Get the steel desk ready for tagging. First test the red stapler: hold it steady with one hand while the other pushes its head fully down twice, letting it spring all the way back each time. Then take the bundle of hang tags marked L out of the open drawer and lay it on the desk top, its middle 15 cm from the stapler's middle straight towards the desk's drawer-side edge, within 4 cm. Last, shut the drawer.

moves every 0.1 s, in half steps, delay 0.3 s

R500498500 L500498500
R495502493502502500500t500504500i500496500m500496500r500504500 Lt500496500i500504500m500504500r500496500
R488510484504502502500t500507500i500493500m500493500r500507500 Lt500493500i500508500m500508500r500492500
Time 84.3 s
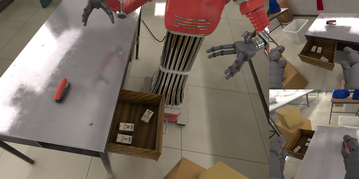C553 R462630460515542411401505486126t518426647i518574647m482574647r482426647e488667553 L600630387416549476481514597126t518574647i518426647m482426647r482574647e704652437

R474522464509504505500t500510500i500490500m500490500r500510500 Lt500490500i500510500m500510500r500490500
R459536444515508510500t500510500i500490500m500490500r500510500 Lt500489500i500510500m500510500r500490500
R450544431519512512500t500509500i500490500m500490500r500511500 Lt500491500i500510500m500510500r500490500
R447550427519512512500t500507500i500489500m500489500r500511500 Lt500493500i500511500m500511500r500489500
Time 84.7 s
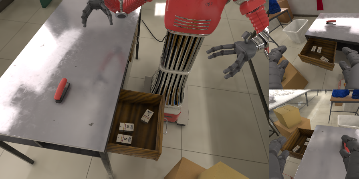C553 R460632458513544411401504487121t518431647i518568647m482568647r482432647e487666553 L600630387416549476481514597121t518569647i518432647m482432647r482568647e703652437

R445550425519512512500t500505500i500489500m500489500r500511500 Lt500495500i500511500m500511500r500489500
R443550422521512513500t500505500i500489500m500489500r500511500 Lt500495500i500511500m500511500r500489500
R443550422521514513500t500506500i500489500m500489500r500511500 Lt500494500i500511500m500511500r500489500
R443550422520514515500t500507500i500490500m500490500r500509500 Lt500493500i500504500m500504500r500496500
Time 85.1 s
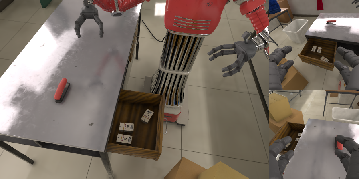C553 R449642444504556417400497494097t518443647i518556647m482556647r482445647e479661549 L600630387416549476481514597097t518557647i518444647m482444647r482556647e703652437

R445550423518512514500t500508500i500496500m500496500r500504500 Lt500492500i500505500m500505500r500495500
R445550423519512512500t500509500i500497500m500497500r500503500 Lt500492500
R447548427519512512500t500498500 Lt500495500i500515499m500515499r500485499
R450544431517512512500t500506500i500484498m500484498r500516498 Lt500502500i500501500m500501500r500499500
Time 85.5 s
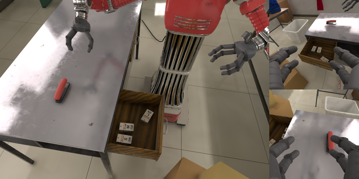C553 R437653428491568427401489502077t518450647i518543647m482543647r482457647e467651541 L600630387416549476481514597079t518550647i518454647m482454647r482546647e703652437

R455538440515510510500t500499500i500499500m500499500r500501500 Lt500501500
R462530451513508510500t500504500e473444444 Lt500498500i500498500m500498500r500502500
R467524460509506507500t500503499i500501500m500501500r500499500e484466450 Li500497500m500497500r500503500
R470524464507506507500i500503500m500503500r500497500e495492447
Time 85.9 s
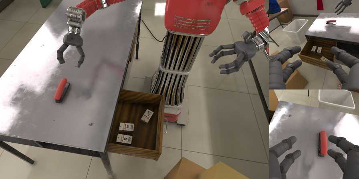C553 R426664413480576438402481507065t518455647i518536646m482536646r482464646e457638529 L600630387416549476481514597068t518546647i518462647m482462647r482538647e703652437

R468524464509506507500t500502500e506520440
R469526458511506507500r500497500e517544428
R468532450511508507500
R465534445513508508500
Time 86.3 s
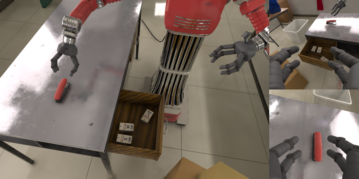C553 R419670405474579445404475510063t518459646i518538647m482538647r482462647e453630518 L600630387416549476481514597069t518543647i518458647m482458647r482542647e703652437

R457538440515510510500
R454540434515510512500
R465534445513508510500
R476520465509506507500
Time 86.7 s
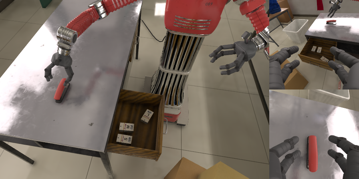C553 R411677394467583454406469512066t518459647i518540647m482540647r482459647e457638501 L600630387416549476481514597069t518543647i518457647m482457647r482543647e703652437

R488508484
hold
hold
hold
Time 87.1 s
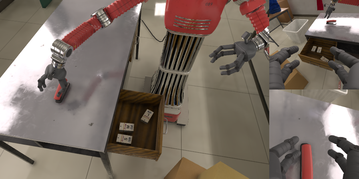C553 R404684385461584463408464514066t518459647i518540647m482540647r482459647e464639481 L600630387416549476481514597069t518543647i518457647m482457647r482543647e703652437

hold
hold
R499496504 L501496504
R499494504 L501494504
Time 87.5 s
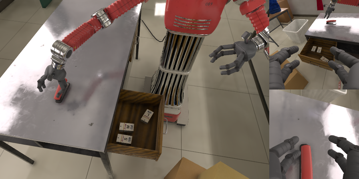C553 R404684384460584463408463514066t518459647i518540647m482540647r482459647e464639479 L600630387416549476481514597069t518543647i518457647m482457647r482543647e703652437

hold
hold
hold
R502510502t500503500i500498500m500498500r500503500 Lt500497500i500503500m500503500r500497500
R504524502t500506499i500491499m500491499r500509499 Lt500493500i500507500m500507500r500493500
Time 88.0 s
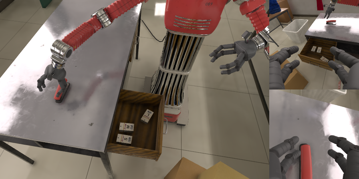C553 R403684385460584463408463514066t518459647i518540647m482540647r482459647e464639480 L600630387416549476481514597069t518543647i518457647m482457647r482543647e704652437

R506546503500502500500t500501500i500499500m500499500r500501500 Lt500490500i500510500m500510500r500490500
R506558501t500503500i500496500m500496500r500504500 Lt500489500i500512500m500512500r500488500
R506566501t500499500i500503500m500503500r500498500 Lt500495499i500507499m500507499r500493499
R502560502 Lt500484496i500522494m500522494r500478494
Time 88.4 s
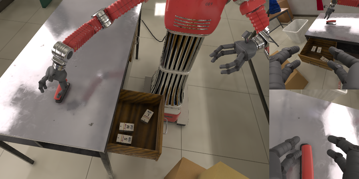C553 R404687385460584463408463514058t518463646i518536646m482536646r482464646e464640480 L600630387416549476481514597061t518538647i518461647m482461647r482539647e704652437

R502548502i500502500m500502500r500498500 Lt500498500i500501500m500501500r500499500
R500534502 Lt500494499i500507499m500507499r500493499
R502524500 Lt500505502i500492503m500492503r500508503
R500518502
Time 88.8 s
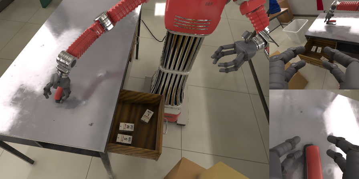C553 R405701385460584464408463515059t518462646i518538646m482538646r482463646e467644478 L600630387416549476481514597032t518525645i518477644m482477644r482523644e704652437

hold
R500504502
Rr500498501 Lt500501500
hold
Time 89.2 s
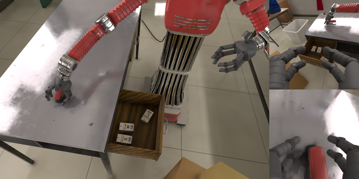C553 R405705385460584463408463515060t518462646i518538647m482538647r482463646e469645477 L600630387416549476481514597039t518527647i518473647m482473647r482527647e704652437

Rt500502500i500498500m500498500r500500501
R498500502t500503500i500496500m500496500r500503501
Rt500509499i500487498m500487498r500513499
R498498504t500520496i500472493m500472493r500528493
Rt500531490i500458483m500458483r500542483
R500494502t500531487i500459480m500459480r500540479
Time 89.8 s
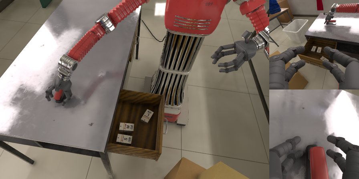C553 R405706385460584463408463515056t518464646i518536647m482536647r482466646e469645477 L600630387416549476481514597041t518529647i518471647m482471647r482529647e704652437

Rt500524490i500470485m500462481r500540479
Rt500512496i500487496m500465484r500536482
Rt500506499i500496500m500473490r500528488
Rt500499501i500504503m500482495r500520494
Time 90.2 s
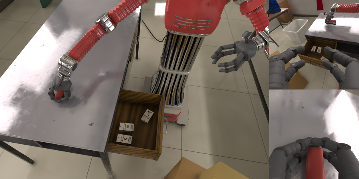C553 R405706385460584464408463515000t518491639i518501635m482519643r482481643e469645477 L600630387416549476481514597041t518529647i518471647m482471647r482529647e704652437

Rt500492503i500512506m500491498r500510498
Rt500486504i500520508m500500501r500501501
Rt500493502i500510504m500492498r500508498
Rt500510495i500487493m500474489r500525489
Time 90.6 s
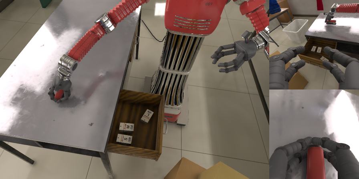C553 R405706385460584464408463515000t518490642i518502638m482520645r482481644e468645477 L600630387416549476481514597041t518529647i518471647m482471647r482529647e704652437

Rt500526487i500467479m500459477r500538478
Rt500523488i500469481m500459476r500539477
Rt500513493i500482489
Rt500507497i500491496m500467483r500532484
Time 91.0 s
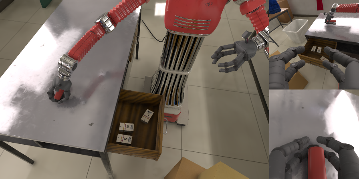C553 R405706385460584464408463515005t518487642i518508641m482521646r482482645e468645477 L600630387416549476481514597041t518529647i518471647m482471647r482529647e704652437

Rt500501500i500499500m500476489r500524490
Rt500494502i500508503m500485494r500514495
Rt500487504i500517506m500495498r500504499
Rt500486505i500519507m500499500r500500501
Rt500501500i500499500m500482494r500516494
Rt500519491i500475487m500466483r500532484
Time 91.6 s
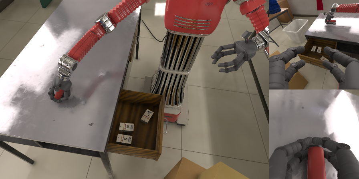C553 R405706385460584464408463515000t518490641i518504639m482521646r482482645e469645477 L600630387416549476481514597041t518529647i518471647m482471647r482529647e704652437

Rt500527486i500464478m500458475r500539476
Rt500519490i500474484m500459476r500539477
Rt500510495i500487492m500463479r500536480
Rt500503498i500495498m500471486r500528487
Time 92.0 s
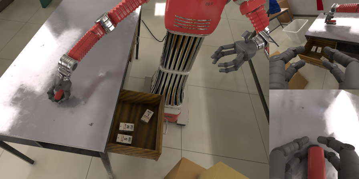C553 R405706385460584464408463515007t518487642i518509641m482521646r482482645e468645477 L600630387416549476481514597041t518529647i518471647m482471647r482529647e704652437

Rt500497502i500504503m500480493r500519493
Rt500490504i500513506m500490497r500509498
Rt500485505i500521508m500499500r500500501
Rt500492502i500510504m500491497r500507498
Rt500510495i500486493m500474488r500524489
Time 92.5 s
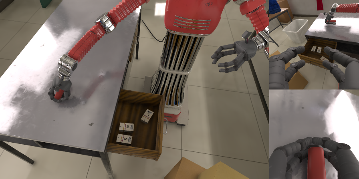C553 R405706385460584464408463515000t518490641i518504639m482521646r482482645e469645477 L600630387416549476481514597041t518529647i518471647m482471647r482529647e704652437

Rt500526487i500465479m500459477r500538478
Rt500524488i500468480m500459476r500539477
Rt500513494i500483489m500460477
Rt500506498i500491496m500467484r500532484
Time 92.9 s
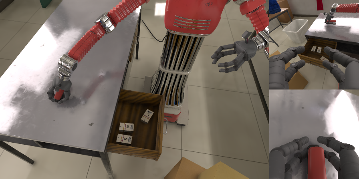C553 R405706385460584464408463515007t518486642i518509641m482521645r482482645e468645477 L600630387416549476481514597041t518529647i518471647m482471647r482529647e704652437

Rt500500501i500500501m500476490r500523490
Rt500493503i500508504m500485495r500514495
Rt500487504i500517506m500495498r500504499
Rt500486505i500519507m500499500r500500501
Rt500501499i500499499m500482493r500516494
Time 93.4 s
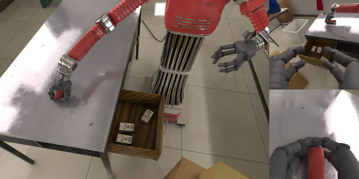C553 R405706385460584464408463515000t518490641i518503639m482520645r482482645e469645477 L600630387416549476481514597041t518529647i518471647m482471647r482529647e704652437

Rt500519491i500476487m500466483r500531484
Rt500527486i500464478m500458476r500539477
Rt500519490i500474484
Rt500510495i500487493m500463480r500536480
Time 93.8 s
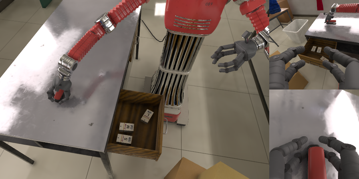C553 R405706385460584464408463515017t518482644i518515643m482521646r482482645e468645477 L600630387416549476481514597041t518529647i518471647m482471647r482529647e704652437

Rt500503499i500496499m500471487r500528487
Rt500497502i500504503m500480493r500519493
Rt500490504i500513506m500490497r500509498
Rt500485505i500521508m500499500r500500501
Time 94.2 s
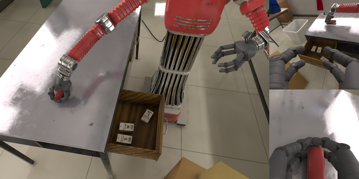C553 R405706385460584464408463515000t518492640i518502637m482520645r482482644e469645477 L600630387416549476481514597041t518529647i518471647m482471647r482529647e704652437

Rt500493502i500511504m500492497r500507498
Rt500511495i500486493m500474488r500524489
Rt500526487i500465479m500459477r500538478
Rt500523488i500468480m500459476r500539477
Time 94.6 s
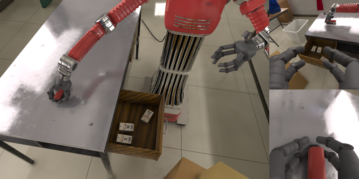C553 R405705385460584464408463515020t518480644i518516644m482522646r482482645e468645477 L600630387416549476481514597041t518529647i518471647m482471647r482529647e704652437

Rt500512494i500482489m500460477
Rt500506498i500491496m500467484r500532484
Rt500500501i500500501m500475490r500523490
Rt500493503i500508504m500485495r500514495
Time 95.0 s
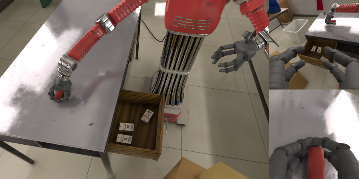C553 R405706385460584464408463515000t518492639i518502637m482520645r482482644e469645477 L600630387416549476481514597041t518529647i518471647m482471647r482529647e704652437

Rt500487504i500517506m500495498r500504499
Rt500486505i500519507m500499500r500500501
Rt500501500i500501500m500484494r500514495
Rt500518492i500477488m500467484r500530485
Rt500527486i500464478m500458476r500539477
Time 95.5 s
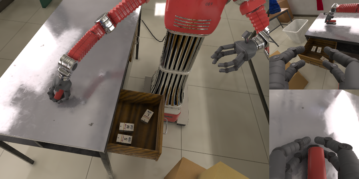C553 R405706385460584464408463515013t518483643i518512642m482522646r482482645e469645477 L600630387416549476481514597041t518529647i518471647m482471647r482529647e704652437

Rt500519489i500473483
Rt500510495i500486492m500462479r500536480
Rt500503498i500494498m500470486r500528486
Rt500497501i500503502m500479492r500520492
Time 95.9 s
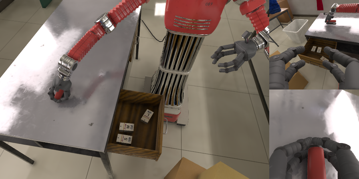C553 R405706385460584464408463515000t518492640i518502637m482520645r482482644e469645477 L600630387416549476481514597041t518529647i518471647m482471647r482529647e704652437

Rt500490504i500512506m500489497r500510497
Rt500485506i500521508m500499500r500500501
Rt500491504i500513505m500493498r500505499
Rt500509496i500489494m500475489r500522490
Rt500525488i500467481m500460478r500537479
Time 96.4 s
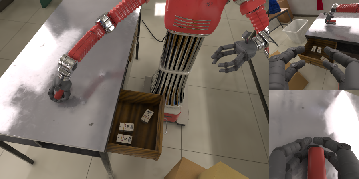C553 R405706385460584464408463515006t518486642i518508641m482521646r482482645e469645477 L600630387416549476481514597041t518529647i518471647m482471647r482529647e704652437

Rt500525487i500467480m500459476r500539477
Rt500514493i500481489
Rt500507496i500490495m500466482r500532483
Rt500501500i500499501m500474489r500524490
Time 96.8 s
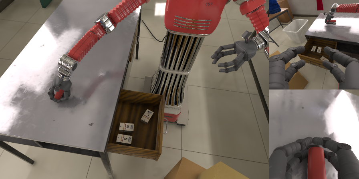C553 R405706385460584464408463515000t518492640i518502637m482520645r482482644e469645477 L600630387416549476481514597041t518529647i518471647m482471647r482529647e704652437

Rt500494502i500507504m500484494r500515495
Rt500488504i500516506m500494498r500505499
Rt500486505i500520507m500499500r500500501
Rt500499500i500502500m500484494r500514495 Le506494501
Rt500517492i500478488m500467484r500530485 Le522476499
Rt500527486i500464478m500458475r500539476 Le536458499
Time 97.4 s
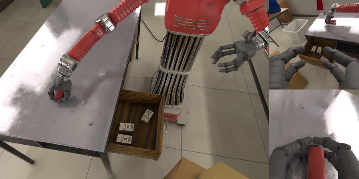C553 R405706385460584464408463515005t518486642i518508641m482521646r482482645e469645477 L600630387416549476481514597041t518529647i518471647m482471647r482529647e704652437

Rt500520490i500473484m500459477r500539477 Le540448499
Rt500508496i500488494m500464481r500534481 L500496502e540446501
Rt500502500i500497500m500473488r500526488 Le534448500
Rt500495503i500506504m500482494r500517494 Le532450502
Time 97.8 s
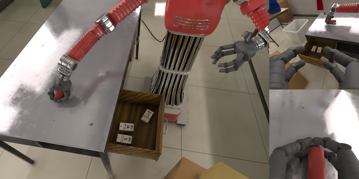C553 R405706385460584464408463515000t518492639i518502637m482520645r482483644e468645477 L600630387416549476481514597041t518529647i518471647m482471647r482529647e708647436

Rt500489504i500514506m500492498r500507498e504506497 Le528452502
Rt500485505i500520507m500499500r500500501 Le526452501
R502498502500502500500t500499500i500503501m500484494r500514495 L495502505t500497500i500504500m500504500r500496500e518464500
R510498503500504500500t500516493i500479489m500468484r500530485 L485510510t500495500i500506500m500506500r500494500e501488496
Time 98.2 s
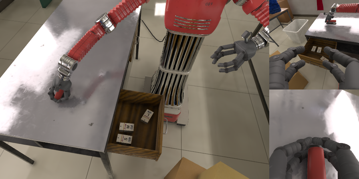C553 R405706385460584464408463515000t518490641i518503639m482521645r482482645e469645477 L600630387416549476481514597041t518529647i518471647m482471647r482529647e715636436

R522500505498508498500t500527486i500465478m500458475r500539476 L463522520502502502500t500495500e483512490
R535500508499514496500t500520490i500473483m500459476 L440538529503502504500t500495500i500506500m500506500r500494500e468530482
R547498512497518496500t500510495i500486492m500461479r500535480 L423550539503504504500t500495500i500506500m500506500r500494500
R553498513497520496500t500504498i500495498m500469486r500527487 L414554542504504502500t500495500i500506500m500506500r500494500
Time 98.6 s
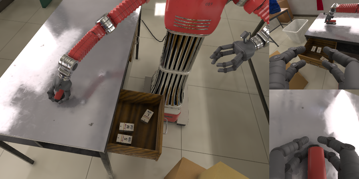C553 R405705385460584464409463516009t518486642i518511642m482521646r482482645e469646478 L599631388416549476481514597036t518526647i518474647m482474647r482526647e718629436

R555498513495522493500t500497501i500503502m500478491r500518493 L412556543505502505500t500495500i500506500m500506500r500494500
R555498513495524493500t500490503i500512505m500487496r500509497 L412558543505502505500t500495500i500506500m500506500r500494500
R555498513497524494500t500485505i500520508m500498500r500499501e498508516 L414558544503502504500t500495500i500506500m500506500r500494500
R559498513497522494500t500491503i500513505m500492498r500504499e496504514 L412556543503504504500t500495500i500506500m500506500r500494500
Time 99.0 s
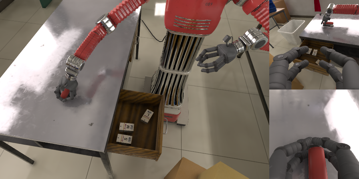C553 R414706387458585467410466527000t518492640i518502638m482521645r482484644e468650483 L584641395414547480483511598023t518520647i518481647m482481647r482519647e709637431

R557498513497522492500t500509497i500489495m500474489r500521491 L412556543503504504500t500495500i500506500m500506500r500494500
R555498513495522491500t500525488i500467480m500459477r500536479 L414554542503502504500t500495500i500506500m500506500r500494500
R555498513495522493500t500525488i500467480m500457475r500538477e499504506 L414556542504502502500t500495500i500506500m500506500r500494500
R555498513497522494500t500514493i500481489m500458476e497498506 L412556539504502502500t500495500i500505500m500505500r500495500
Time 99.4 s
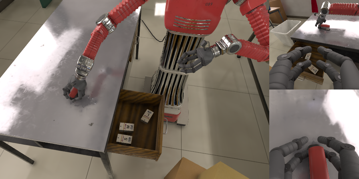C553 R425706389457585471414471543023t518479644i518518644m482523646r482482645e468652487 L565653404412545483485507599010t518514647i518487647m482487647r482513647e695649429

R553498513497522494500t500507497i500490496m500464482r500531484 L411554537503502504500t500495500
R557498513497522494500t500501500i500498501m500473489r500523490 L407556535503502504500t500493497i500511495m500512495r500488495
R555496513497522494500t500494502i500507504m500482494r500513495e504504499 L405552530504502502500t500482490i500527484m500527484r500473484
R555498513497524494500t500488504i500516506m500492498r500504499e501500496 L402550526504502502500t500488494i500519490m500519490r500481490
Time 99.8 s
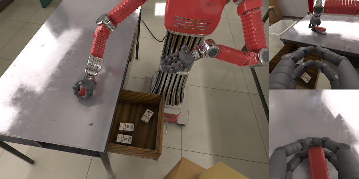C553 R437706392457587475421476556000t518492640i518502637m482522645r482484644e468653489 L547665413411543486487504599000t518508647i518494647m482493648r482507648e679661431

R553498513497524494500t500486505i500520507m500498500r500498501 L401544518502502502500t500494497i500511495m500511495r500489495
R557498513497522494500t500499500i500501500m500483494r500513495 L398544509502502502500t500498499i500505498m500505498r500495498
R555498513497520494500t500517492i500478488m500466483r500529485e507504495 L397536501m500505497r500495497
R553498513497520494500t500527486i500464478m500457475r500539476e501494494 L394532495t500498498
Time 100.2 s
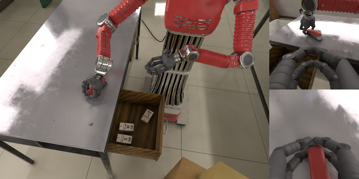C553 R448706394457588480430482569005t518486642i518508641m482522646r482483645e469654488 L528676419410541489488501599000t518505646i518495647m482495647r482505647e661669435

R541496511497518496500t500520490i500473483r500538477e497490494 L399526489i500505497
R531496508497514496500t500510495i500486492m500461479r500536480e497492494 L401522487r500495497
R518496504498508498500t500504499i500495498m500470486r500528487e497494496 L417518489i500504498m500505498
R508496503t500497501i500503502m500479491r500519492 L441508491e437468500
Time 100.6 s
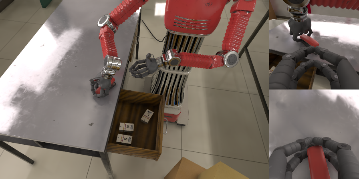C553 R459706397458589484440486579000t518492639i518502637m482521645r482483645e470655488 L506685420409541491490500599000t518507647i518495647m482494647r482506647e640669438

Rt500491503i500512505m500488496r500510497 L465502494r500495498e462476497
Rt500485505i500520508m500499500r500500501 Le484488498
Rt500491503i500513505m500493498r500506498 L498498500
Rt500508497i500489495m500475490r500523490 Lm500504498
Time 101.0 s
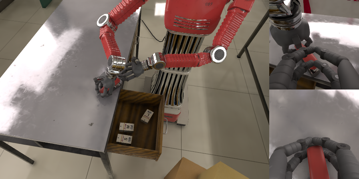C553 R464706398459590485445489583000t518491641i518503638m482521646r482482645e469653487 L488690419409541491490500599000t518507646i518495646m482494647r482506646e622662439

Rt500525488i500467481m500460478r500538478 Lr500495498
Rt500525488i500467480m500459476r500539476 Li500504498
Rt500514493i500481488 Lt500498499
Rt500507497i500491496m500467483r500532484
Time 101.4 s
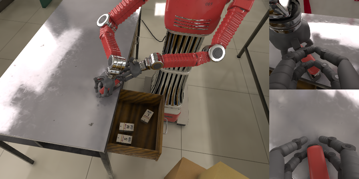C553 R464706398459590485445489583019t518481644i518516644m482521646r482482645e469653487 L486689418409541490489500599000t518507646i518495646m482494647r482506646e620661439

Rt500501500i500499500m500475489r500523490 Lr500496498
Rt500493502i500508504m500484494r500514495
Rt500487504i500517506m500494498r500504499 Lm500504498
Rt500486505i500519507m500499500r500500501
Rt500499501i500502501m500486495r500513496
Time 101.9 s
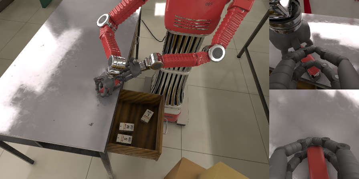C553 R464706398459590485445489583000t518491640i518503638m482520646r482482645e469653487 L486689418409541490489500599000t518508646i518495646m482494646r482506646e620661439

Rt500517493i500478489m500469485r500529485
Rt500527486i500464478m500458475r500540475
Rt500521489i500472482m500459476r500539476 Li500503498
Rt500509495i500487493m500463480r500535480
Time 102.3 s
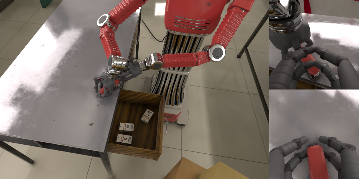C553 R464706398459590485445489583024t518479645i518518645m482522646r482481646e469653487 L486689418409541490489500599000t518508646i518495646m482494646r482507646e620661439

Rt500503499i500496499m500472487r500527487
Rt500496502i500505503m500481493r500518493
Rt500489504i500513506m500490497r500508498
Rt500485505i500520508m500499500r500500501 Lm500503498
Rt500494502i500508504m500489497r500509497
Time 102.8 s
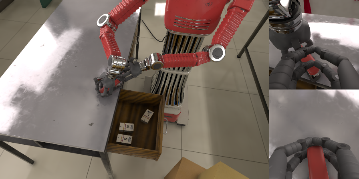C553 R464706398459590485445489583000t518492640i518502637m482520645r482483645e469653487 L486689418409541490489500599000t518508646i518495646m482494646r482507646e620661439

Rt500512495i500484492m500472488r500526488
Rt500527486i500465477m500458475r500540475
Rt500523488i500469480r500539476 Lr500497498
Rt500513493i500483490m500460476
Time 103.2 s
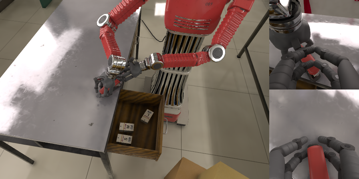C553 R464706398459590485445489583020t518480645i518516644m482522646r482481646e469653487 L486689418409541490489500599000t518508646i518495646m482494646r482506646e620661439

Rt500506498i500492497m500468484r500531484
Rt500499500i500501501m500476490r500522490
Rt500493503i500509504m500486495r500513495
Rt500486504i500518507m500496499r500503499
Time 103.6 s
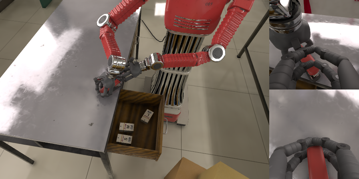C553 R464706398459590485445489583000t518492640i518502638m482520645r482483645e469653487 L486689418409541490489500599000t518508646i518495646m482493646r482506646e620661439

Rt500486505i500520507m500499500r500500501 Li500504499
Rt500503499i500497499m500481493r500518493
Rt500521491i500473485m500464482r500534482
Rt500527486i500464478m500458475r500540475
Rt500518491i500475485m500459476r500539477
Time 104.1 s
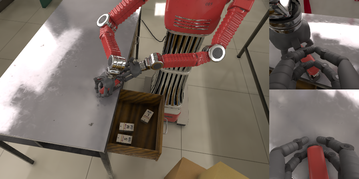C553 R464706398459590485445489583021t518479644i518516644m482522646r482481645e469653487 L486689418409541490489500599000t518508646i518494646m482493646r482507645e620661439

Rt500509496i500488494m500463480r500535481
Rt500502499i500496499m500472487r500527487
Rt500496502i500505503m500481493r500518493 L500502502
Rt500489504i500513506m500490497r500508498 L500510502
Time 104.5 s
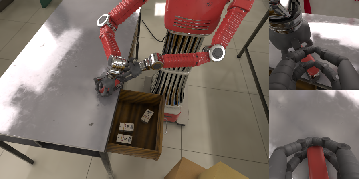C553 R464706398459590485445489583000t518492640i518502637m482520645r482483645e469653487 L486689418409541490489500599000t518508646i518495646m482493646r482507645e620661439

Rt500485505i500521508m500499500r500500501 L500520502
Rt500497501i500505502m500486495r500512495 L500528502
Rt500515493i500482490m500469485r500529485 L500530502
Rt500527486i500465478m500458475r500540475 L502528502
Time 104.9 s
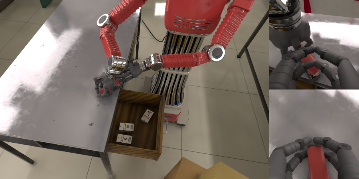C553 R464706398459590485445489583008t518485643i518509641m482521646r482482645e469653487 L486691418409541490489500599000t518508646i518495646m482493646r482506645e620661439

Rt500521489i500472482r500538476 L502522500
Rt500511495i500485492m500461478r500536479 L500512500
Rt500504499i500494498m500468485r500528486
Rt500497501i500502502m500477491r500520492
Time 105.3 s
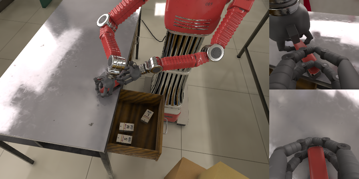C553 R464706398459590485445489583000t518492639i518502637m482521646r482483644e469653487 L486697418409541490489500599000t518508646i518495646m482494645r482507646e619662440

Rt500491503i500510505m500487496r500510497
Rt500485505i500519507m500497499r500501500 Lm500501500
Rt500492503i500512505m500491497r500507498
Rt500509496i500489494m500473488r500524489 L500498500
Rt500525487i500467480m500459476r500538477 L500488500r500496499
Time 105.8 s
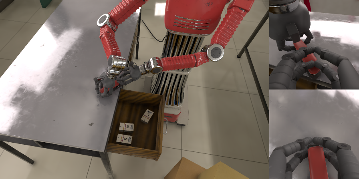C553 R464706398459590485445489583005t518486642i518507641m482522646r482482645e469653487 L486697418409540490489500599000t518508646i518495646m482495644r482507646e619661440

Rt500524488i500468480m500458475r500539476 L500472500
Rt500513493i500482489m500459476r500538477 L502462502
Rt500506497i500491496m500466483r500531484 L502464502
Rt500500501i500500501m500475489r500523490 L500474502
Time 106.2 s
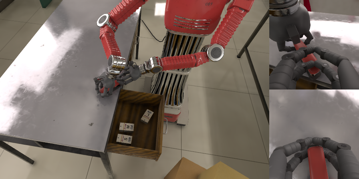C553 R464706398459590485445489583000t518492639i518502637m482521646r482483644e469653487 L486696418409541490489500599000t518508646i518495646m482494645r482507646e619661440

Rt500493503i500508504m500484494r500514495 L500482500
Rt500487505i500517507m500494499r500504500
Rt500486505i500520507m500499500r500499501
Rt500501499i500499499m500482493r500516494
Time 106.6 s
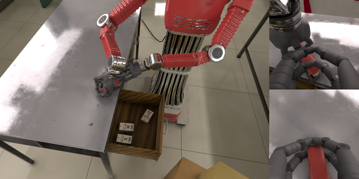C553 R464706398459590485445489583000t518490641i518503638m482521646r482483645e469653487 L486690418409541490489500599000t518508646i518495646m482494645r482507646e620661439

Rt500519491i500475486m500465482r500532483
Rt500527486i500464478m500458475r500539476
Rt500519490i500474484m500459476 L500506502
Rt500508496i500489495m500465482r500533482 L500516502
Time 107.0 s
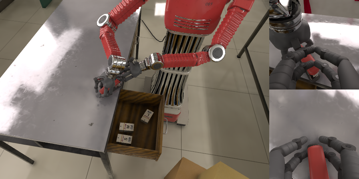C553 R464706398459590485445489583017t518482644i518515643m482521646r482482645e469653487 L486690418409541490489500599000t518508646i518495646m482494645r482507646e620661439

Rt500502500i500498501m500473489r500525489 L500526502
Rt500495502i500507504m500483494r500516494 L500528502
Rt500489504i500515506m500492498r500506498 L502528502
Rt500485505i500520507m500499500r500500501 L502526500
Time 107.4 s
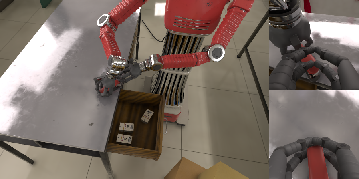C553 R464706398459590485445489583000t518491640i518502637m482520645r482482645e469653487 L486692418409541490489500599000t518508646i518495646m482494645r482507646e620661439

Rt500498501i500504502m500486495r500512496 L500518500
Rt500515493i500480490m500469485r500529486 L500508500
Rt500527486i500464478m500458475r500540475 Lr500496498
Rt500521489i500471482r500539476
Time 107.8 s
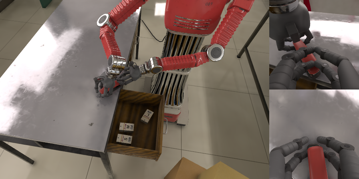C553 R464706398459590485445489583022t518479645i518517644m482522646r482481646e469653487 L486697418409540490489500599000t518508646i518495646m482495644r482507646e619661440

Rt500510495i500486491m500461478r500536479
Rt500504499i500495498m500470486r500528487 Lr500496498
Rt500497501i500503502m500478491r500519492 L500502500
Rt500491504i500512506m500488496r500510497 L500494500
Rt500485505i500520507m500498499r500500501 L500482500
Rt500491504i500513505m500493498r500505499 L500468500
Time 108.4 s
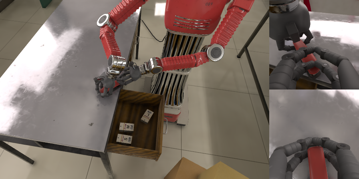C553 R464706398459590485445489583000t518491640i518502638m482521646r482483645e469653487 L486697418409540490489500599000t518508646i518495646m482495644r482508646e619661440

Rt500509496i500489494m500475489r500523490 L500462500m500501500r500497498
Rt500525488i500467481m500460478r500537478 L502466502
Rt500525487i500467480m500458476r500539476 L500476502r500497499
Rt500514493i500481489m500459477
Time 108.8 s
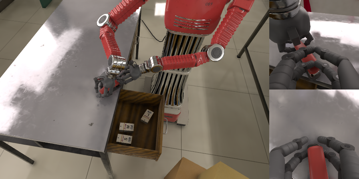C553 R464706398459590485445489583023t518479645i518518644m482522646r482481646e469653487 L486694418409541490489500599000t518508646i518495646m482494645r482508646e620661439

Rt500507497i500490496m500466483r500532483
Rt500501500i500499500m500474489r500524489
Rt500494502i500507503m500484494r500515494
Rt500488504i500516506m500493498r500505499 Lr500496499
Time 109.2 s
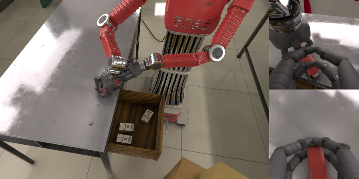C553 R464706398459590485445489583000t518492640i518502637m482520645r482483645e469653487 L486690418409541490489500599000t518508646i518495646m482494645r482508646e620661439

Rt500485505i500520507m500499500r500500501
Rt500499500i500501501m500484494r500514495
Rt500517492i500478488m500467484r500530484
Rt500527486i500464478m500458475r500540475 Lm500503499
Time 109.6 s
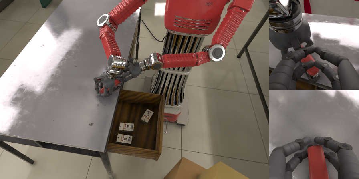C553 R464706398459590485445489583012t518484643i518511642m482522646r482482645e469653487 L486690418409541490489500599000t518508646i518495646m482494645r482507646e620661439

Rt500520490i500473483m500459476r500539477
Rt500510495i500486493m500462479r500536480
Rt500504499i500495499m500470486r500528487
Rt500497501i500503502m500479491r500519492
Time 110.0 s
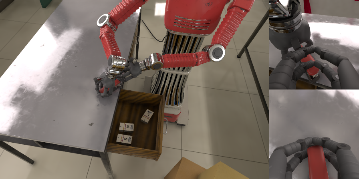C553 R464706398459590485445489583000t518492639i518502637m482520645r482483644e469653487 L486690418409541490489500599000t518508646i518495646m482494645r482507646e620661439

Rt500491503i500512505m500488496r500510497
Rt500485505i500520507m500499500r500500501
Rt500491504i500513505m500493498r500505499
Rt500509497i500489495m500475490r500522490
Rt500525488i500467481m500460478r500537478
Rt500525487i500467480m500459476r500539476
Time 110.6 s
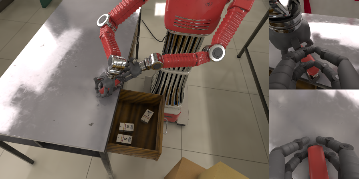C553 R464706398459590485445489583019t518480644i518515643m482522646r482481645e469653487 L486690418409541490489500599000t518508646i518495646m482494645r482507646e620661439

Rt500514492i500481488r500538477
Rt500507496i500490495m500466482r500532483
Rt500501500i500498500m500474489r500524490
Rt500494502i500507504m500483494r500515495
Rt500488505i500516507m500493498r500505499
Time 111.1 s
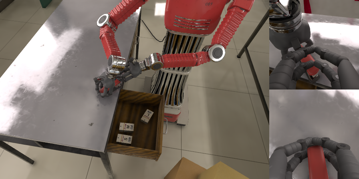C553 R464706398459590485445489583000t518492640i518502638m482520645r482483644e469653487 L486690418409541490489500599000t518508646i518495646m482494645r482507646e620661439

Rt500486505i500520508m500499500r500500501
Rt500499500i500502500m500484494r500514495
Rt500517492i500478488m500467484r500530485 Lr500496498
Rt500527486i500464477m500458475r500540476 Li500503498
Rt500520490i500473483m500459476
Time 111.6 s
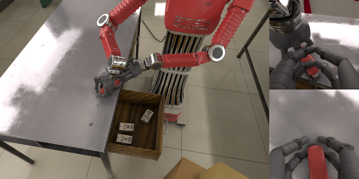C553 R464706398459590485445489583022t518479645i518518645m482522646r482481646e469653487 L486690418409541490489500599000t518508646i518495646m482494645r482507646e620661439

Rt500510495i500486492m500462479r500536479 Lm500504499
Rt500504498i500495498m500470485r500528486
Rt500497501i500503502m500479491r500519492
Rt500490504i500512506m500488497r500510497
Rt500485506i500520508m500499500r500500501
Rt500491503i500513505m500493498r500505498
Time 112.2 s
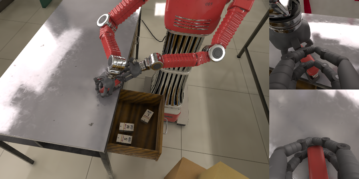C553 R464706398459590485445489583000t518491640i518503638m482521645r482483645e469653487 L486690418409541490489500599000t518508646i518494646m482494646r482507646e620661439

Rt500509496i500489494m500475489r500523490 L502496502
Rt500525488i500467481m500460478r500537479 L514494502i500504499
Rt500525488i500467480m500459476r500539477 L530490504
R492496499502498500500t500514493i500481488 L558482503
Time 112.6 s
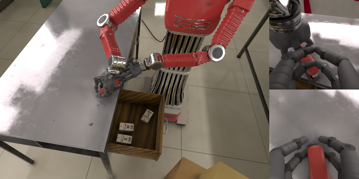C553 R464706398459590485445489583023t518479645i518518645m482522646r482482645e469653487 L486690418409541490489500599000t518508646i518494646m482494646r482507646e620661439

R478496495502492502500t500508496i500489495m500465482r500533482 L583468500498500500500
R459496491503484504500t500501499i500498500m500473488r500525489 L598458490498498498500m500503498
R443496489503476506500t500495502i500506504m500483494r500516494 L599450482496498498500
R431498487505472509500t500488504i500515506m500492498r500506498 L596446476496498498500
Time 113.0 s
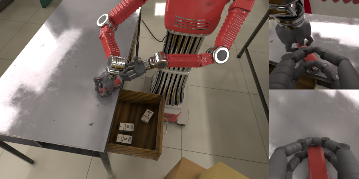C553 R463706398459590485444488582000t518492640i518502637m482520645r482483645e469653487 L495687418409541490489500599000t518508646i518495646m482494646r482507646e627663437

R427498485505470509500t500485505i500520507m500499500r500500501 L596442474496498498500m500503499
R430498483505470509500t500498501i500504501m500486495r500513496 L594442472498498498500
R427496485505470509500t500516493i500480489m500469485r500529486 L596442472496498498500r500497499
R429498487505470509500t500528486i500464478m500458475r500540476 L594444474497498496500
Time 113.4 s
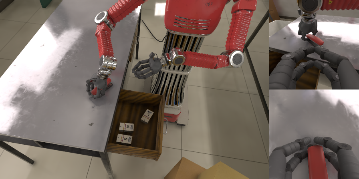C553 R451706395458589481432483571010t518484643i518510642m482521646r482481645e466649488 L515677414410542487487503599000t518508646i518495646m482494645r482507646e646665432

R427498485505470511500t500521489i500472483m500459476 L594442474
R427498485505470511500t500511494i500485491m500462478r500537478 L594442472498498498500
R432496483503472508500t500504498i500494498m500470486r500530486 L594444472496498498500
R429494485503472508500t500498501i500502502m500478491r500521491 L596442472497498496500
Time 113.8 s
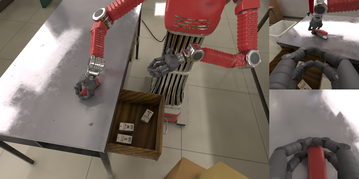C553 R436706391458587475419476554000t518492640i518502637m482520645r482482645e464645488 L535666408411544485485505599000t518508646i518495646m482494645r482507646e664660427

R429498485505470509500t500491503i500511505m500488496r500511496 L596444472497498496500
R431498485505470509500t500485505i500520508m500498500r500502500 L594444472496498498500
R434496484505472509500t500489504i500515506m500496499r500504499 L594444474496500498500
R445494487503476508500t500507497i500491496m500478491r500522491 L594442474496498498500r500496498
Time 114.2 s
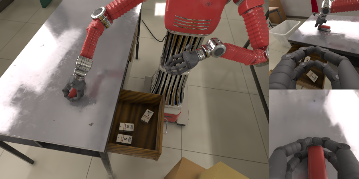C553 R421706388458585469412469535000t518490641i518503638m482520645r482482645e463642486 L555655401413546482484508598000t518508646i518495646m482494645r482507646e682651424

R461500491501482506500t500524489i500469482m500462480r500537480 L590446473497498496500
R478498497t500526487i500466479m500459476r500540476 L571458479
R492498501500498502500t500515492i500479487r500539477 L548468488
Rt500508496i500489494m500465481r500534482 L523484495
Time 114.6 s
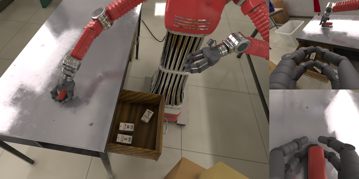C553 R409706385460584464408464517011t518484643i518512642m482521646r482482645e464640480 L574644395414547479482511598000t518508646i518495646m482494645r482507646e699640426

Rt500501500i500498500m500474489r500525489
R500498500t500495502i500506504m500483494r500516494 L500498500
Rt500488504i500515506m500493498r500507498
Rt500486505i500520507m500499500r500500501
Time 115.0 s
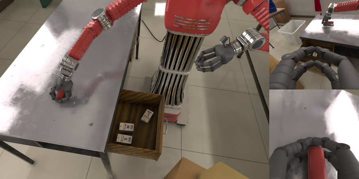C553 R407706385460584464408463515000t518492640i518502638m482520645r482482645e465640479 L583639392414547479482512598000t518508646i518495646m482494646r482507646e708634429

Rt500499500i500502500m500484494r500515495
Rt500517492i500479488m500468484r500530485
Rt500527486i500465478m500458475r500539476
Rt500520490i500473484m500459476r500539477
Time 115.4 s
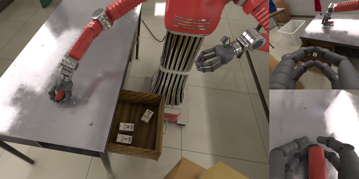C553 R407705385460584464409463515022t518479645i518517644m482522646r482481645e465640479 L583639392414547479482512598000t518508646i518495646m482494646r482507646e708634429

Rt500511495i500485492m500462479r500537479
Rt500504498i500494498m500470486r500529486 L502496502
Rt500498501i500502502m500478492r500521492
Rt500491503i500511505m500488496r500511497
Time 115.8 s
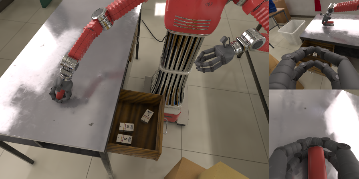C553 R407706384460584464408463515000t518492640i518502637m482520645r482482644e465640479 L583639392414547479482512598000t518508646i518495646m482494646r482507646e708634429

Rt500485505i500520507m500498500r500501500
Rt500489504i500515506m500495499r500504500
Rt500507497i500491496m500477491r500521491
Rt500524489i500469482m500462479r500536480
Rt500526487i500466479m500458476r500539477
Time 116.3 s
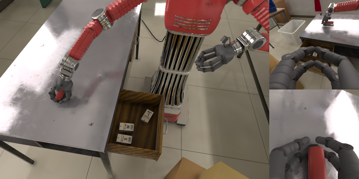C553 R407705384460584464408463515018t518481644i518515643m482522646r482481645e465640479 L583639392414547479483512598000t518508646i518495646m482494646r482507646e708634429

Rt500515492i500479487
Rt500509495i500486492m500463479r500535480 Lr500497499
Rt500497501i500502501m500478490r500520491
Rt500478506i500525509m500503500r500495501
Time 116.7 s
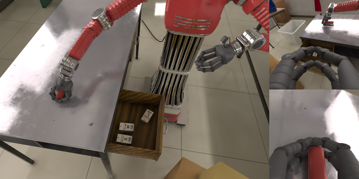C553 R407706384460584464408463515000t518492639i518502637m482520645r482482644e465640479 L583639392414547479482512598000t518508646i518495646m482494646r482507646e708634429

Rt500470506i500537509m500516501r500482502
Rt500474505m500518501r500480502
Rt500487502i500519502m500518501r500478502
Rt500497500i500506500r500492500
Rm500501500
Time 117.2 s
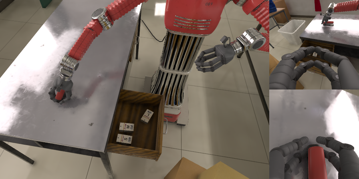C553 R407705384460584464409463515029t518474645i518520645m482524646r482480645e465640479 L583639392414547479482512598000t518508646i518495646m482494646r482507646e708634429

Rt500501500m500497500
hold
Rr500498501
Rt500501500i500499500r500497501
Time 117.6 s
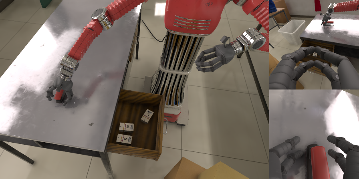C553 R407705384460584464409463515060t518462646i518538646m482541647r482464646e465640479 L583639392414547479482512598000t518508646i518495646m482494646r482507646e708634429

Rm500499500
R500492502t500499500i500501500m500501500r500495501
R500478500r500494501
R502454500t500497500i500503500m500503500r500494500 Lr500496499
R510424501500498500500t500494500i500506500m500506500r500495499
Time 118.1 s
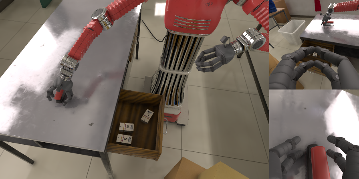C553 R407705384460584464408463515058t518463646i518537646m482537647r482464646e465640479 L583639392414547479482512598000t518508646i518495646m482494646r482507646e708634429

R532418504501494496500t500492500i500509500m500509500r500494499
R566444506499486492500t500490500i500511500m500511500r500492500e478490544 Lr500496498
R596480506497482490500t500489500i500511500m500512500r500490500 L500498502
R610500508497480490500t500488500i500512500m500512500r500489500
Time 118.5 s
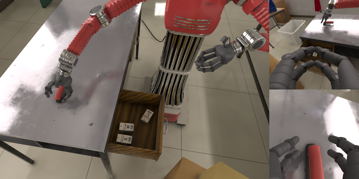C553 R408695384460584463408463514066t518459646i518541646m482541647r482457647e462637481 L583639392414547479483512598000t518508646i518495646m482494646r482507646e708634429

R614504506498478488500t500488500i500512500m500512500r500488500
R614506508498478488500t500488500i500512500m500512500r500488500
R612506506498478488500i500509500r500491500
R612508506498478488500
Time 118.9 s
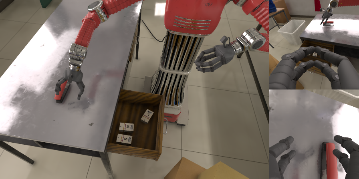C553 R428690385471585457405469503093t518445647i518554647m482555647r482446647e458635491 L583639392414547479483512598000t518508646i518495646m482494646r482506646e708634429

R614508506498478488500
R614506506496478487500
R614506506496478487500
R610506508498478488500
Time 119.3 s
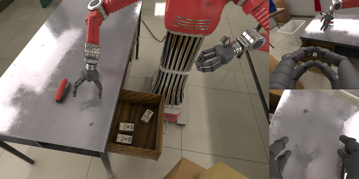C553 R452692386485586452403476489114t518435647i518565647m482564647r482436647e457636496 L583639392414547479483512598000t518508646i518495646m482494646r482506646e708634429

R612506508498478488500
R612504506498478488500
R610504506498478488500
R612506506498478488500
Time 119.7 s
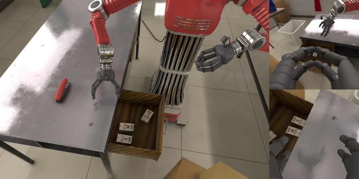C553 R473694386497586449404483476114t518435647i518565647m482564647r482436647e458638497 L583639392414547479483512598000t518508646i518495646m482494646r482506646e708634429

R612508506498478488500
R612506506497478490500
R610506506495478489500
R612506506496478487500
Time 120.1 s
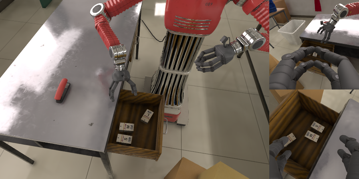C553 R500696387515584448409491460114t518435647i518565647m482564647r482436647e460642495 L583639392415547479482512598000t518508646i518495646m482494646r482506646e708634429

R606516505498476488500
R592536504497470490500
R576560504499466492500
R546580502499464494500
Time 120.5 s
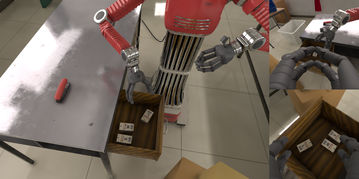C553 R523697388529581449416497446114t518435647i518565647m482564647r482436647e465649490 L583639392415547479482512598000t518508646i518495646m482494646r482506646e708634429

R522590501498464498500
R506598501500464500500 Lr500497499
R500588500500468500500
R498564500498478500500
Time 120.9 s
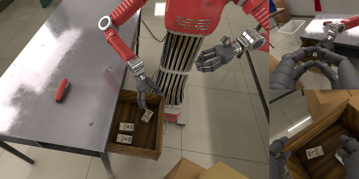C553 R537711388545579458431500427114t518435647i518565647m482564647r482436647e471656486 L583639392415547479482512598000t518508646i518495646m482494646r482506646e708634429

R500542502500486500500 Lr500497498
R500516502500492500500
hold
hold
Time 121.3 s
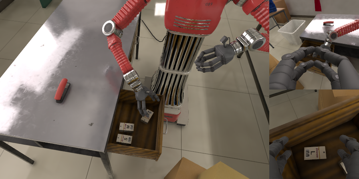C553 R538728388552579467447500415114t518435647i518565647m482564647r482436647e477660482 L583639392415547479482512598000t518508646i518495646m482494646r482507646e708634429

R500510502
R500526500
R502550500
R502566500
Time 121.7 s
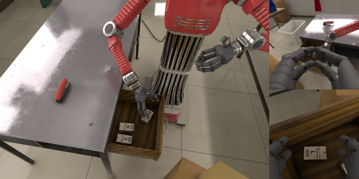C553 R538729388553579469449500414114t518435647i518565647m482564647r482436647e478661481 L583639392415547479482512598000t518508646i518495646m482494646r482507646e708634429

R500570502 Li500503498
R500568502 Lr500496499
R500562500
R502552500
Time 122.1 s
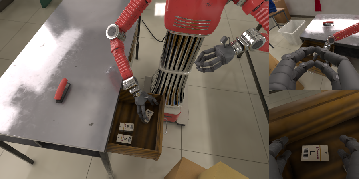C553 R538739388553579469449500414114t518435647i518565647m482564647r482436647e482665480 L583639392415547479482512598000t518508646i518495646m482494646r482507646e708634429

R500540500
R500528502
R500514502
hold
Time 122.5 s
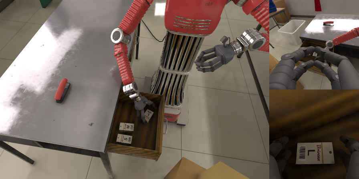C553 R538754388553579469449500414114t518435647i518565647m482564647r482436647e489670478 L583639392415547479482512598000t518508646i518494646m482494646r482507646e708634429

hold
hold
hold
Li500504499
R500496498
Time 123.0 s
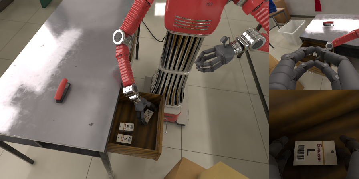C553 R538757388553579469449500414114t518435647i518565647m482564647r482436647e492671478 L583639392415547479482512598000t518508646i518494646m482494646r482507646e708634429

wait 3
Rt500505500i500497500m500498500r500503500
Rt500509500i500494500m500494500r500506500
Rt500511500i500490500m500491500r500509500
Rt500509500i500489500m500489500r500511500
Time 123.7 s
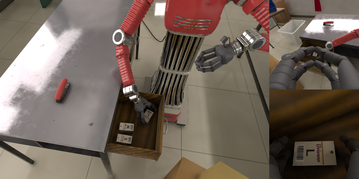C553 R538757388553579469449500414114t518435647i518565647m482564647r482436647e492671477 L583639392415547479482512598000t518508646i518495646m482494646r482507646e708634429

Rt500506500i500489500m500489500r500511500
Rt500504500i500490500m500490500r500510500
Rt500504500i500495500m500496500r500504500
Rt500505500i500496500m500502500r500499500
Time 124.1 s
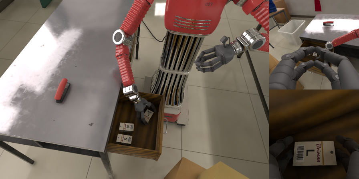C553 R538757388553579469449500414094t518446647i518556647m482556647r482444647e492671477 L583639392415547479482512598000t518508646i518495646m482494646r482507646e708634429

Rt500502501i500489500m500488500r500513500
Rt500513500i500472496m500469497r500531497
Rt500526497i500456488m500451489r500549489
Rt500526496i500462488m500450488r500550488
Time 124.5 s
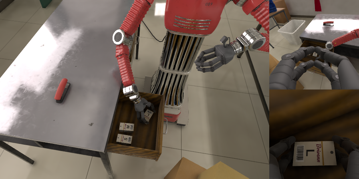C553 R538757388553579469449500414079t518452647i518547647m482553647r482448647e492671477 L583639392414547479482512598000t518508646i518495646m482494646r482507646e708634429

Rt500490500i500521503m500493500r500506500
Rt500480502i500537508m500495500r500504500
Rm500493500r500505500
Rm500492500r500507500
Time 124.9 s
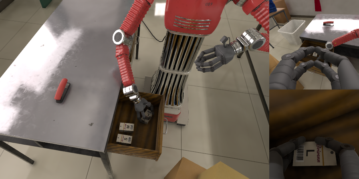C553 R538757388553579469449500414014t518476644i518506637m482550647r482451647e492671477 L583639392415547479482512598000t518508646i518495646m482494646r482507646e708634429

Rm500491500r500508500
Rm500490500r500509500
R500494502m500489500r500510500
R500486502m500488500r500511500
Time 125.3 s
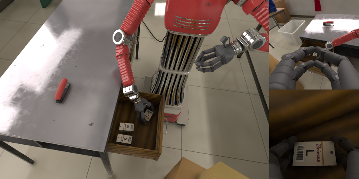C553 R538757388553579469449500414075t518454647i518545647m482551646r482449646e492671477 L583639392414547479482512598000t518508646i518495646m482494646r482507646e708634429

R500474502m500487500r500512500
R498460500m500486500r500513500
R498458500r500514499
R500466500m500485499r500515499
R502478502m500484499r500516499
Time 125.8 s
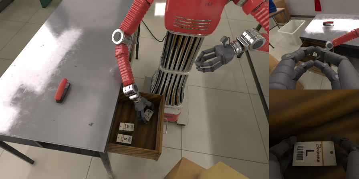C553 R538755388553579469449500414076t518454647i518546647m482551646r482449646e491670478 L583639392414547479483512598000t518508646i518495646m482494646r482507646e708634429

Rm500483499r500517499
R500496502m500482499
Rr500518499
Rm500481499r500519499
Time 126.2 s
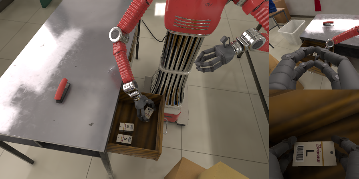C553 R538748388553579468449500414076t518454647i518546647m482550646r482449646e487668479 L583639392414547479483512598000t518508646i518495646m482494646r482507646e708634429

R500494500m500480499r500520499
R500482500m500479499r500521499
R500462500m500478499r500522499e487492508
R500430502500504500500
R500402502500508500500m500477499r500523499
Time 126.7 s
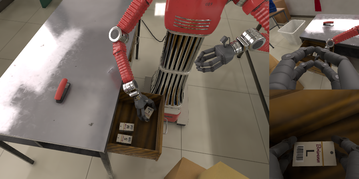C553 R538748388553579469449500414076t518454647i518546647m482550646r482450646e487668479 L583639392415547479482512598000t518508646i518495646m482494646r482507646e708634429

R500386502500518500500m500476498r500524499
R502384502500526500500m500475498r500525498
R503390504500534500500r500526498
R502398502500540500500m500474498
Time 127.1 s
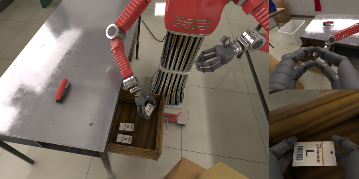C553 R538735388552579467446500416076t518454647i518546647m482550646r482450646e481664481 L583639392414547479483512598000t518508646i518495646m482494646r482507646e708634429

R500410502500540498500m500473498r500527498
R494412501500542498500r500528498
R473424505500540500500m500472497e488494517
R449434506500540500500m500471497r500529497
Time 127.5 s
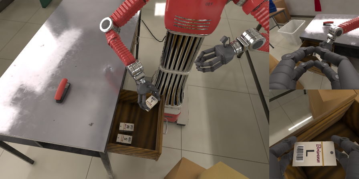C553 R538713388543579456429499430076t518454647i518546647m482550646r482450646e473657485 L583639392414547479483512598000t518508646i518495646m482494646r482507646e708634429

R421460506500534500500m500470497r500530497
R399482505500528500500r500531497
R388498508500522500500m500469497
R386500506500520500500m500468496r500532496
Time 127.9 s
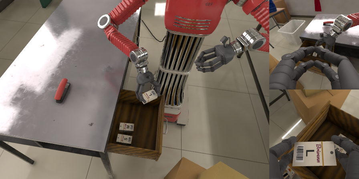C553 R532697388528579445411500454076t518454647i518546647m482550646r482450646e469655489 L583639392414547479483512598000t518508646i518495646m482494646r482507646e708634429

R384502506500520500500m500467496r500533496
R384502506500520500500
R384504508500520500500m500466496r500534496
R384502508500522500500
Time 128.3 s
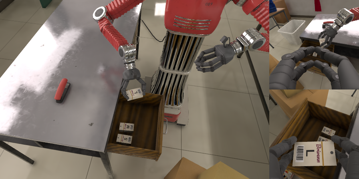C553 R509696390518579441405500470076t518454647i518546647m482550646r482450646e462647498 L583639392414547479483512598000t518508646i518495646m482494646r482507646e708634429

R384504508500522500500m500465495r500535495
R384502508500520500500m500464495r500536495
R386502508500520502500m500463495
R382502507500520502500r500537495
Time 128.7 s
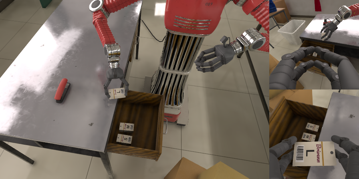C553 R485697391510579439401500485076t518454647i518546647m482550646r482450646e457640505 L583639392414547479483512598000t518508646i518495646m482494646r482507646e708634429

R388506506500520500500m500462494r500538494
R395508505500520500500m500461494
R425520505500514502500r500539494
R455534504500508502500m500460493
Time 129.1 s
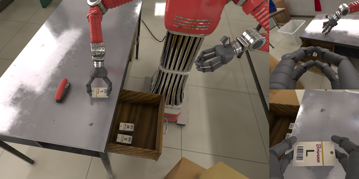C553 R460698392501579438400500499076t518454647i518546647m482550646r482450646e454634509 L583639392414547479483512598000t518508646i518495646m482494646r482507646e708634429

R481538504r500540493
R496528501m500459493r500541493
R500514500m500458493
Rm500458492r500542492
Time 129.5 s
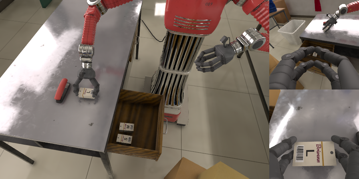C553 R443703393495579439400500509076t518454647i518546647m482550646r482450646e455635509 L583639392415547479482512598000t518508646i518495646m482494646r482507646e708634429

Rm500457492r500543492
hold
Rt500496500i500503500m500460494r500540494
Rt500493500i500507500m500463495r500537495
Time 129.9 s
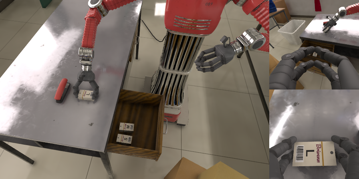C553 R443707393494579439400500510076t518454647i518546647m482550646r482450646e456637508 L583639392415547479482512598000t518508646i518495646m482494646r482507646e708634429

Rt500490500i500510500m500467498r500533498
Rt500489500i500512500m500471500r500529500
Rt500491500i500510500m500475501r500525501
Rm500477501r500523501
Rm500479501r500521501
Rm500481501r500519501
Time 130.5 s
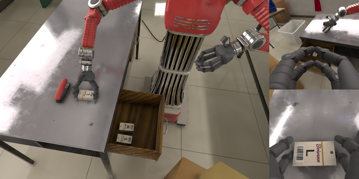C553 R443707393494579439400500510095t518444647i518555647m482550647r482450647e456637508 L583639392414547479482512598000t518508646i518495646m482494646r482507646e708634429

Rm500483501r500517501
Rm500485501r500515501
Rm500488501r500513501
Rm500490500r500510501
Rm500492500r500508501
Rm500494500r500506500
Rm500496500r500505500
Rm500498500r500503500
Rm500500499r500501500
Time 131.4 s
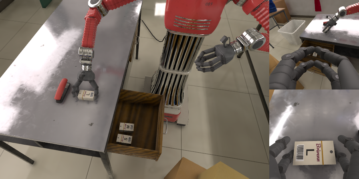C553 R443707394494579439400500510106t518439647i518561647m482551649r482449649e456637508 L583639392414547479482512598000t518508646i518495646m482494646r482507646e708634429

Rm500502499r500499499
Rm500503499r500497499
R500498502m500505499r500495499
Rm500507499r500493499
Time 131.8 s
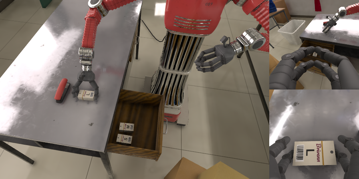C553 R443707393494579439400500510106t518439647i518561647m482552648r482448649e456637508 L583639392414547479482512598000t518508646i518495646m482494646r482507646e708634429

Rm500507499r500493499
hold
hold
hold
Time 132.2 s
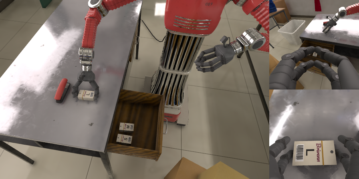C553 R443707394494579439400500510106t518439647i518561647m482558647r482443648e456637508 L583639392414547479482512598000t518508646i518495646m482494646r482507646e708634429

Rr500499500
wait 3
R501482506t500498500i500502500m500502500r500498500
R505462511
R518442516500506500500m500502500
R538438519500512500500t500503500i500499500m500498500r500501500
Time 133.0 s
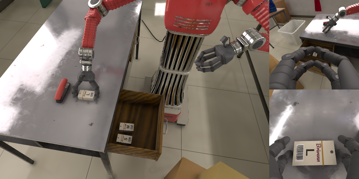C553 R443707394494579439400500510107t518439647i518561647m482561647r482439647e456637508 L583639392415547479482512598000t518508646i518495646m482494646r482507646e708634429

R569462511500520502500t500506500i500496500m500495500r500504500
R597494500500526502500
R614512492498532502500i500496500m500495500r500504500
R614512490496534501500i500496500m500495500r500504500
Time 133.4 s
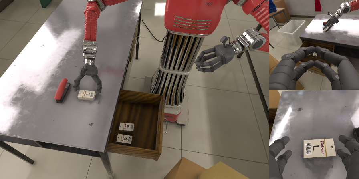C553 R448696397490579439401500516108t518438647i518563647m482562647r482438647e453630512 L583639392414547479483512598000t518508646i518495646m482494646r482507646e708634429

R618512493496534501500t500501500i500496500m500495500r500504500
R612510492498534502500t500502500i500496500m500495500r500504500
R598510492498530502500t500503500i500495500m500495500r500504500
R575508493500522502500t500503500i500495500m500495500r500504500e535532446
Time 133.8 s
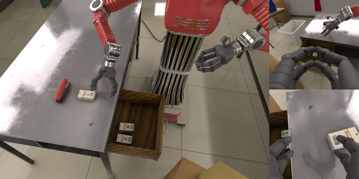C553 R471699395476578442407499537099t518443647i518558647m482556647r482443647e458642508 L583639392415547479482512598000t518508646i518495646m482494646r482507646e708634429

R563506496500518502500t500503500i500495500m500495500r500504500e506482436
R561504498500518502500t500503500i500495500m500495500r500504500e498460423
R571510497500522500500t500503500i500495500m500495500r500504500e511466413
R585510495500524500500t500504500i500495500m500495500r500504500e533480401
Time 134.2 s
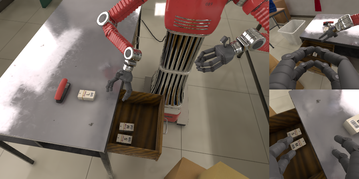C553 R488701394465577446415499553091t518445647i518553647m482551647r482447647e468656497 L583639392415547479482512598000t518508646i518495646m482494646r482507646e708634429

R596510494498528502500t500504500i500495500m500495500r500504500e557500398
R605512495498530502500t500504500i500495500m500495500r500504500e579516401
R616514492498534502500t500504500i500495500m500495500r500504500e600516396
R618512491500534502500t500504500i500495500m500495500r500505500e608504397
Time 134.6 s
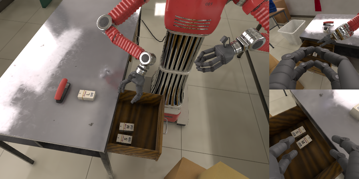C553 R504703392455576452426498567081t518450647i518547647m482544647r482451647e470650479 L583639392415547479482512598000t518508646i518495646m482494646r482507646e708634429

R618512491500534502500t500504500i500495500m500495500e615492402
R616512492498534502500t500504500i500495500m500495500r500505500e622486411
R614512492498534502500t500504500i500495500m500495500r500505500e627482423
R616512492498534502500t500505500i500495500m500495500r500505500e636478432
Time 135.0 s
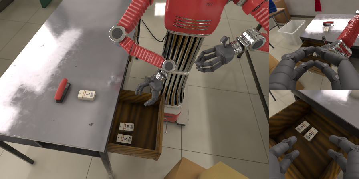C553 R528706390444574464444498583071t518455647i518541647m482539647r482456647e489652458 L583639392415547479482512598000t518508646i518495646m482494646r482507646e708634429

R618514491498534502500t500505500i500495500m500495500r500505500e644474446
R616516490498534500500t500505500i500495500m500495500r500505500e650470460
R602526493498530500500t500505500i500495500m500495500r500505500e646474476
R577542496498524500500t500505500i500495500m500495500r500505500e628488496
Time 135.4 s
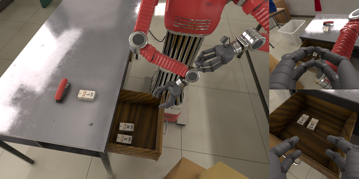C553 R551710388435573477466499594060t518460647i518536647m482534647r482461647e515648441 L583639392415547479482512598000t518508646i518495646m482494646r482507646e708634429

R555558497498520500500t500505500i500495500m500495500r500505500e615506515
R526576499t500505500i500495500m500495500r500506500
R500590502t500505500i500495500m500495500r500506500
R475572505t500506500i500495500m500495500r500506500
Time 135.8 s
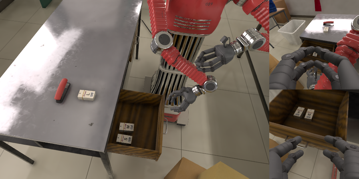C553 R570717387431572490486500599048t518466647i518530647m482528647r482467647e545644435 L583639392415547479482512598000t518508646i518495646m482494646r482507646e708634429

R467540506t500506500i500495500m500495500r500506500
R475514503t500506500i500495500m500495500r500506500
R490504503500500500500t500506500i500495500m500495500r500506500
Rt500506500i500495500m500495500r500506500
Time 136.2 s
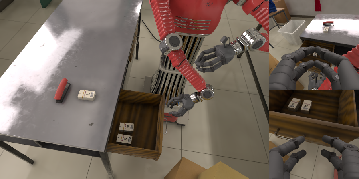C553 R570732387431572492489500599036t518472647i518525647m482522647r482473647e559650441 L583639392415547479482512598000t518508646i518495646m482494646r482507646e708634429

Rt500506500i500495500m500495500r500506500
Rt500506500i500495500m500495500r500506500
Rt500506500i500495500m500495500r500506500
R490496501t500506500i500495500m500495500r500506500
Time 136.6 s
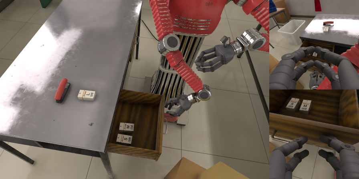C553 R568734388431572492489500599023t518480647i518519647m482517647r482480647e556651441 L583639392414547479482512598000t518508646i518495646m482494646r482507646e708634429

R475496503t500506500i500495500m500495500r500506500
R455498506t500506500i500495500m500495500r500506500
R432498510t500506500i500496501m500495500r500506500
R406498512t500506500i500497501m500495500r500506500
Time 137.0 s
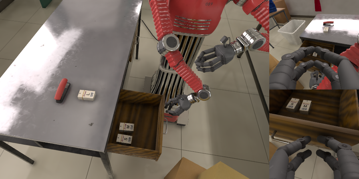C553 R566734388431572492489500599010t518487647i518513647m482511647r482487647e555651441 L583639392414547479482512598000t518508646i518495646m482494646r482507646e708634429

R394498513i500497501
R387498514t500503499i500499500m500496499r500504498
R387498514t500505498i500495499m500492497r500508497
R389498514m500493497r500507497
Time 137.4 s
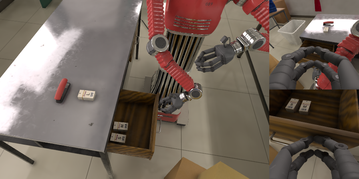C553 R554734390431572492488500599000t518493647i518507646m482507647r482493648e540650439 L583639392414547479483512598000t518508646i518495646m482494646r482507646e708634429

R389498514t500506498i500495499m500493497r500508497
R389498514t500505498r500507497
R387498514i500496498
R389498514t500504498i500497499m500495498r500506498
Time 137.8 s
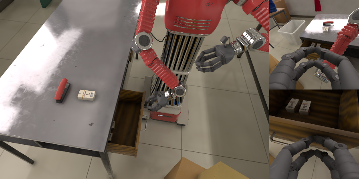C553 R535734393431572492488500599000t518494647i518506646m482506647r482494647e519648440 L583639392414547479483512598000t518508646i518495646m482494646r482507646e708634429

R393498515
R405498514m500494497r500506497
R422498510t500504498
R444498509
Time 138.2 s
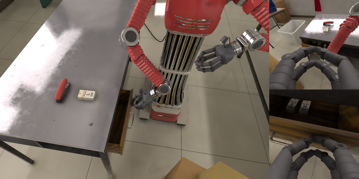C553 R512734396431572492488500599000t518494647i518506646m482506647r482494647e502645444 L583639392414547479483512598000t518508646i518495646m482494646r482507646e708634429

R459498507i500496499
R469498504
R471498504i500497498m500495497
R477496503
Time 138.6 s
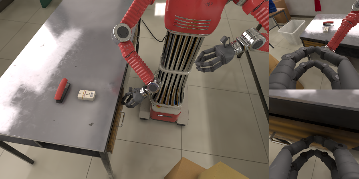C553 R498734398431572492488500599000t518494647i518506646m482506647r482494647e492642449 L583639392414547479482512598000t518508646i518495646m482494646r482507646e708634429

Rt500504498i500498499
R490496501t500503498
Rr500505498
Rt500503498m500495498
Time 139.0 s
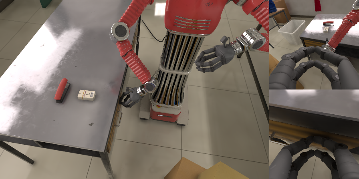C553 R495734399431572492488500599000t518494647i518506645m482506647r482494647e489641450 L583639392414547479482512598000t518508646i518495646m482494646r482507646e708634429

R498492500t500500498i500502500m500499498r500501498
R508486499t500490500i500511502m500509500r500491500
R529476496t500482500i500520502m500518500r500481500
R551466492t500482501i500519502m500519501r500481501
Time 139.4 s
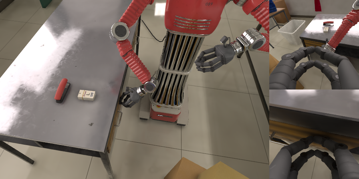C553 R495734399431572492488500599000t518493647i518505645m482506646r482494647e489641450 L583639392414547479482512598000t518508646i518495646m482494646r482507646e708634429

R564458492
R565458492t500496500i500505500m500506500r500494500
R555464495
R537476497t500501500
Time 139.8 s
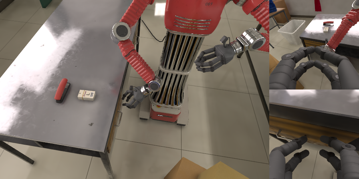C553 R502729397431572492489500599031t518476647i518523647m482522647r482477647e491640448 L583639392414547479482512598000t518508646i518495646m482494646r482507646e708634429

R518486498i500499500r500501500
Rm500499500
R502496500t500501500
hold
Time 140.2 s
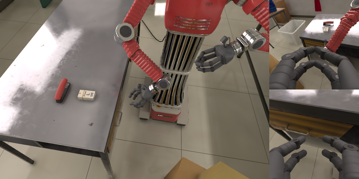C553 R512723396431572492489500599036t518474647i518526647m482526647r482474647e496639444 L583639392414547479482512598000t518508646i518495646m482494646r482507646e708634429

hold
hold
hold
hold
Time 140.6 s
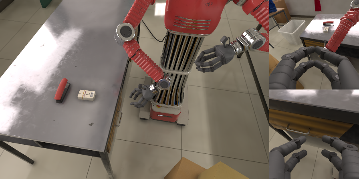C553 R512722396431572492489500599034t518475647i518525647m482525646r482475647e496639444 L583639392414547479482512598000t518508646i518495646m482494646r482507646e708634429

hold
Lm500504499
hold
hold
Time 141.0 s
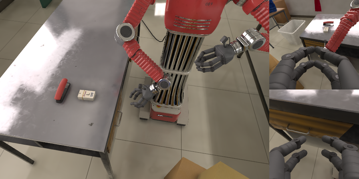C553 R512722396431572492489500599034t518475647i518525647m482525646r482475647e496639444 L583639392414547479482512598000t518508646i518495646m482494646r482507646e708634429

hold
hold
hold
hold
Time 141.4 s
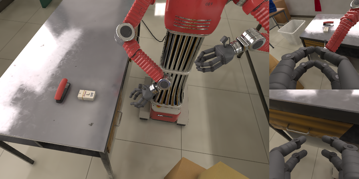C553 R512722396431572492489500599034t518475647i518525647m482525646r482475647e496639444 L583639392415547479482512598000t518508646i518495646m482494646r482507646e708634429

hold
hold
hold
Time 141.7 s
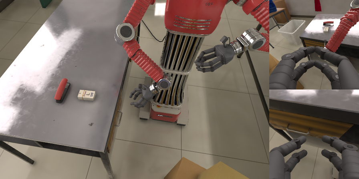C553 R512722396431572492489500599034t518475647i518525647m482525646r482475647e496639444 L583639392415547479482512598000t518508646i518495646m482494646r482507646e708634429

hold
hold
Lm500503498
done
